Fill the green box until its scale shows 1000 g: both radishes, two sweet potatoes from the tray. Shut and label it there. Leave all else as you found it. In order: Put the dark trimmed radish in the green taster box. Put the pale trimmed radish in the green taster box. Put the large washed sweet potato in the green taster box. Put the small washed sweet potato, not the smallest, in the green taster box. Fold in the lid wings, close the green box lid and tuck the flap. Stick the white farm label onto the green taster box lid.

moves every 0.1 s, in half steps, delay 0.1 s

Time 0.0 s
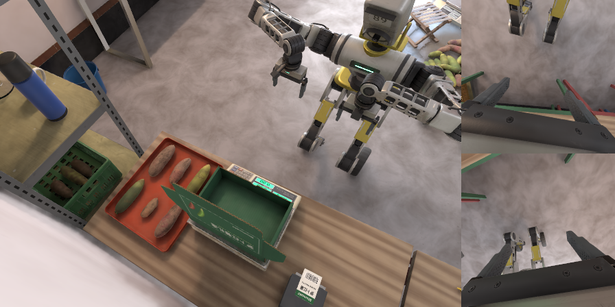C558 R541711453500600500420500561110e517668520 L599723412500600500580500439110e660679376

hold
L500500502
L499500506504498501500
L497500517511494502500
L496502529517490504500e506502499
L494500540524488505500e510496500
L494494550532484505500e512498499
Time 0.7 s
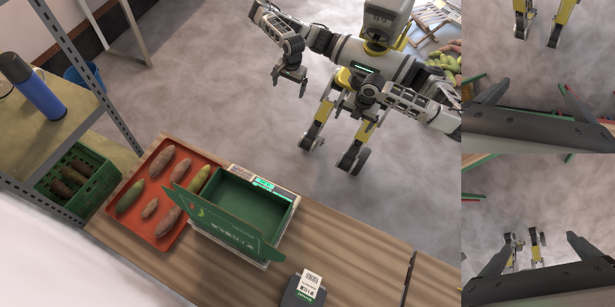C558 R541711453500600500420500561110e517668520 L598723417497599510583508444110e661679376

L493488561540478504500e514504497
L490482570546472503500e512506498
L486472577551468501500e515510495
L482458577559462500500e520508496
L477444576565458496500e523508495
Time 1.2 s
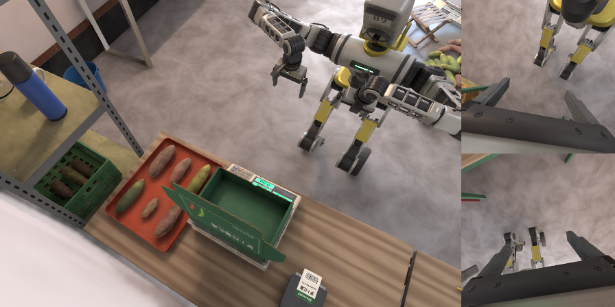C558 R541711453500600500420500561110e517668520 L595717435487587547593528474110e665681375

L474428569570452491500e524506497
L467416558577448486500e526508497
L460404541580446483500e526510497
L453398520583444478500e528512496
L446394497585444476500e526508499
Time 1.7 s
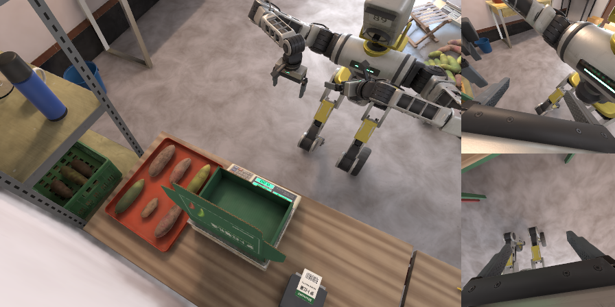C558 R541711453500600500420500561110e517668520 L586695451462543582592511537110e672682374

L441396472585444476500e524506499
L440402447581442479500e525504501
L441416427577442479500e525504501
L446432409575444478500e523498503
L451450396571444477500
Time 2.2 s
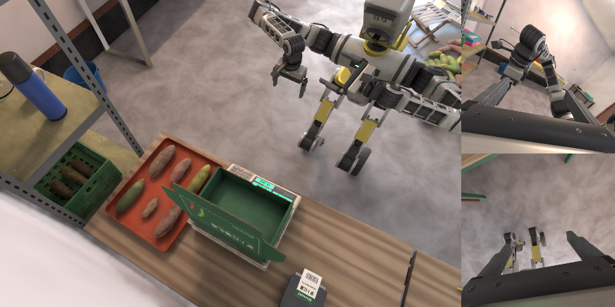C558 R541712453500600500420500561110e517668520 L570669438424495565558451565110e679682374

L462474389568444475500
L474494387564444474500e519502502
L485514389562446473500e519500502
L496532395557450471500e517502503
L508546404553454470500e517500504
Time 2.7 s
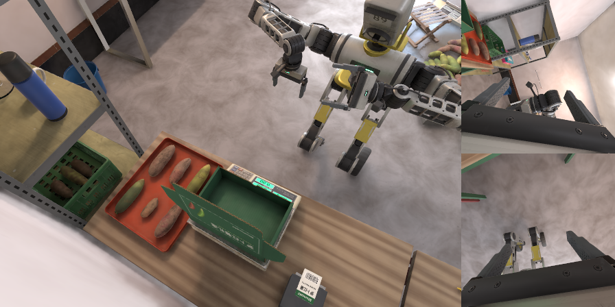C558 R541711453500600500420500561110e517668520 L563667408401493512511408537110e684682375

L517554417547456470500e517496504
L524556429543460470500e513496503
L529556443537464472500e513500501
L533556454531468475500e511498504
L533550464528474478500e511498504
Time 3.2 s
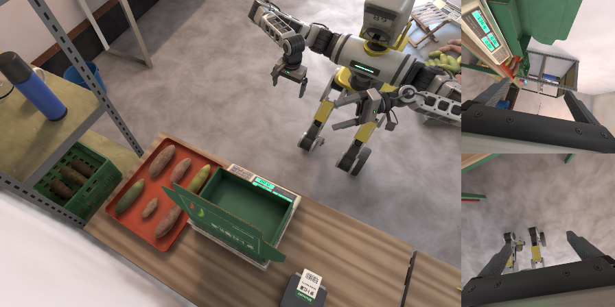C558 R541712453500600500420500561110e517668520 L569682388405523478478403494110e688682376

L530542475523478481500
L525534482517482484500
L520526488512488487500
L513516493509492492500
L505508497
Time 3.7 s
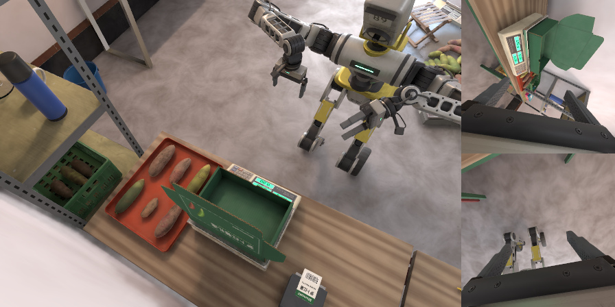C558 R541711453500600500420500561110e517668520 L576692382415541468467410473110e690681377

hold
hold
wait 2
R506500499499502496500
R515502495496506491500
R525504493492512483500
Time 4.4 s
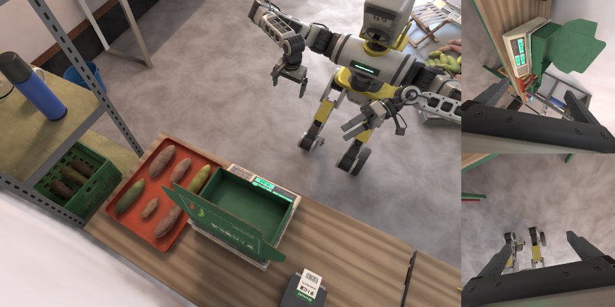C558 R541712452502600500421502562110e517668520 L576692382415542467466410472110e690681377

R535502491490516473500
R542498487491522465500
R552494485489528459500
R559484481490534453500
R563472480492538442500
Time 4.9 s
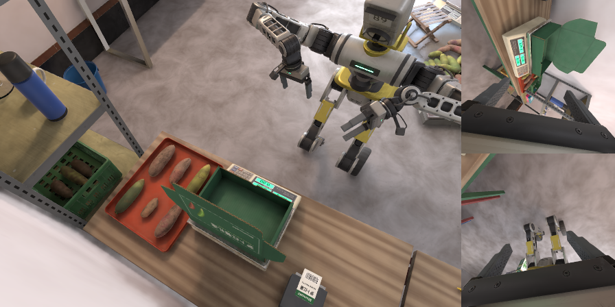C558 R553711449530594487440529575110e515674524 L576692382415542467466410472110e690681377

R562458476494544434500
R556442476497550427500e492544530
R548426474503554420500e493546534
R533410473509556410500e498542537
R513398473514556403500e501544543
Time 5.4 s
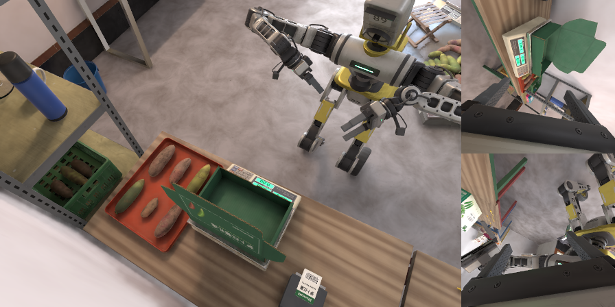C558 R568695442572558461509549587110e513684533 L576692382415542467466410472110e690681377

R485390477521556395500e505546544 L502500500
R455386479525554386500
R426390481528552380500
R397404487530548373500
R370424495531544367500
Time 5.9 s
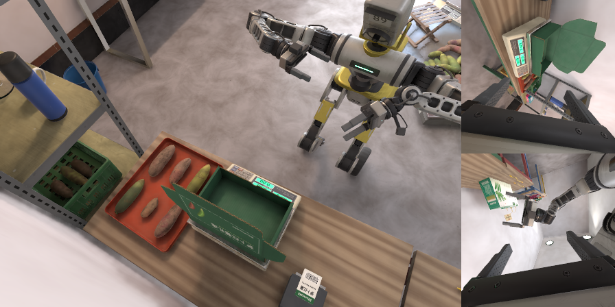C558 R557666436567491426571479567110e516696546 L576692382415542467466410472110e690682377

R348448506530540363500
R334476519526538362500
R327506533521538360500
R328536545518538361500
R339562559512540366500
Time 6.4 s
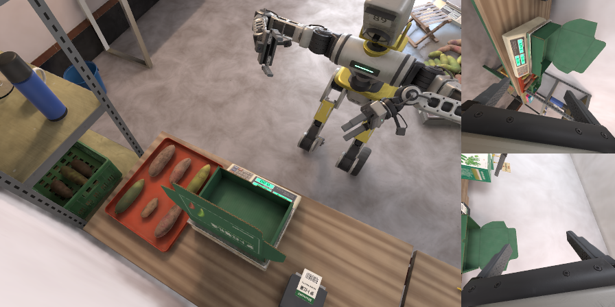C558 R514659441497466406503406534110e526702561 L576692382415542467466410472110e690682377

R358584571510544373500e545494548 Le502500500
R383600584507546380500e546488543
R411612592506548384500e545480539 Le500498500
R439614597508550392500e542478534
R466612599510550404500e538472525
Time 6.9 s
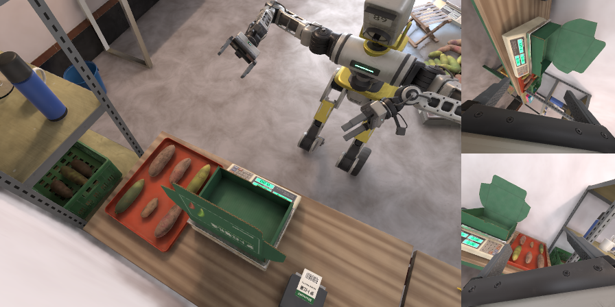C558 R482685463442513420426451546110e538698573 L576692382415542467466410472110e690682377

R486600599513548416500e535468521
R502588598519544426500e530466516
R513574591526536437500e522466510
R522558583530528449500e515466503
R526542576530518457500e512468499
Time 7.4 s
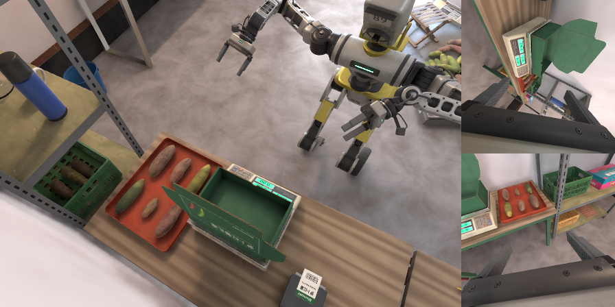C558 R481709489444567452432495573110e546689577 L576692382415542467466410472110e690681377

R529532568529512461500e507470496
R531522557527508466500e503472495
R535512548524504468500e501476494
R533506542521502473500e503478495
R530502535515500476500e503480495
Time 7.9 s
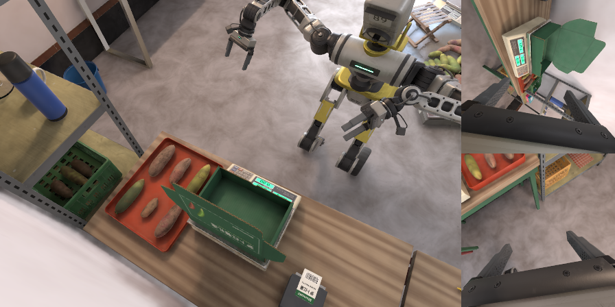C558 R490715505468592476437498578110e548682576 L576692382415542467466410472110e690681377

R526498525512500481500e501484496
R522498518511500485500e499490496
R517498513508500488500e499492496
R510498508505500493500
R503500505502500498500
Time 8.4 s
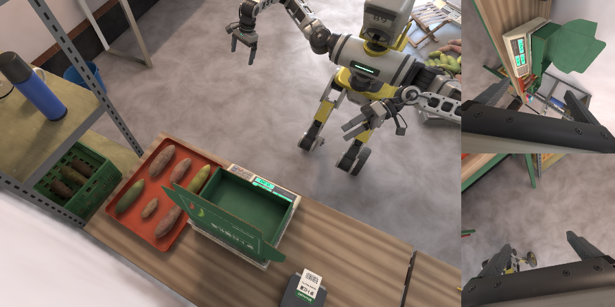C558 R496715511482597485437500578110e548679575 L576692382415542467466410472110e690682377

hold
hold
hold
B504500498
B512500494
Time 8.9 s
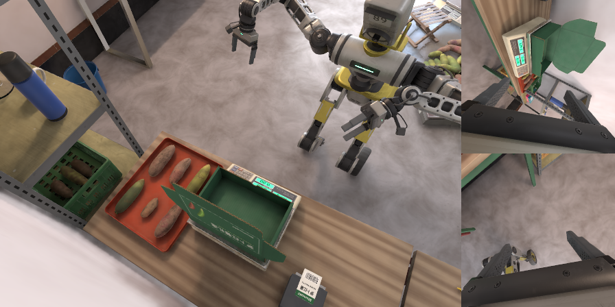C558 R496715512482597486437500578110e548679575 L576692382415542468466410472110e689681376

B523500489
L498502498 B533500485
B543499480
B551499476
B557498473
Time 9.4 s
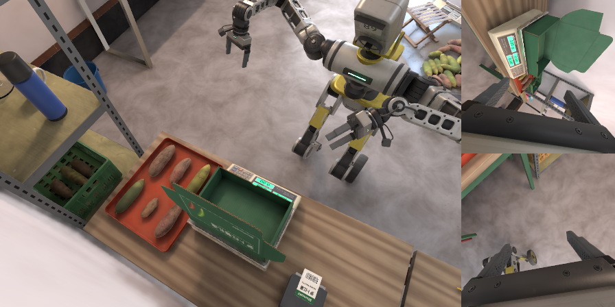C558 R485715505481597487442500582110e541679565 L557692371413542473465410474110e670681358

R500500500 B562498471
L498500500 B565498469
B566498468
B565498468
B563498469
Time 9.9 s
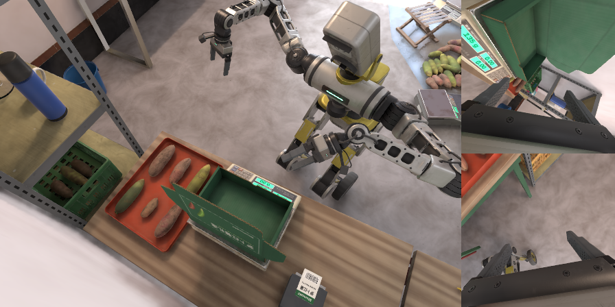C558 R465715496480597489452500588110e528679549 L520692354411542484462410479110e631681328

B560499472
B554499475
B547499478
B538499481
R500500500 B528499486
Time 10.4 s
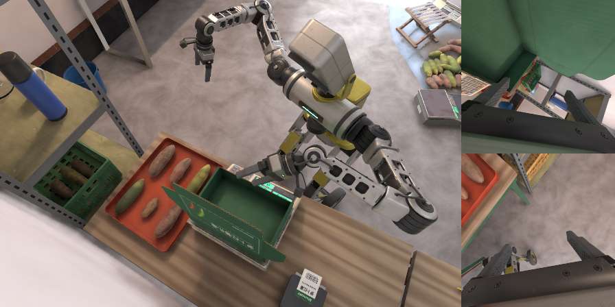C558 R448715490479597491461500592110e516679537 L489692344410542492460410482110e597681307

B518500491
hold
B501500505
B499500518
B500500531
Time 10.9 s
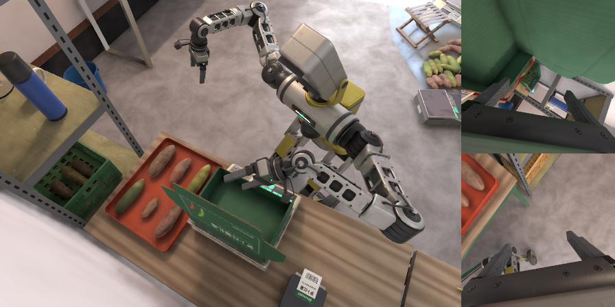C558 R444715487479597491460500592110e511679534 L486692341410542491460410482110e594681305

R499500496 L502500498 B500500543
L503500497 B501500553
R500500498 B501500562
B500500569
B500500573
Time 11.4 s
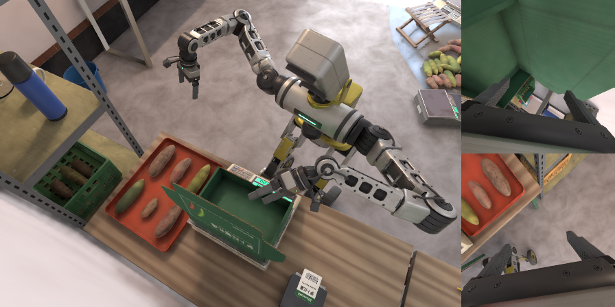C558 R434715458482597487442500581110e490679519 L507692324413542473465410474110e620682312

R500498500 B500500574
R500500498500498500500 B500500573
R500500500 B500500570
B500500565
B500500557
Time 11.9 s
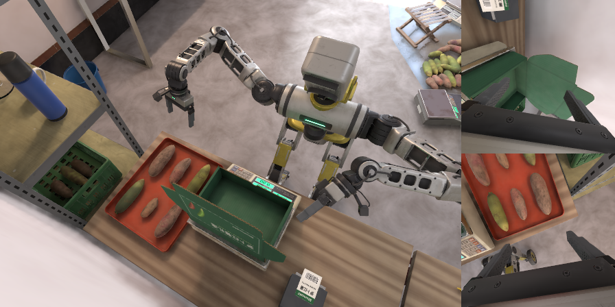C558 R431715420486597483422500562110e468679493 L537692311424542450473410465110e650682330

B500500546
B500500535
R500500502 L498500500 B500500523
R500500502500502500500 B500500510
R498500502 L498500500
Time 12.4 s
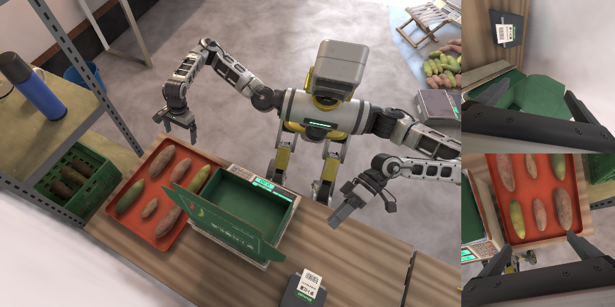C558 R433715404488597481415500553110e462679481 L551692308430542442477410463110e661682340

hold
hold
hold
R489506494498500500464
R474514485
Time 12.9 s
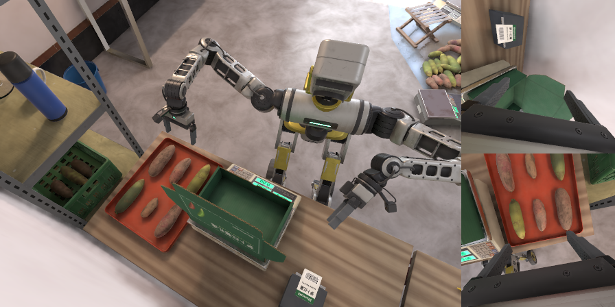C558 R432715404488597480415500553098e461679481 L551692308430542442477410463110e660682339

R455528473497500503500
R439536464495500503500
R428542458493500504500
R423544457493500506500
R423544455493500506500
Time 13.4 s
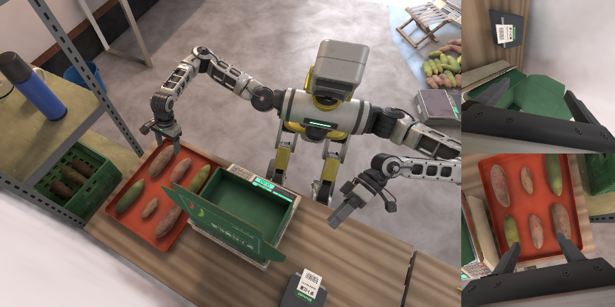C558 R416725394485596476415500553074e453684472 L551692308430542442477410463110e660682339

R423544455493500506500
R421544455493502506500
R421544455493502506500
R421544454493500506500
R421542454493500506500
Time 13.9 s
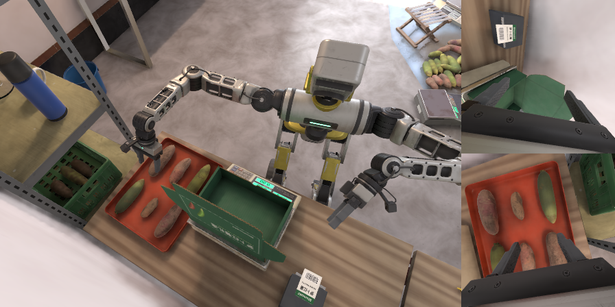C558 R394737382481594470415500553074e444697457 L551692308430542442477410463110e660682339

R423542455491500506500
R426542459491500506500
R439534464
R455524473497502505500
R474510485
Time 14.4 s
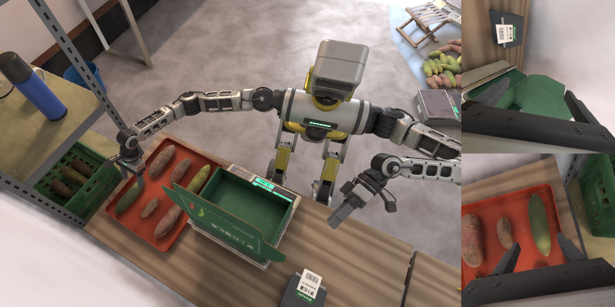C558 R377748372478591465416500554074e441711439 L551692308430542442477410463110e660682339

R489502494498500502500
R495500497
hold
hold
hold
R497510497
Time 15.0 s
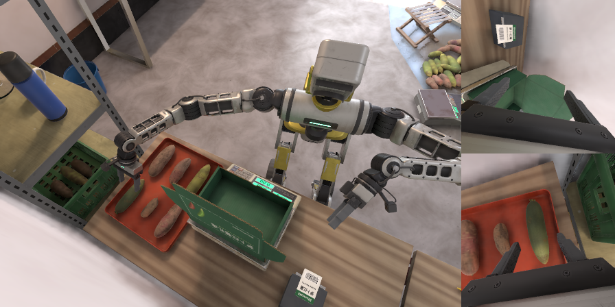C558 R375748371477591465416500554074e441711437 L551692308430542442477410463110e660682339

R496522491
R493536485
R490544482
R489548478
R489548478
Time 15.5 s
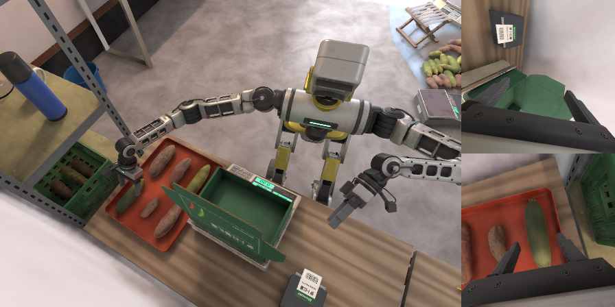C558 R373756367477591465416500554074e441715431 L551692308430542442477410463110e660682339

R490538484
R494526489
R497512495
hold
hold
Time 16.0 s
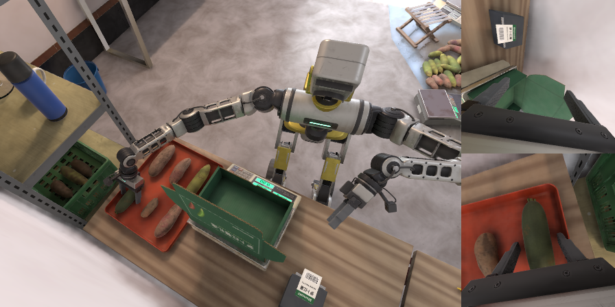C558 R372764364477591465416500554074e442717426 L551692308430542442477410463110e660682339

R500500500500500500467
hold
hold
hold
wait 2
R503482503
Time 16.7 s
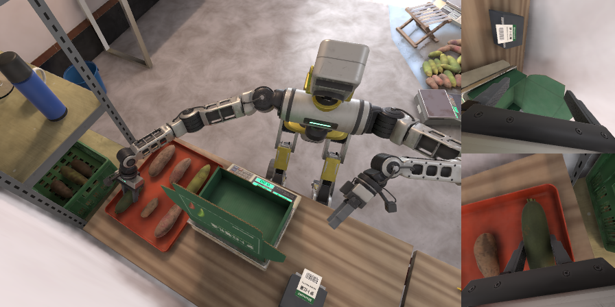C558 R372764364477591465416500554045e442717426 L551692308430542442477410463110e660682339

R506462509
R511432514
R520412518
R541408522
R562418522
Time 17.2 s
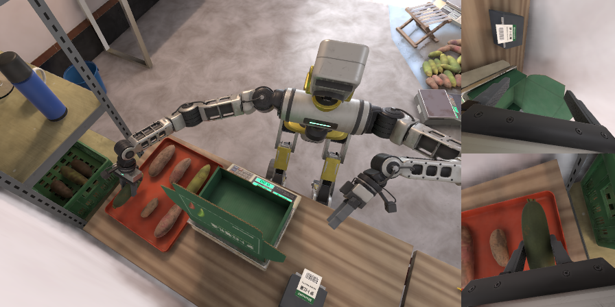C558 R375748367477591465416500554045e441712436 L551692308430542442477410463110e660682339

R578428520
R586434521
R590438520
R590440520
R590440518
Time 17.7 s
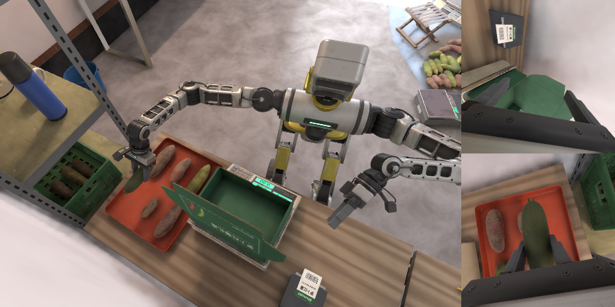C558 R397730373477591465416499554045e443699455 L551692308430542442477410463110e660682339

R588438518e514470538
R590440511e509486525
R593448503e504496509
R597460485e492516481
R597474467e481542447
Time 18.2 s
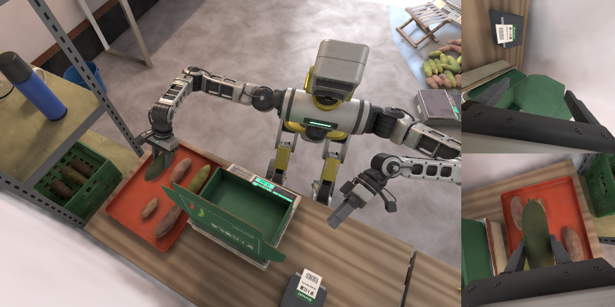C558 R422715376477591465416499554045e445696459 L551692308430542442477410463110e660682339

R594488449e471560412
R591498440e477558392
R591502438e487538392
R591500438e495514401
R591500438e501492410
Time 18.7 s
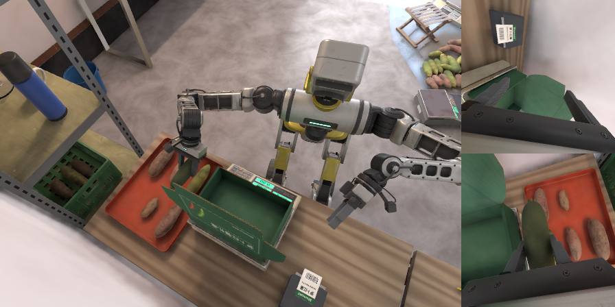C558 R447713362477591465416500554045e440707432 L551692308430542442477410463110e660682339

R591502436e506480415
R589502438e511472418
R589502438e518466423 Le500498502
R589502440e523456426
R591500440e529452426
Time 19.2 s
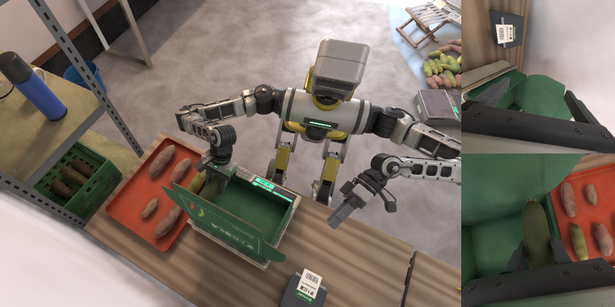C558 R472714344477591465416499554045e445698409 L551692308430542442477410463110e661681340

R589500438e536446429
R589502438e543446432
R589500440e551444434
R588500440e556458435
R573500450e553476442
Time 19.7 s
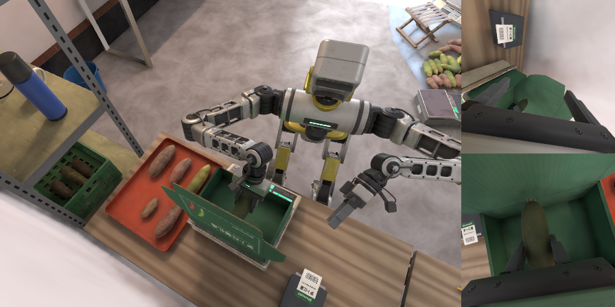C558 R496714328477591465416499554045e458684389 L551692308430542442477410463110e660681340

R557500461
R534500476
R516500490
R503500497
hold
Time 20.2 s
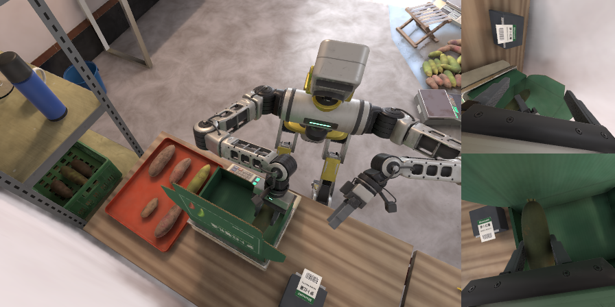C558 R507715320477591465416500554045e465682382 L551692308430542442477410463110e661681340

hold
hold
R500510498
R497524497
R494542493500498500500
R494556493
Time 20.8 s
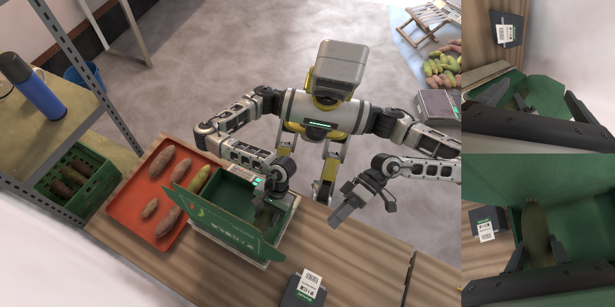C558 R507719319477591464416500554045e464685382 L551692308430542442477410463110e661681340

R497562495
R498558498
R500546500
R500534500
R500524500e498508500
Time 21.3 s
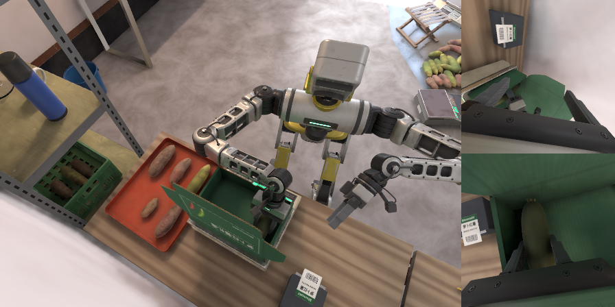C558 R506734318478591464415500553045e462693382 L551692308430542442477410463110e661681340

R500518500500500500510e497502503
R500510500500500500508
hold
hold
hold
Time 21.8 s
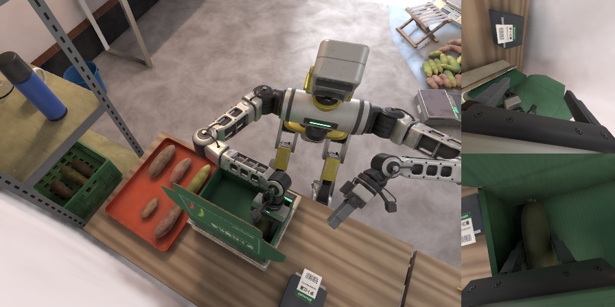C558 R506737318478591464415500553053e462693382 L551692308430542442477410463110e661681340

hold
R502486502
R503466503
R503438505
R502418508
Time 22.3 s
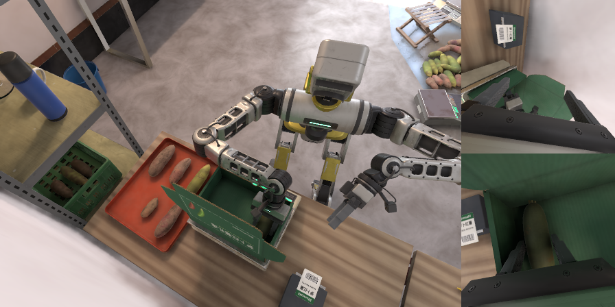C558 R506732319478591464415500553053e462690382 L551692308430542442477410463110e661681340

R488414519
R468424531500500500521
R444454547e459480556
R427484559
R419500562
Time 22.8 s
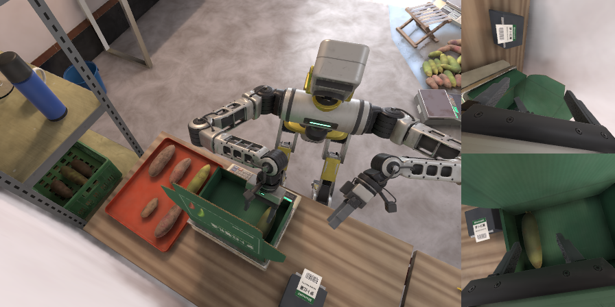C558 R498714327478591464415500553074e455684394 L551692308430542442477410463110e661681340

R417502563
R419502562
R419502562
R419502562
R417502563
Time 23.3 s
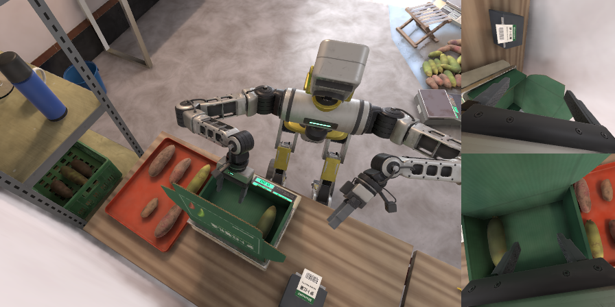C558 R475714345478591464415500553074e443691418 L551692308430542442477410463110e661681340

R417500563
R419500562
R421504562
R421510562
R430526564502500500500
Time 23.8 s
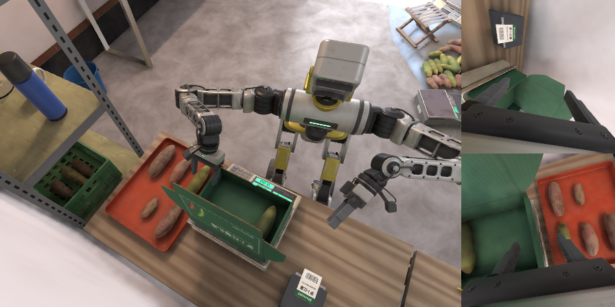C558 R453715362478591464415500553074e441698444 L551692308430542442477410463110e661681340

R444546563
R469570556505502497500
R490584549507502496500
R504592540505500497500e522516557 Le502500500
R510590537505500497500
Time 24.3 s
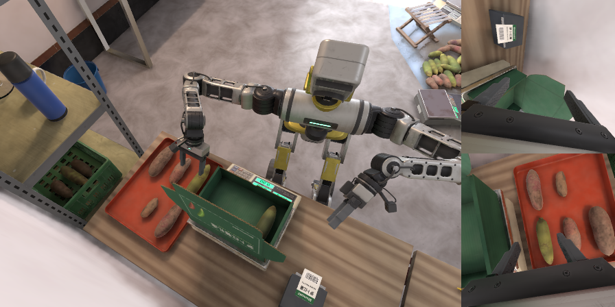C558 R443732377480592468415500553074e447703465 L551692308430542442477410463110e661681340

R508576529505502497500
R507558523
R505532513
R501514506
R500506502502500500500
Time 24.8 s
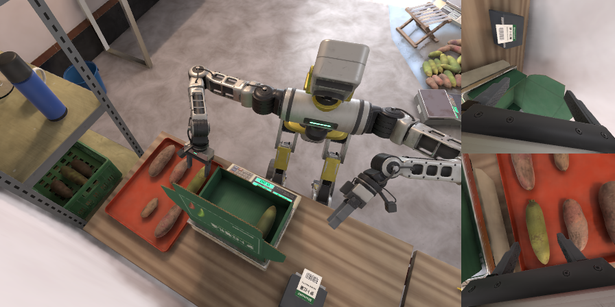C558 R445748383481594470416500554074e450703471 L551692308430542442477410463110e661681340

hold
R500498498
hold
hold
hold
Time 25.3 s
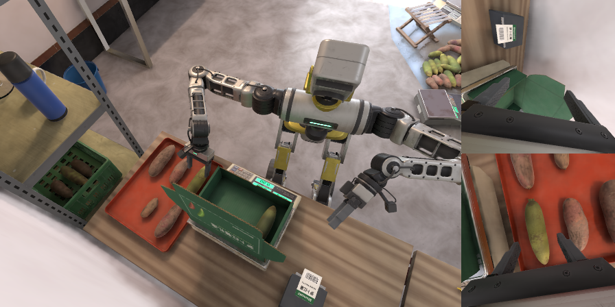C558 R445748383481594471416500554074e450703471 L551692308430542442477410463110e661681340

R497510497
R496522493
R493536487
R490546484
R490552482500498500500
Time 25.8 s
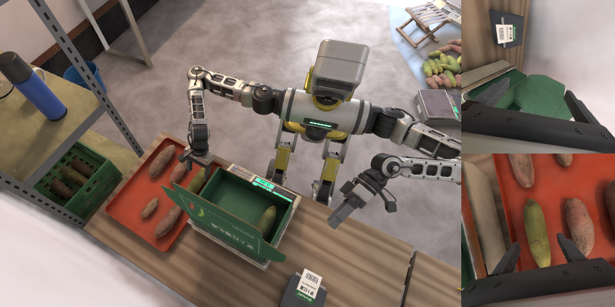C558 R444755381481594471416500554074e449703469 L551692308430542442477410463110e661681340

R492550483
R493538487
R494526491
R497514495
hold
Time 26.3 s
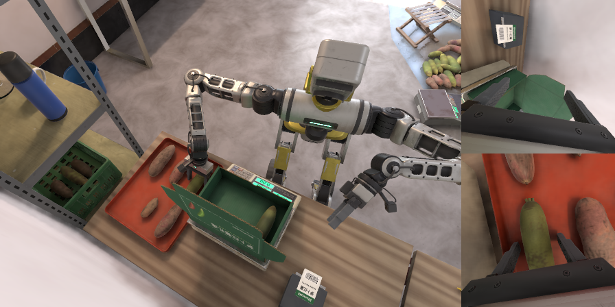C558 R442765378482594471415500553074e447702465 L551692308430542442477410463110e661681340

hold
R502498500500500500469
hold
R500500500
hold
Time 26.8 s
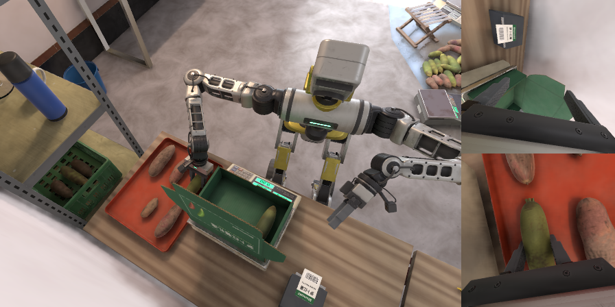C558 R442765377482594471415500553044e447702465 L551692308430542442477410463110e661681340

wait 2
R498484498500500500496
R497466497
R497438495
R494416493
R490402490
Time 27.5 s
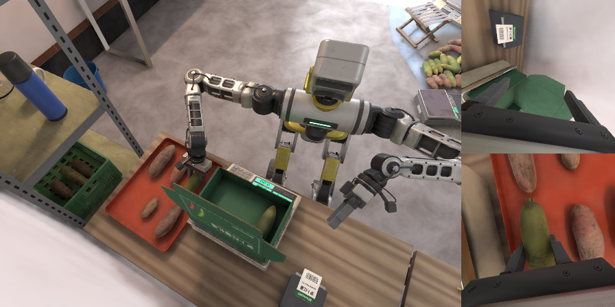C558 R441752376482594471415500553044e447702464 L551692308430542442477410463110e661681340

R487400488
R483400487
R481400486
R486402483
R497406476
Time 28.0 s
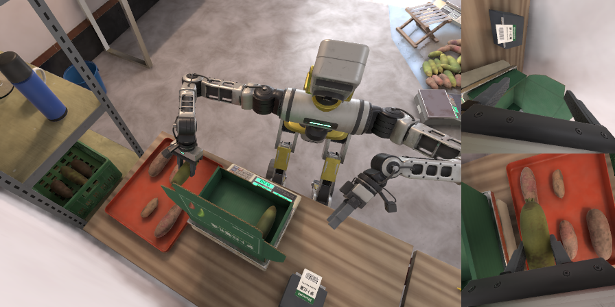C558 R437725373482594471415500553044e443700455 L551692308430542442477410463110e661681340

R525426462
R552450448e491472428
R571476440
R579492440
R584504441
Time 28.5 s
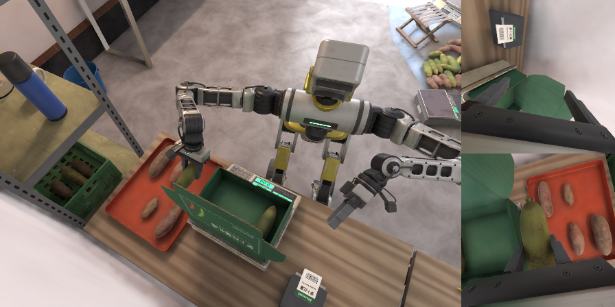C558 R451713359481594472415499553044e441694436 L551692308430542442477410463110e660681340

R584504441
R584504441
R584502441
R584502441
R582502442e530478418
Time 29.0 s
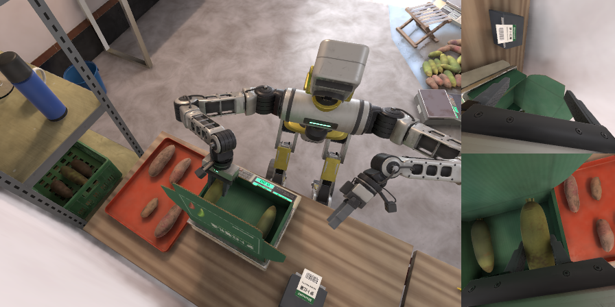C558 R474714343481594472415499553044e445689413 L551692308430542442477410463110e660681340

R582502442e534480421
R578500445e539482424
R566502453e536486439
R548502465
R528500480
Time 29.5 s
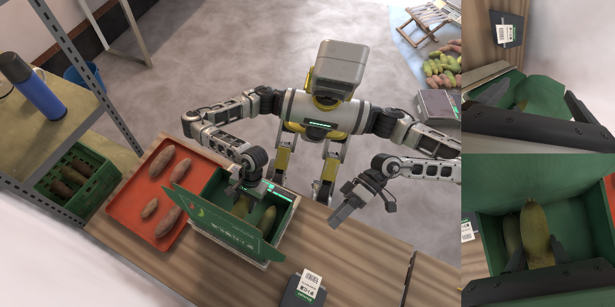C558 R493715329481594471415499553044e454685394 L551692308430542442477410462110e660681340

R512500491
R503498497
hold
hold
hold
R498510500
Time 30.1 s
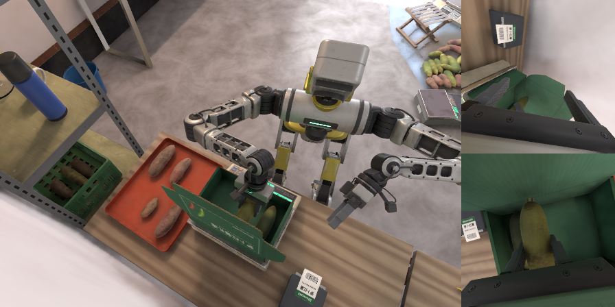C558 R495715328482594471415500553044e456684392 L551692308430542442477410463110e661681340

R497524497
R496542493
R498556492
R499562496500498500500
R500556498
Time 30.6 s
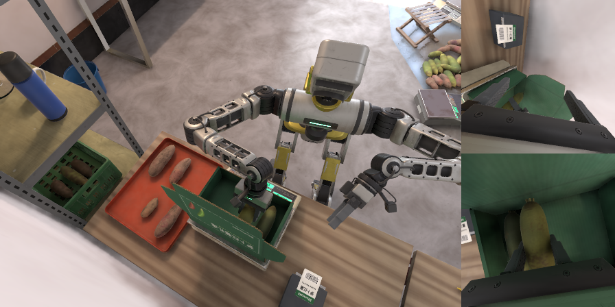C558 R494728327482594471415500553044e454690392 L551692308430542442477410463110e661681340

R500544500
R500534500
R500524500
R500518500500500500510e498500502
R500510500500500500508
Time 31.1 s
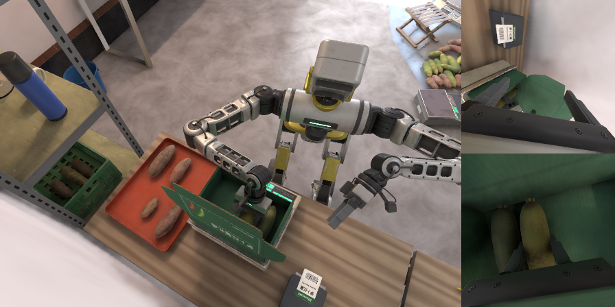C558 R494737326482594471415500552053e453694393 L551692308430542442477410463110e661681340

hold
hold
hold
hold
R500484502
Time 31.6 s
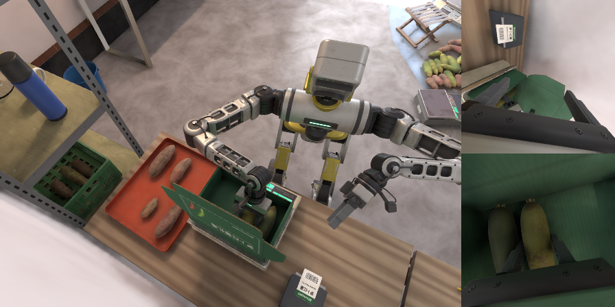C558 R494737326482594471415500552052e453694393 L551692308430542442477410463110e661681340

R501464504
R503434505
R502414508
R484414520
R458428533500500500526
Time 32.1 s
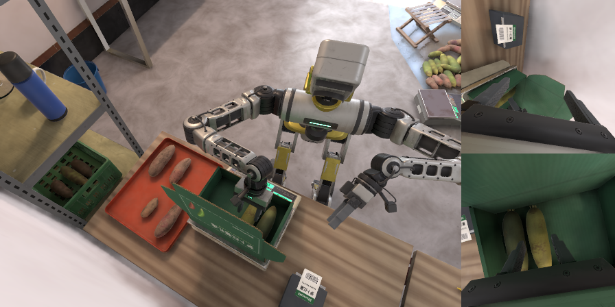C558 R493720329482594471415500552052e453687394 L551692308430542442477410463110e661681340

R432458545
R418486554e458508581
R410500556e459514588
R410502556
R410502556
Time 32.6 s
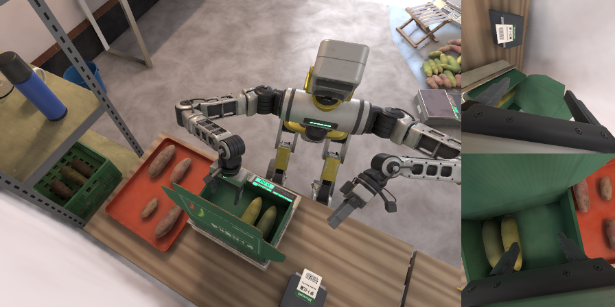C558 R471714343482594471415500552078e444689415 L551692308430542442477410463110e661681340

R410502558
R410502558
R409504554
R408512546500502500500
R409524534500502498500
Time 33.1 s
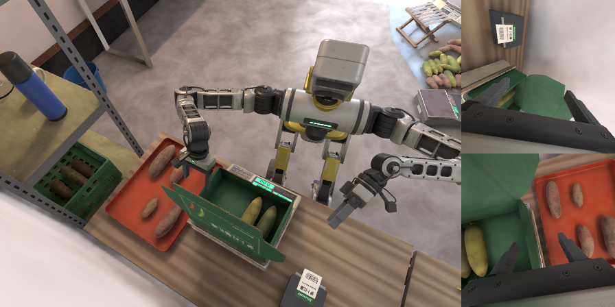C558 R446716358482594471415500552078e441696437 L551692308430542442477410463110e661681340

R416544508497500497500
R424562481497500497500
R437574462497502497500
R447576452497502495500
R452578447497500495500
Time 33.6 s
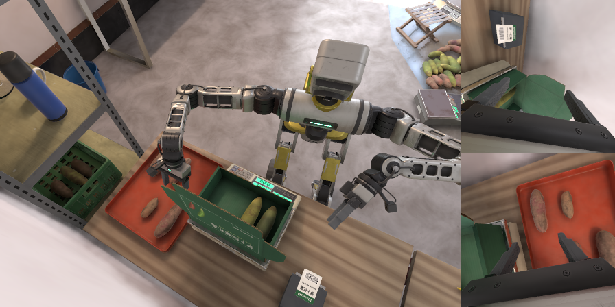C558 R426732353487594469415506553078e440700440 L551692308430542442477410463110e661681340

R454576446495500495500e498506464
R462564455e499504465 Le500504498
R472548465498502498500
R485528477498500498500
R494512489498500498500
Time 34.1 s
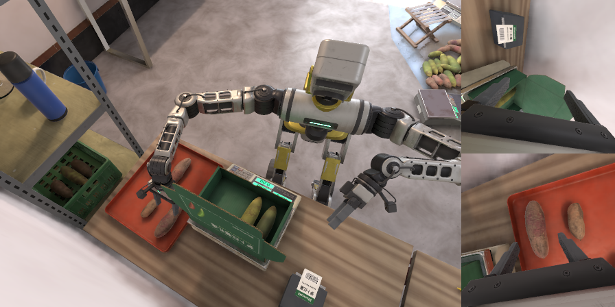C558 R417748343490594467416510553078e440702431 L551692308430542442477410462110e660682339

hold
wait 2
R500500500
R500502500
R499510496
R498522492500500498500
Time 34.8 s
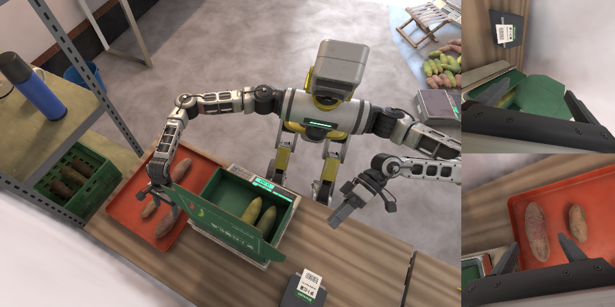C558 R417748342490593466416510553078e440702431 L551692308430542442477410463110e660681339

R499536486
R498546482498500498500
R498550480497500497500
R496548480
R499538484500500498500
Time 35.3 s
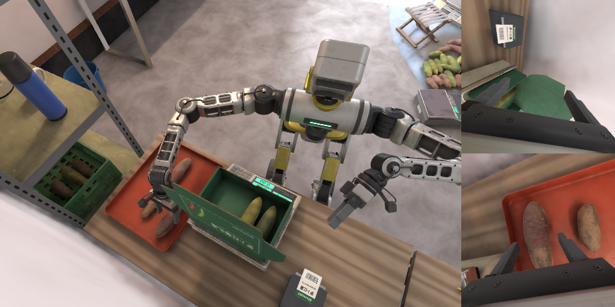C558 R416759338492593465416513553078e441705426 L551692308430542442477410463110e660681339

R500526490
R499514496
hold
hold
R500504498500500498470
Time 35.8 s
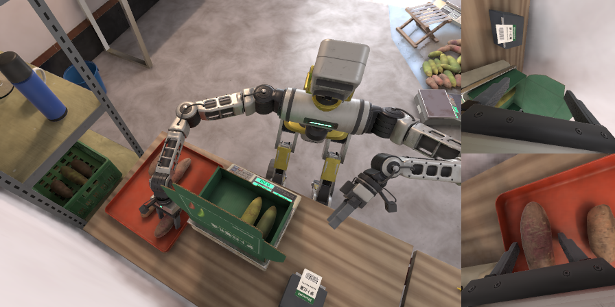C558 R416764336492593465416513553078e441706425 L551692308430542442477410463110e660681339

hold
hold
hold
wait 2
R503484503
R506464509
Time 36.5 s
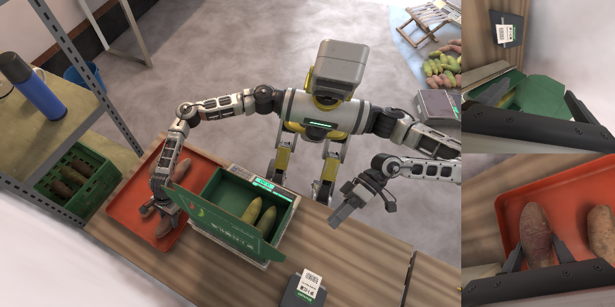C558 R416764336493593465416514553053e441706425 L551692308430542442477410463110e660682339

R510430516
R516408525498500502500
R521404541501500504500
R525410552503500505500
R530416563503500505500
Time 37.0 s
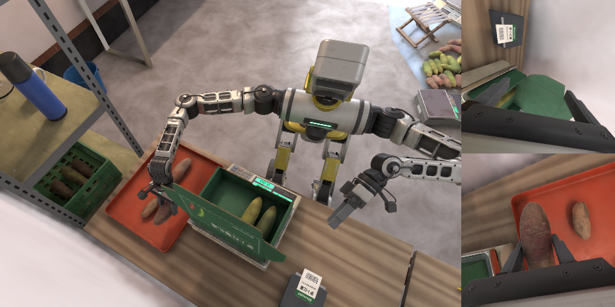C558 R421742345490593465416511553053e440701434 L551692308430542442477410463110e660681339

R533420569505498505500
R535422570506498507500
R537422568506500507500
R546424562506500507500
R557430547506498507500
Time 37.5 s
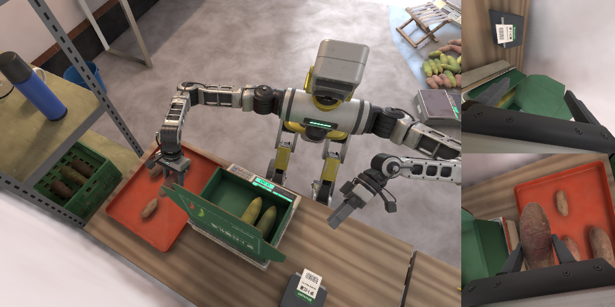C558 R431720364484594469415503553053e441699446 L551692308430542442477410463110e660681339

R574450511
R589472475502500502500e497478456
R594490451
R591498440
R591506436
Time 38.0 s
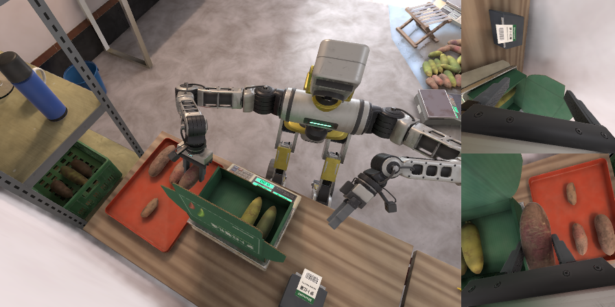C558 R454714357482594471415500553053e441694433 L551692308430542442477410463110e660681339

R591504436
R589502438e517476415
R586504441e523478415
R573502448e523482428
R557502459e521486444
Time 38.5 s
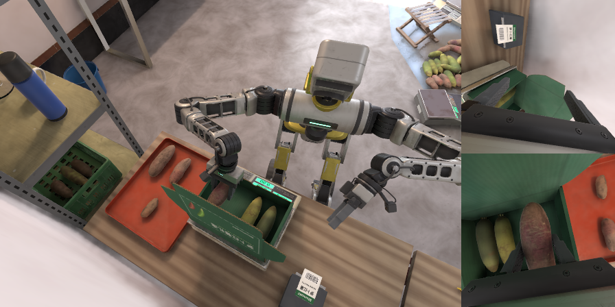C558 R477715341482594472415500553053e445688410 L551692308430542442477410463110e660682339

R534500476
R516500490
hold
hold
R500498500
hold
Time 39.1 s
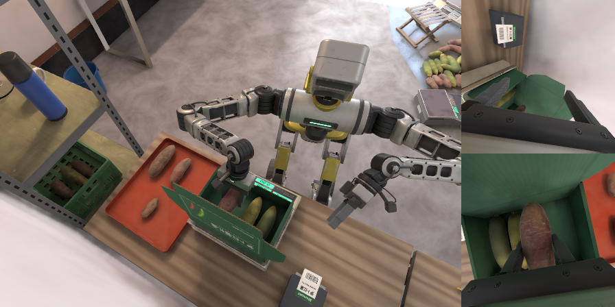C558 R482715337482594471415500553053e448687405 L551692308430542442477410463110e660681339

R500500500
R498510498
R497524497
R497542495
R496554493
R497560495
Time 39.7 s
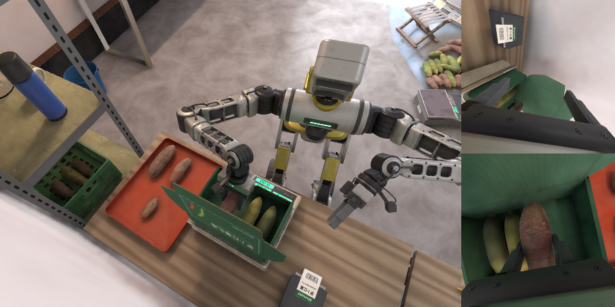C558 R481724336482594471415500553053e447691406 L551692308430542442477410463110e660681339

R499556496
R500546498
R500534500
R500524502
R500518500500498500510
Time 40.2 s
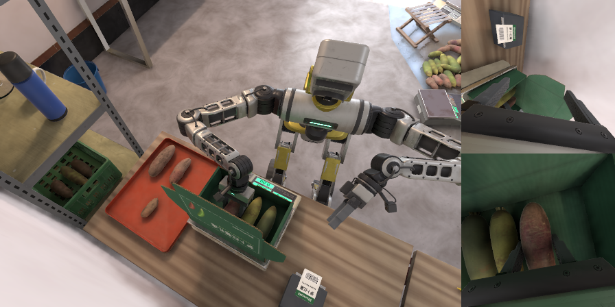C558 R481736335482594471415500553053e446696407 L551692308430542442477410463110e660681339

R500510500500498500508
hold
hold
hold
hold
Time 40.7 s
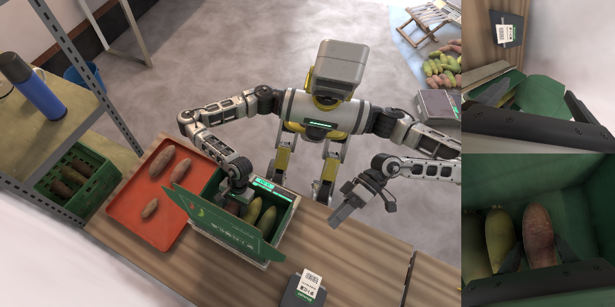C558 R481737335483594471415500552061e445697407 L551692308430542442477410463110e660681339

hold
R500484502
R500462502
R503434503e505466497
R502414508
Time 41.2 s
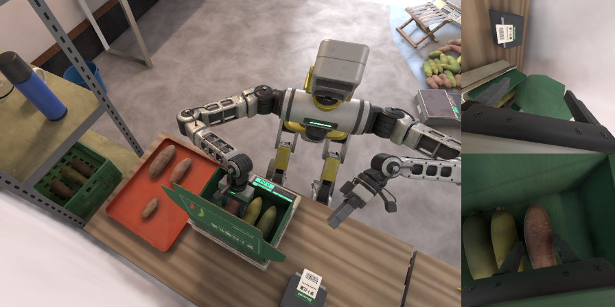C558 R481729336483594471415500552061e446693407 L551692308430542442477410463110e660682339

R485414524
R464428540500500500511
R440458556
R426488565
R420502568
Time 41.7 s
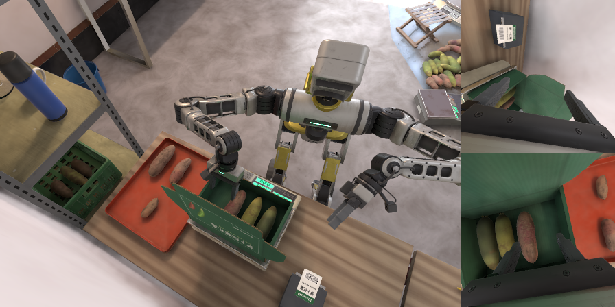C558 R469714348482594470415500552072e442691420 L551692308430542442477410463110e660682339

R421502570
R419502570
R419506570
R423516570500502500500
R429528570
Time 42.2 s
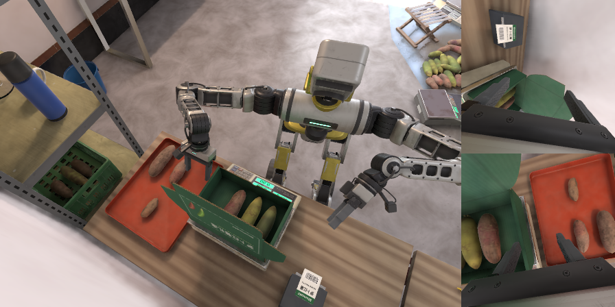C558 R448716367483594470415501552072e441698446 L551692308430542442477410463110e660682339

R437546569500502502500
R444560565500504502500
R452570563e532524581 Le502500500
R458574562502504500500
R461576559
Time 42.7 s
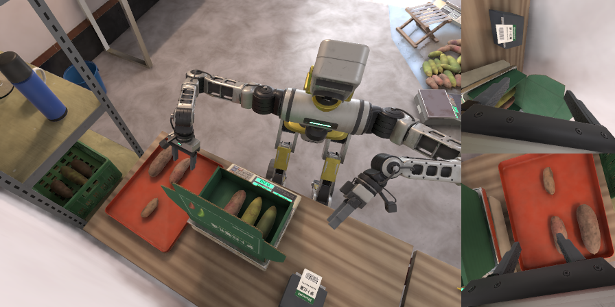C558 R433733385482594471416500554072e449704469 L551692308430542442477410463110e660682339

R461574557500504500500
R468562550
R475546538
R486528521
R492512510
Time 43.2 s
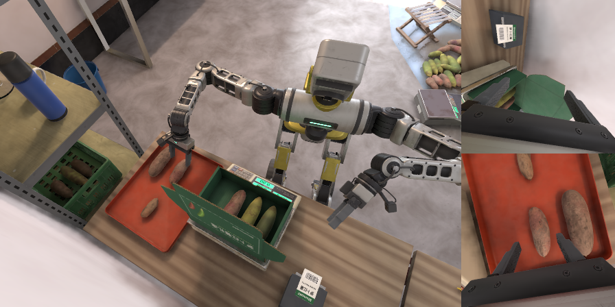C558 R425748397481594471417500556072e457706481 L551692308430542442477410463110e660682339

R497504505
hold
hold
hold
R499510496
R496522493500502500500
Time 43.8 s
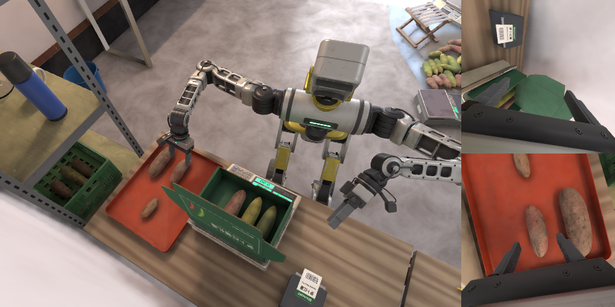C558 R425748397481594471417500556072e457706481 L551692308430542442477410463110e660682339

R493536487e494506493
R493546485
R492550483
R493550485
R494538489
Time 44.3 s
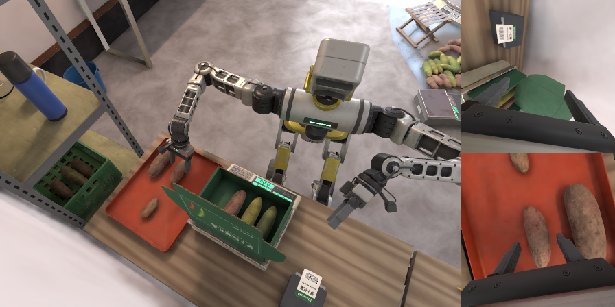C558 R423760394481594472417500556072e455705478 L551692308430542442477410463110e661681339

R496526493500502500500
R499512496
R500504498
hold
R500500500500500500471
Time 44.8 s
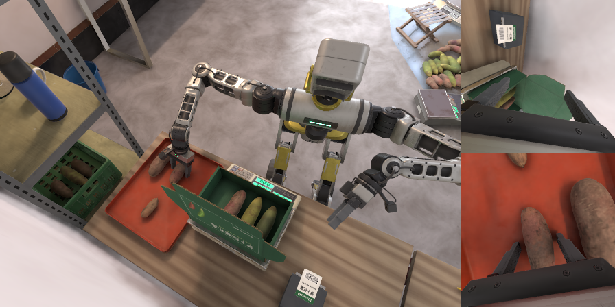C558 R422765392481594472418500557072e454705476 L551692308430542442477410463110e661681339

hold
hold
hold
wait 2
R500484498500500500506
R497464497
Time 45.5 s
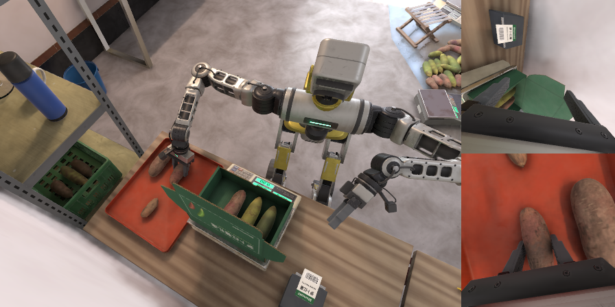C558 R422764392481594472418500557048e454705476 L551692308430542442477410463110e661681339

R496436493
R498414488e491504488
R504402479500498500500e485506477
R510402469500496500500
R514404462
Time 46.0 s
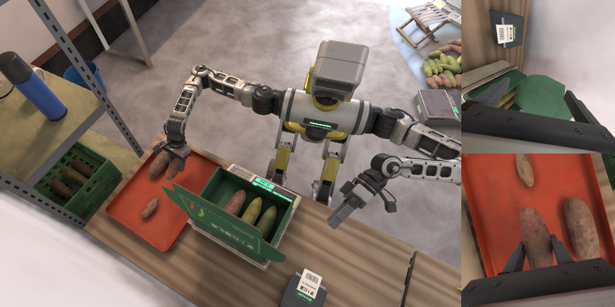C558 R422744388481594472417500556048e450705471 L551692308430542442477410463110e660682339

R520408459500496500500
R523408454
R528414451500496500500
R542428446500496500500
R557444441
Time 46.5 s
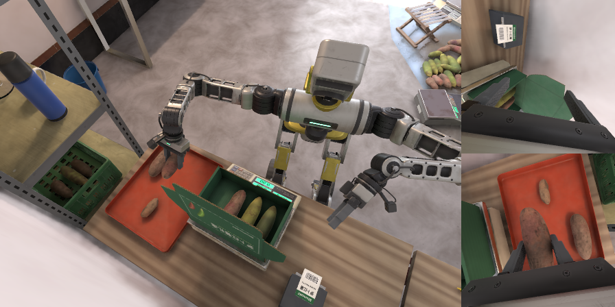C558 R429719376482594471415500553048e443700454 L551692308430542442477410463110e660682339

R569468438500498502500
R579490438
R583502439e495478438
R583504439
R583504439
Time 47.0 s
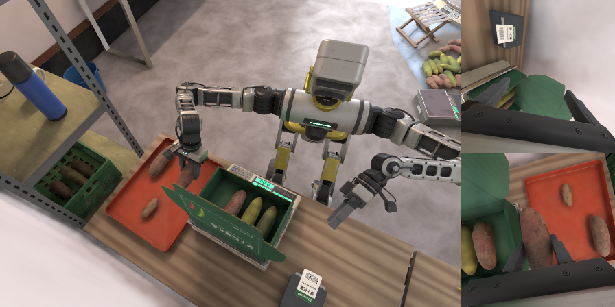C558 R449714360482594471415499553048e441694435 L551692308430542442477410463110e660682339

R582506442
R567504451
R550504465
R528502480
R514500491
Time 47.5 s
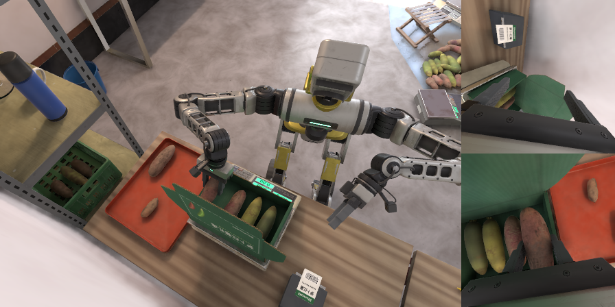C558 R467715347482594471415499552048e443691419 L551692308430542442477410463110e660682339

hold
hold
hold
hold
R498510498
R497524495
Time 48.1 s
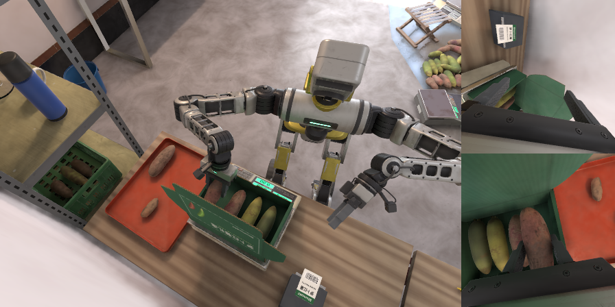C558 R468716346482594471415500552048e443691419 L551692308430542442477410463110e660682339

R496542493e496512509
R494556493e495516513
R497560495e495516513
R499556496
R500544498
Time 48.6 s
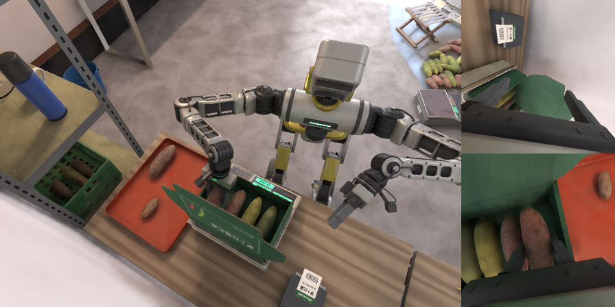C558 R467729344482594471415500552048e442695421 L551692308430542442477410463110e660682339

R500534500
R500526502
R500520502500500500510
R500510500500500500508
hold
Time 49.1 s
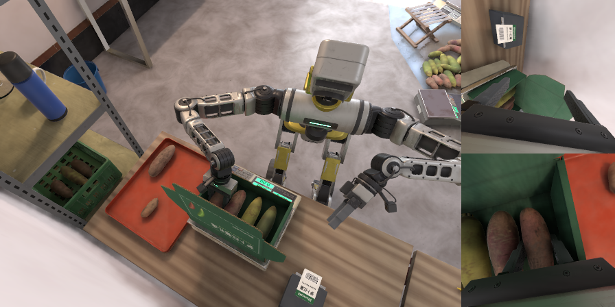C558 R467737344482594471415500552058e441697422 L551692308430542442477410463110e660682339

hold
hold
hold
R500484502
R503466503
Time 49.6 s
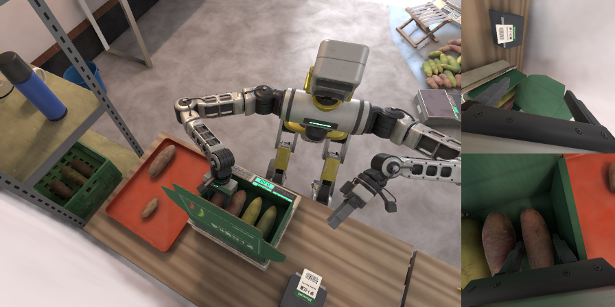C558 R467736344482594471415500552056e441697422 L551692308430542442477410463110e660682339

R504440507498498500500
R502420510498494502500
R497428515500482508500
R492446518499466515500
R484458522498452519500 L496498499499504496500
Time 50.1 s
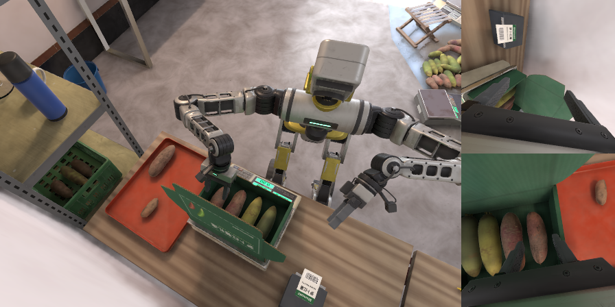C558 R467719348481593467408495540056e442693423 L551692308430542442477410463110e660682339

R482460522497442523500 L493496495498508492500
R480462523498436527500 L486496493499516486500
R481462525498434527500 L483496489500520480500
R481462525498432527500 L481494488497524478500
R481462525496432529500 L479492486497526478500
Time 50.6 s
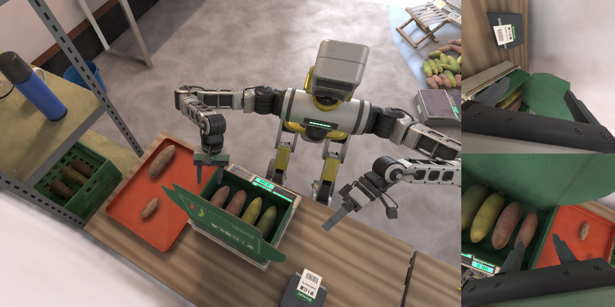C558 R462708354483587453406472482056e441694436 L547691306429552452459414469110e656679338

R481460525496432529500 L479492486497526478500
R480460523494432530500 L479492488495526477500
R479460515491434533500 L477490487493528479500
R474462503487436535540 L474488485490530484496
R469464490484438538540 L472488482487530488500e465494487
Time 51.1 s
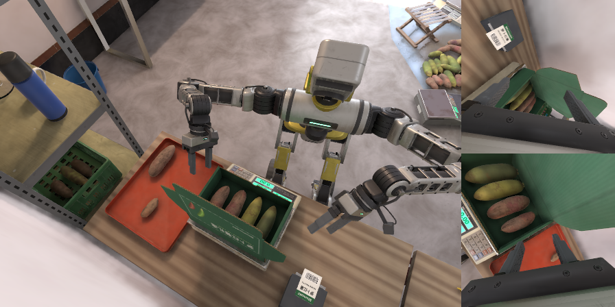C558 R456697359492579439445445437058e442697447 L541688302430564468437424487106e646676334

R467464478478442539540 L470486482484530493500
R466466473474444540517 L470484482481530498500
R469468470472444543500 L470484482478528503500
R469470470470444543500 L470484484477526507500
R471470471470444541500 L470484486478526511500
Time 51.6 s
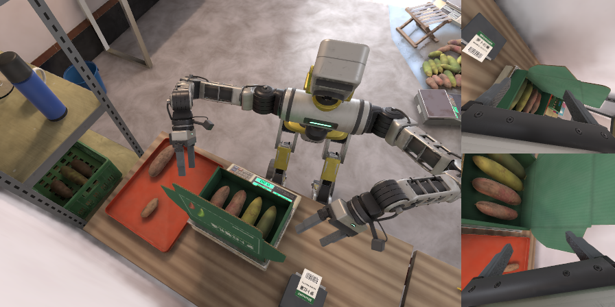C558 R447688352503560420507420440107e443699453 L533684297423559477437425518106e639678330

R469470472470446541500 L468484484478526513500
R471470471470446541500 L470484484478526511500
R474472473473448538500 L470484486478526511500
R475472477475452536500 L470484486478524511500
R479478480478460531500 L468484486480524510500
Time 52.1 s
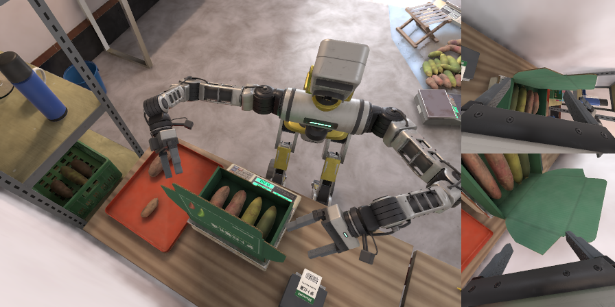C558 R439680344527543414558421478107e442698448 L524680293413547486453426547106e632685327

R483482485481468525500e498490470 L471484488480524510500
R487486488486476519500e497490474 L478488490482520510500
R490488492491484514500e500490482 L484490493487516507500
R495496495495492507500 L489494496493510504500
R498498498498496502500
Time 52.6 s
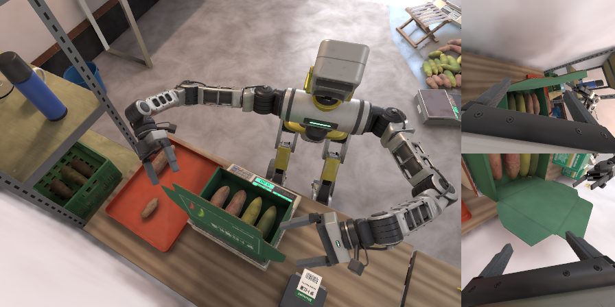C558 R436677341538538416572430500107e441696442 L518677291408539496467430564106e624689325

R500500500
hold
L500500498
Le502494502
hold
hold
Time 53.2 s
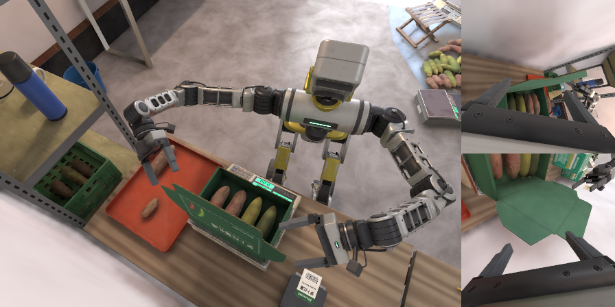C558 R436677341538539416572430501107e441695441 L518677291408539496468430564106e624688326

R507508486 L488508501
R515514472 L471514500
R518520461 L459520499
R518520459 L457520499
R517516464 L461516498
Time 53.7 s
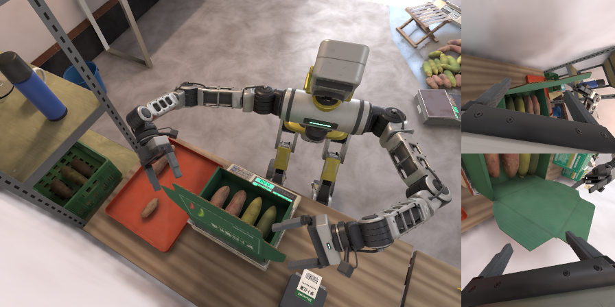C558 R439680335538539416572430501107e441696438 L512680291408539496468431564106e618689325

R513512473 L471512498
R510508488508506490500 L484506501512494499500
R506504501516512480500 L495504505526488497500
R508500507519514475500 L502500510530486496500e505480503
R510500508519514473500 L505500513532486495500
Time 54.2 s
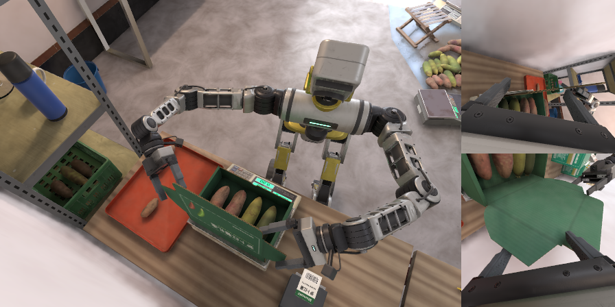C558 R441682331537541417564424491107e441695436 L507682291409541495463424553106e615688326

R514500507517514474500 L501500516532486495500
R516502507515514472500 L499502516532486497500
R518502506514512470500 L498502519533486501500
R519502504512512471500 L496502519531486504500
R519502502507512474500 L494502518528488504500
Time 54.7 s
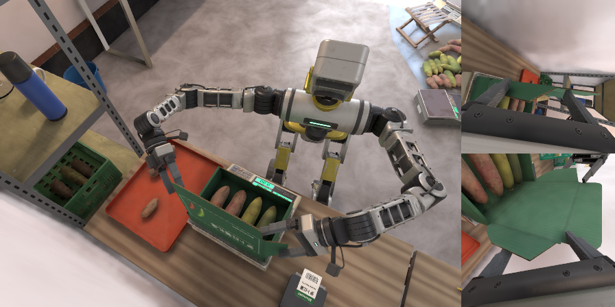C558 R444682333537545419542414472107e441695438 L508682295410544496456414524106e617685326

R519502502503510475500 L494504518524490507500
R516502501500508473500 L493504516523492511500
R516502497497508474500 L490504512522492516500e518510498
R513502495493506475500 L490504510520492518500e516514497
R512502498489504476500 L492500510519494521500e513522495
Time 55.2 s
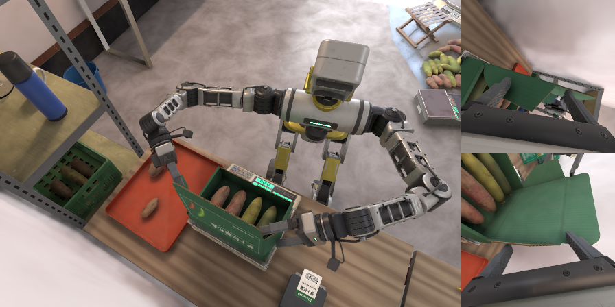C558 R448682334538537415519407468107e441697442 L507682297407537495463407502106e621687326

R508500498486504474500 L495498507517496523500
R504498499486504472500 L498498502516496525500
R498500500486504470500 L502500500518496527500
R493502504489504470500 L505502495521496524500
R490504500498504472500 L502506491525496513500
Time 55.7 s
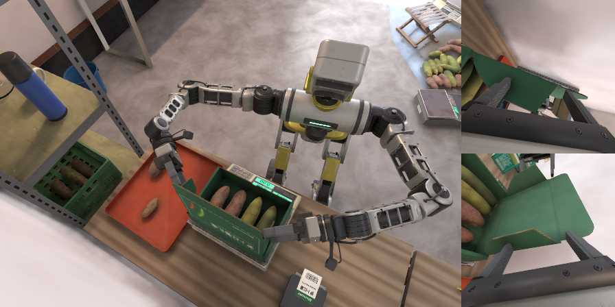C558 R448682334541517410494402479107e442700449 L507682298402517495484402486106e625697325

R491506494509504476500 L500508490527496502500
R494508489521504481500 L494508491527496490500
R497508486528502488500 L490510492524498480500
R503508485530500498500 L485510497517500474500e466452503
R507508486530498506500 L486508501506502470500
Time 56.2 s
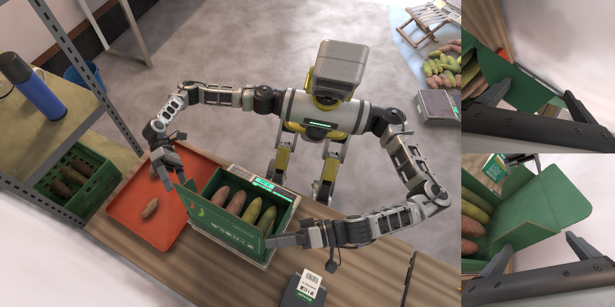C558 R446684332541524412477409464106e441699443 L506684295403524496479409463106e622691325

R510506492523496511500 L487506505499506474500
R512504498511494514500 L490504510492508483500
R516500507495492513500 L498504519488510501500
R520502516480492510500 L505504525483512516500
R523504524471492510500 L511506532478514523500
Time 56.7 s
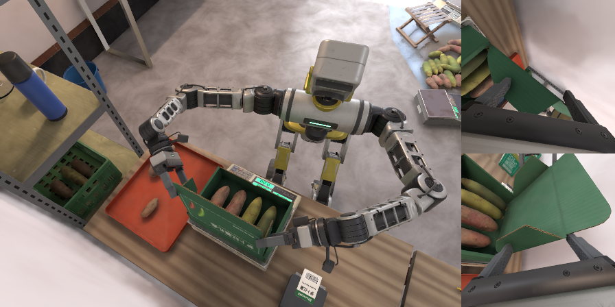C558 R448685332541537417489411455107e441698442 L505685298407536500465411470106e619690325

R526508527470492513500 L514506538476516523500
R529512529473494516500 L515510540474518520500
R529516531476496521500 L513516542471518516500e526540499
R533520528481494527500 L512520545468518511500
R534526525483494528500 L508524545466516505500
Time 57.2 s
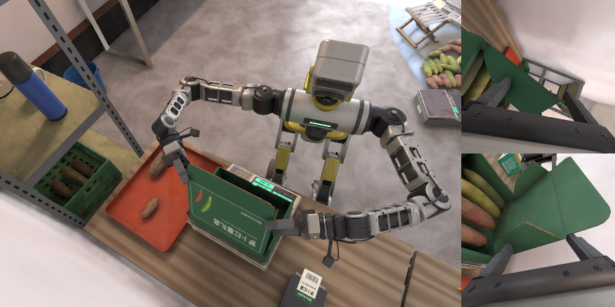C558 R454688340541522411505403478107e444700457 L509688307402520508480402496106e628701325

R532528524486492530500e509512535 L507528541464514502500
R530530524486492530500e511512530 L510530539464514502500
R525532523486492530500e513512532 L511534534465512501500e507516503
R523536524486492530500 L511536532465510499500e519510504
R521536522486492530500 L511538530465508499500
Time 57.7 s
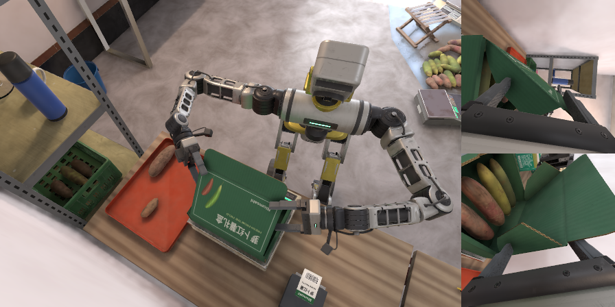C558 R461695347540521411533406493106e448703466 L513695317403522512483406530106e633706325

R516534519487492527500 L509536525467508501500
R510520510493494516500 L505524515482506500500
R503506503
hold
hold
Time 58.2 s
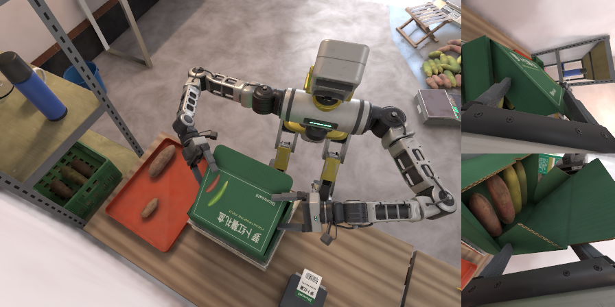C558 R464701351541521411548412501107e449704470 L514701321404524512484414548106e636708326

hold
R493500506 L509502496
R486500511502500498500 L518500490
R489506515508504490500e506510509 L515494485
R497510515516506480500e506510509 L512488481
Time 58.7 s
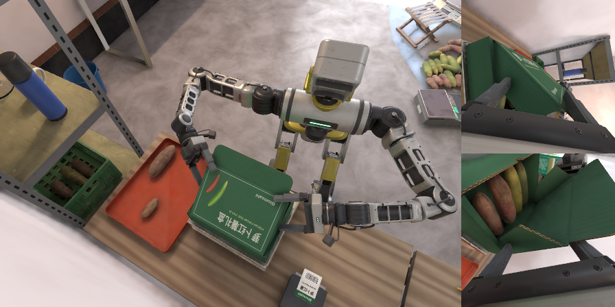C558 R462701352541522411546411500107e450705471 L517701320404524512484413548106e637709326

R501510516520504477500 L519486486
R503510516520504477497 L527482494498500498460
R505510513520504477500 L539466500498498492460
R506506511518502478497e500498500 L542446505499496486460e528442506
R508506507517502476500e498494500 L530430514499494478500
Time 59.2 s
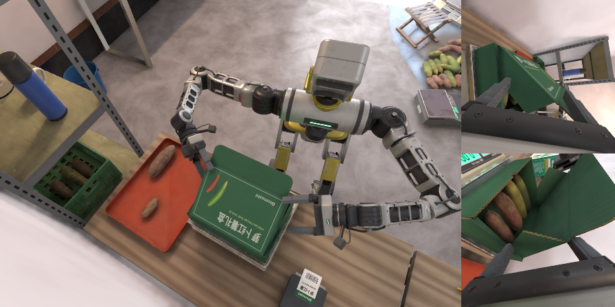C558 R463703356542529414526405481101e451705472 L524694317405528511481415548106e643703328

R509504504517504476495e498492498 L509424525500492469500
R511504502518506478500e497494495 L487428535501490467460
R510504498518506478495 L469442547501490467460
R509506496518506478500 L451464557500490471460
R505506495520506477495 L435484561499490478467
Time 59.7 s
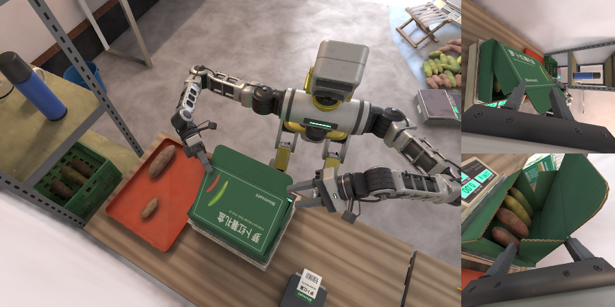C558 R466704357545533417504407465091e450703471 L522676327415553504454424545024e631677329

R505506495520506479500 L429494562500492482500e420434519
R503506495518506480494 L430498564502492481500e418438528
R503504493518506480500 L428500564501492484500e413448533
R500504492520508479493 L425506561501492484500e409458536
R500504492518508478500 L426508555503492485500e412466539
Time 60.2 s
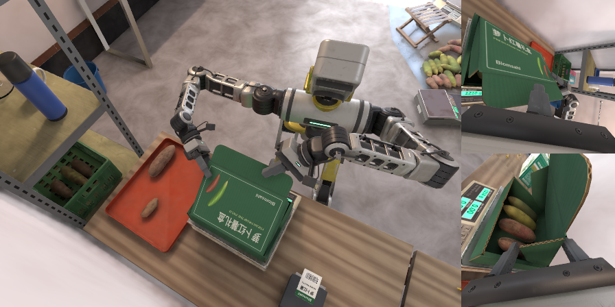C558 R467705355548538421483416449073e448701468 L503675344427568498437434541000e608662337

R500504492514508481490 L433510549502494489500e420476539
R500500492510506488500 L448510536500496492500
R500502492 L468508521501498496500
L484504510
L494500501500500500500
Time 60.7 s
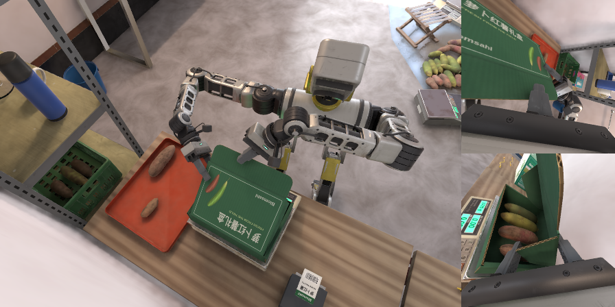C558 R467704354548538421470423444066e448701466 L489678355433574496430439537000e594659344

hold
R501508496
hold
hold
hold
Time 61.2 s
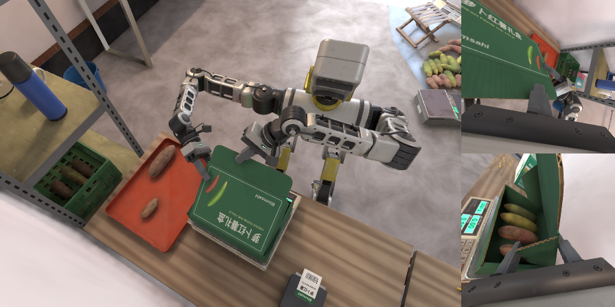C558 R467704353548538421470423444066e448701466 L489677355433574496430439537000e593658345

L499502496
hold
hold
hold
R502506498 L505510505
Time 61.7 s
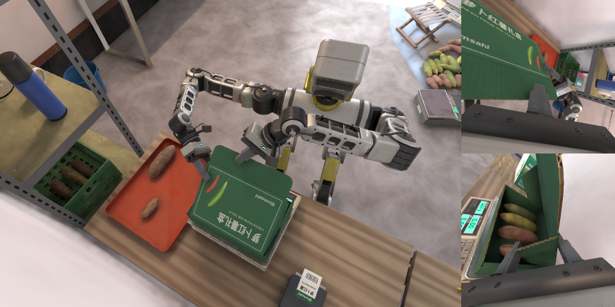C558 R467704353548538421470423444066e448701466 L489677354433574496430439537000e593659344

L509520512
L510526516
L512532518
R502504498 L512540518
L510548516e509502494
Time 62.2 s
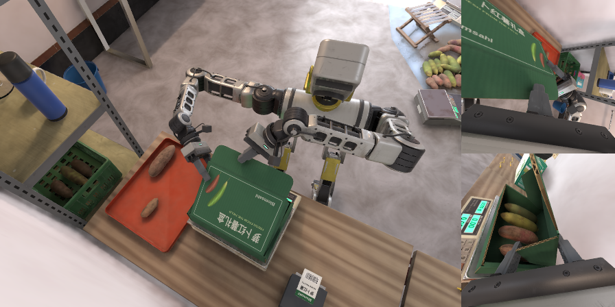C558 R467705354549538421471422444066e448701466 L491683357432573495430438537000e597660342

L506552511
L503552505
L500550500
L497546495
L494546489
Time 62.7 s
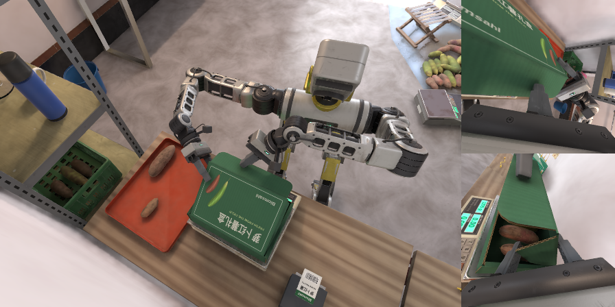C558 R467705354549538421471422444066e448701466 L491693358432573495431438537000e598662340

L491544486503500495500
L488540480
L487532478
L490520484
R502500500 L494514491
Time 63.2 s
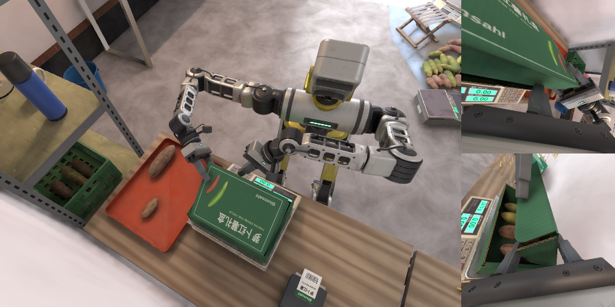C558 R467705353548539422470423444066e448701466 L489701354433574496430438536000e595667338

R505508503497500507500 L500514498e500498502
R506516507492498510509 L505518505
R504516509497490517500 L508514507
R500512510507482523507 L503504505
R498510511514478526500 L502500502
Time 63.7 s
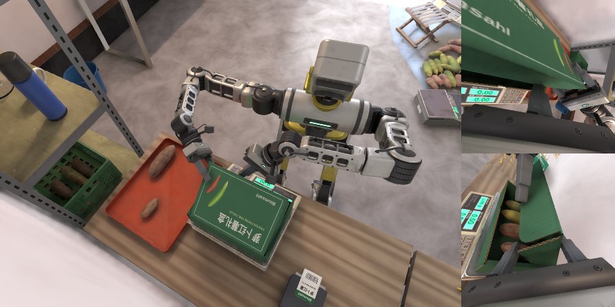C558 R467707355548541423479420444083e448701466 L490704355433574496430439536000e596666338

R494508509516478527508 L500498500
R492508510514476530500 L500500498
R490510510514476528507 L500504500
R491512514516476527500 L502510500
R491516516518478525500 L502518502
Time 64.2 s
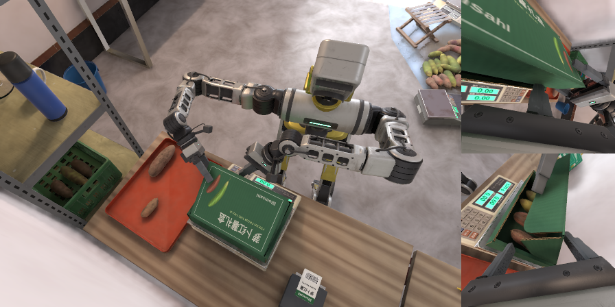C558 R465709357549562439510426433098e444701457 L490704356433574496430439536000e596666338

R496524517509484525500 L503532503
R497532515499488523500 L503544505
R499536515494490522500 L503544503
R499536513496492519500 L503540503e500504498
R498532511496494517500 L502536502e498500500
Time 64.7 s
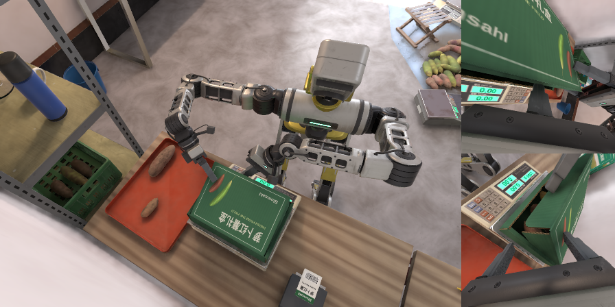C558 R464716361542574447534433434098e444701458 L492714359433574496430439536000e596668337

R497530507496494517500 L503528503
R495530507494494518500 L508508510
R495532505493494516500 L512490520
R497536505491496516500 L516470525
R497538503489496517500 L516460529
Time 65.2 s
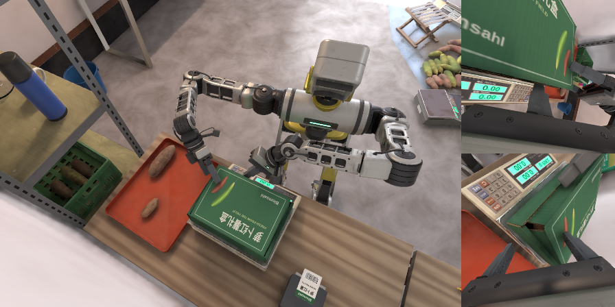C558 R464723362533576444548436440098e446701463 L494716363433574496430439536000e597666338

R496538501488498513500 L513462522
R498534498488500511500 L507472513
R498520498491500506500e505506515 L503486505
L500494502
hold
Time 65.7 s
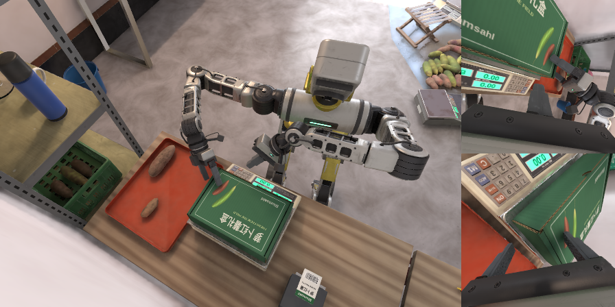C558 R463730362526573437554434447098e448701468 L497709367433574496430439536000e599663339

hold
hold
hold
hold
L498502500
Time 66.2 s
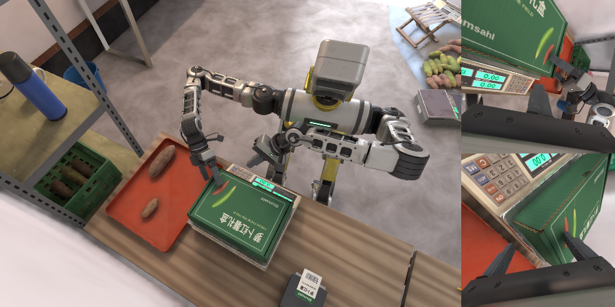C558 R463730362527573437554434447098e448701468 L497709367433574496430439536000e599663339

hold
L498500500
hold
hold
R497492503 L512502489500496502500
R495472505 L530506477501490504500
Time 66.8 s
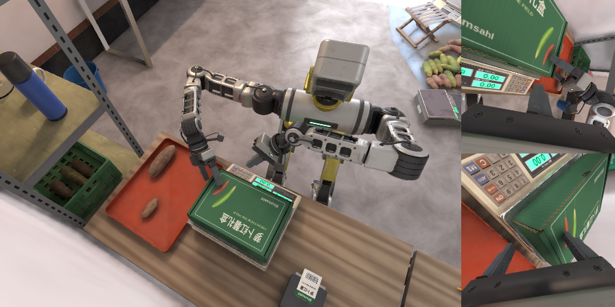C558 R463729362527573437554435447098e448701468 L497709366433574495430438535000e600663339

R495438503 L553510460504484507500e561494487
R495414503 L570512446506478509500
R496404499502500500500 L581516438506476511500
R502410489505502497460 L584518435506474511500
R525446462517508492460 L584518435506472511500
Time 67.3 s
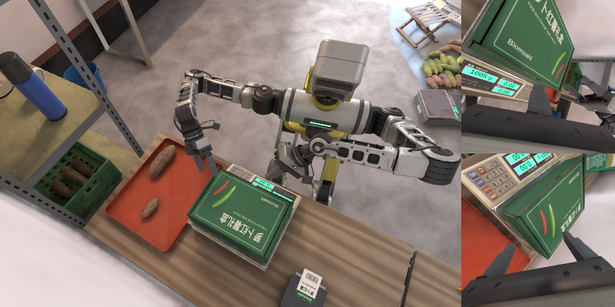C558 R462708362527574439553436445095e445700460 L516713351428568484430430518000e622665334

R544486439524512487460 L584518433506472511500e600528497
R546506437522512487460 L581522428507472513500e597534504
R537506453518508490460 L574524427507470513500
R521504473511504496475 L567530422507470513500
R510504488504502499500 L562536415507470513530
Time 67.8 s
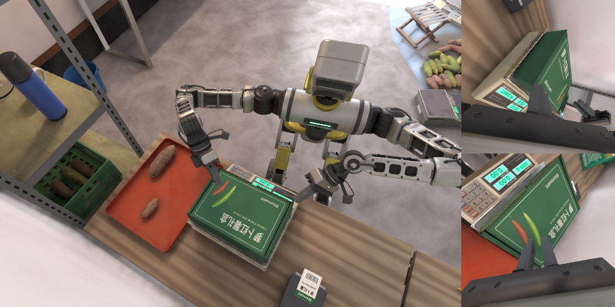C558 R472707349529582451542443430000e440698437 L537719331427560468438422495000e648676335

R503502495 L553540413507468513500
R500500498500500498500 L544544411507466513500
L535548407507466513500
R500500500500500500500 L529550404507466515500
L525552405507466515500
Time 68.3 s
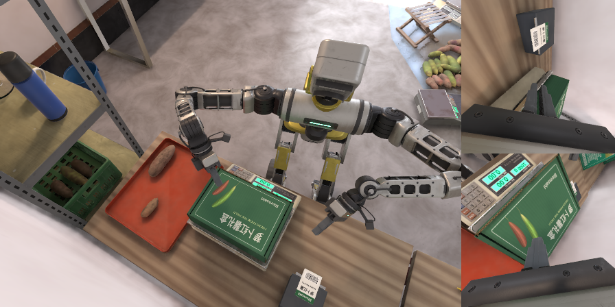C558 R472707348529582451542442430000e440698436 L549731306432554450454416472030e658692335

L524552409505468513500
L519544424504474511500
L514534442504480509500e495520495
L509518465503488505500e495512497
L503508485500494502500e500506498
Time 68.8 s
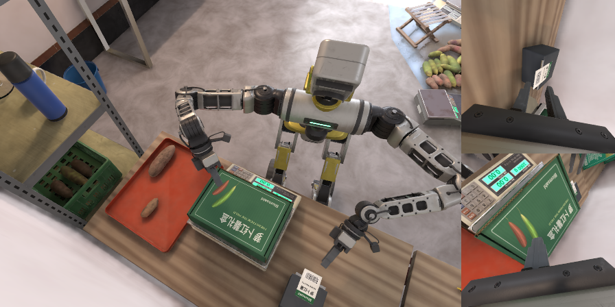C558 R472707348529582451542443430000e440698436 L554742288439550439470414459030e657700334

L501504496
hold
hold
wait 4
L502498502
hold
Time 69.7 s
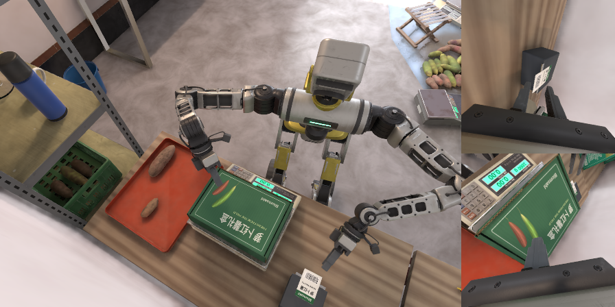C558 R472707348529582451542443430000e440697436 L554742288440550438471414459030e657701334

hold
hold
L492504493499498506500
L487510486496498511500
L481518479496500511500
L476520474497500507500
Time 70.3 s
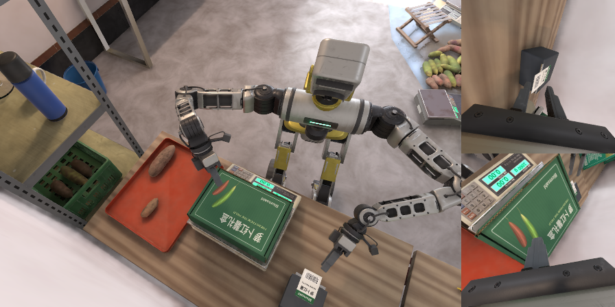C558 R472707348529582451542443430000e440697436 L552744286438546437475412460030e655705333

L474518475
L479514478
L489508486
hold
L500500500
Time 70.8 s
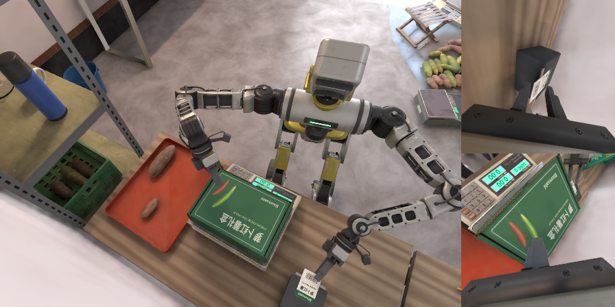C558 R472707348529582451542443430000e440697436 L547747280437544436477411461030e651707331

L500500502500500502470
hold
hold
hold
hold
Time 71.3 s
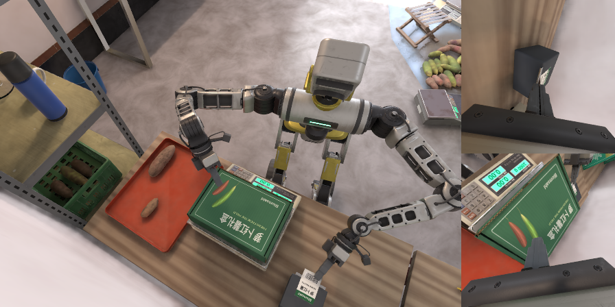C558 R472707348529582451542442430000e440697436 L547746280436543436478410462000e651707331

hold
L500492502
L500476502
L501458504
L499452504
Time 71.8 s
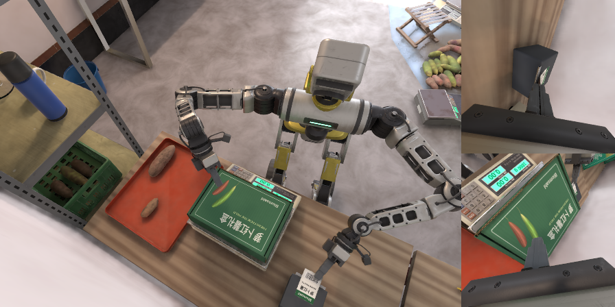C558 R472707348529582451542443430000e440697436 L547743280436543436478411461000e651704331

R500500500 L493446514
L487440527
L480432541e489456498
L472426553
L468424562
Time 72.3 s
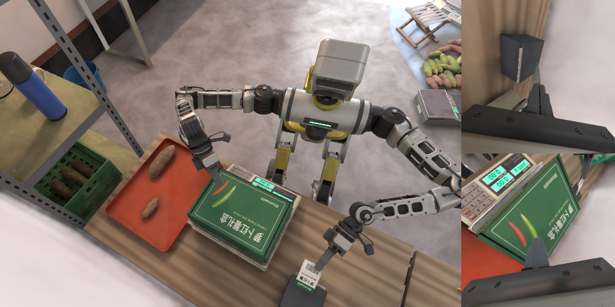C558 R472707348529582451542443430000e440698436 L544726288436543436478411461000e649694331

L467426564
L459436566498500500500
L451446570494500501500
L442460574492500502500e432462490
L436472575493502504500
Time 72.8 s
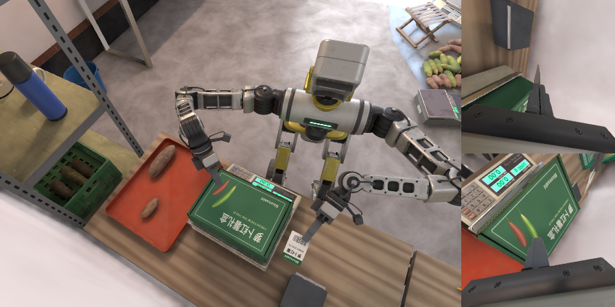C558 R472707348529582451542443430000e440698436 L532709306436541435478409463000e636683328

L432488574491502504500
L429498572489502504500
L427504571489502506500
L427504571489502506500e390492513
L427504571489502504500
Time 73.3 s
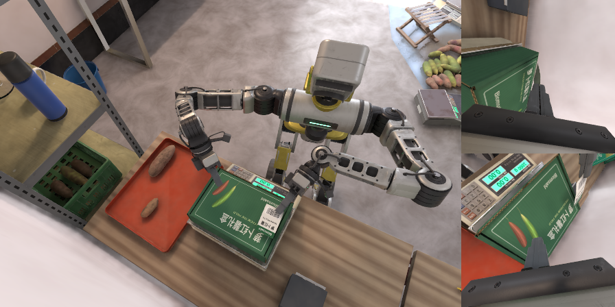C558 R472707348529582451542443430000e440698436 L513707326433532433482406472000e609680328

L431504568489502504500
L443506557493500504500
L458504544495500503500
L475500526496502501500
L488500511498502500500
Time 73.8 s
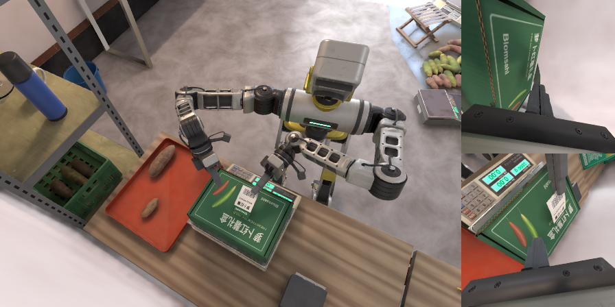C558 R472707348529582451542443430000e440698436 L498708342432525431485403480000e589680334

hold
hold
hold
R509502492 L502512502
R523506481 L503524505
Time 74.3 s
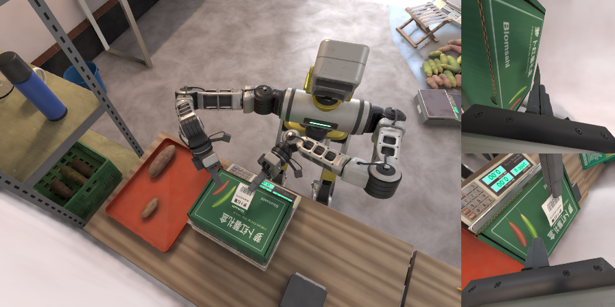C558 R472707348529582450542442430000e440698436 L497708343432524431485403481000e589681334

R540510465e501492465 L504532507
R554514454e503490448 L504538507
R561516448e506494440 L505538505
R557524451e508498443 L503532505e490510502
R536536468 L503518503
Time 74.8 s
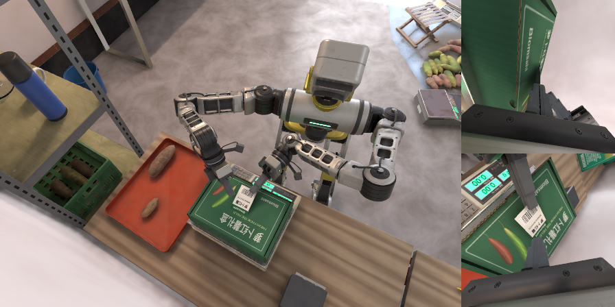C558 R485710337529582451542443430000e441696422 L498717344432524431485403480000e586685334

R515546485 L500508502
R503542495 L500504500
R500532500 L500502500
R498520500
R500510500 L500500500500500500514
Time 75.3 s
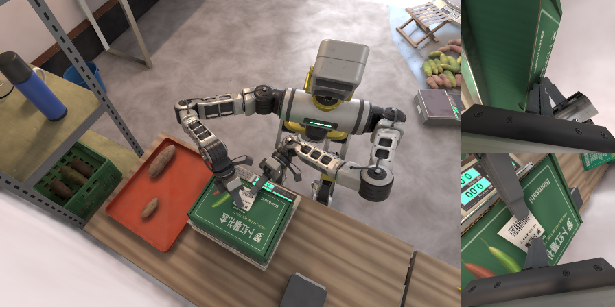C558 R489720334529582451542442430000e441699422 L498719345432524431485403481000e586686334

L500494500
L503490503
L511492512
L522488518
L542480505502500498500
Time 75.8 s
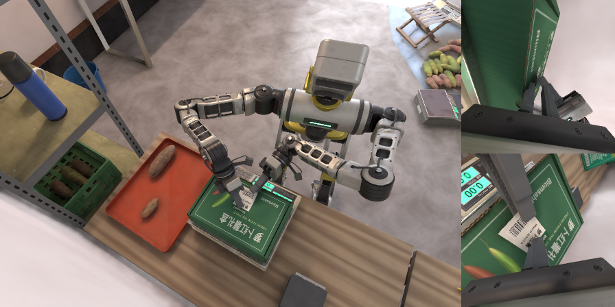C558 R489721334529582450542442430000e441699422 L500717346432524431485403481014e587684334

R500502498 L558476484505500493500
R500490500 L565474458506502491500
R503476505 L562472438506502491500e609476475
R516478525 L563472431508502490500e615478484
R526494544 L563472431508502490500e615486492
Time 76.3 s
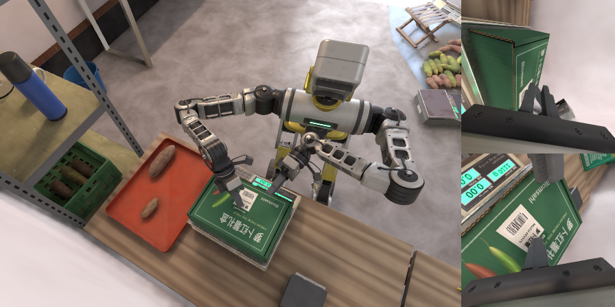C558 R489717335529582450542442430000e441698422 L516710336433532433478405476014e611679328

R517516533 L560474434508502490500e608492499
R506528511 L555476439506502491500e596494508
R500522500 L541482454505502493500
R500506498 L527488472503500495540
R500488500 L511496485502500498540
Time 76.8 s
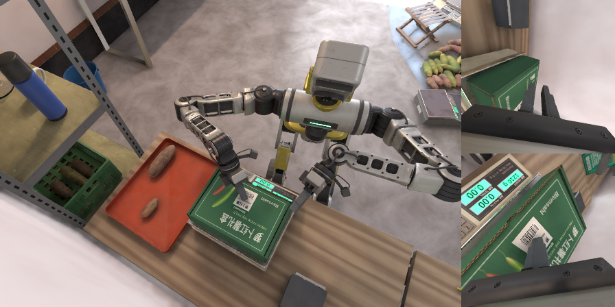C558 R492721340529582450542442430000e441699426 L530704321434541437470409471017e634677330

R503476505 L503500493500500500528
R516478525
R526496544500498500500
R519516533
R506528509
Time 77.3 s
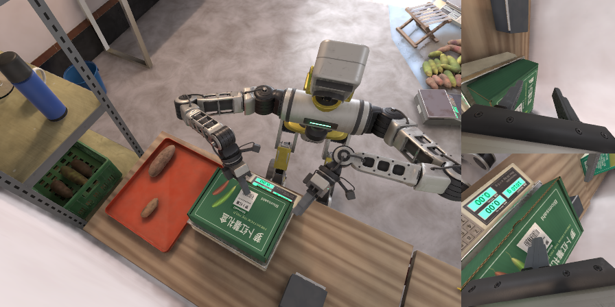C558 R496718347530582451542442430000e440699429 L531704320434542437470409471060e634678330

R500522498
hold
hold
hold
hold
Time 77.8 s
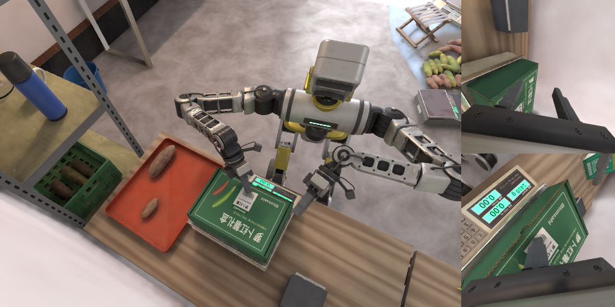C558 R496721347530582450542442430000e440700430 L531704320435542437470409471060e634678330

R500488500e502486498
R494470501502500500540e501486496 L500500500
R474450512500500500540e501486512
R448446525500500500540e499492535
R424454537500500500540
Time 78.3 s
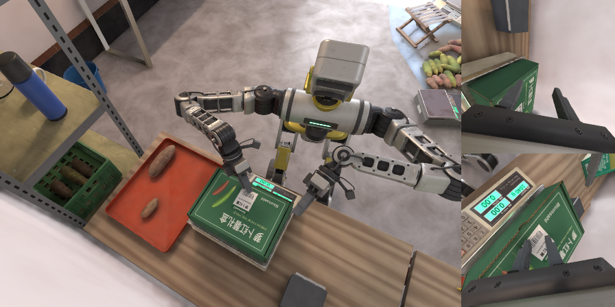C558 R492713349530582451542443430052e440697433 L531704320435542437470409471060e634677330

R409468542500500500500
R403474543
R407476542
R422480535
R438486527
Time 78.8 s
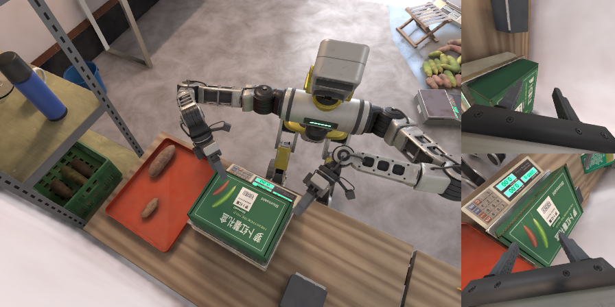C558 R468705360530582451542442430080e442698448 L531704320434542437470409471060e634677330

R463492518
R483496508
R494498501
hold
hold
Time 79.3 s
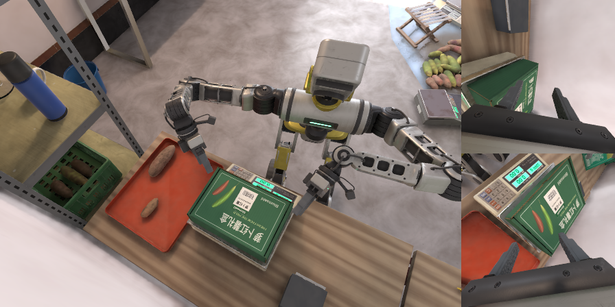C558 R461703363530582451542443430080e442699450 L531704320435542437470409471060e634677330

hold
hold
hold
hold
hold
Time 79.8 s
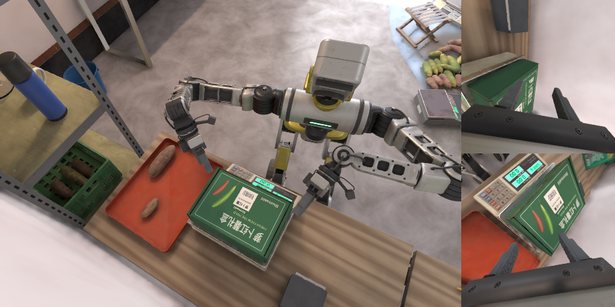C558 R461703363530582451542443430080e442699450 L531704320435542437470409471060e634677330

hold
hold
hold
hold
hold
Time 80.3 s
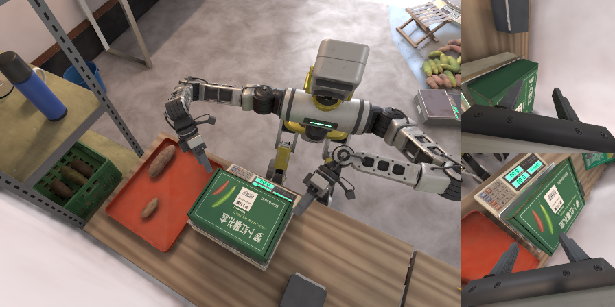C558 R461703363530582451542443430080e442699450 L531704320435542437470409471060e634677330

done
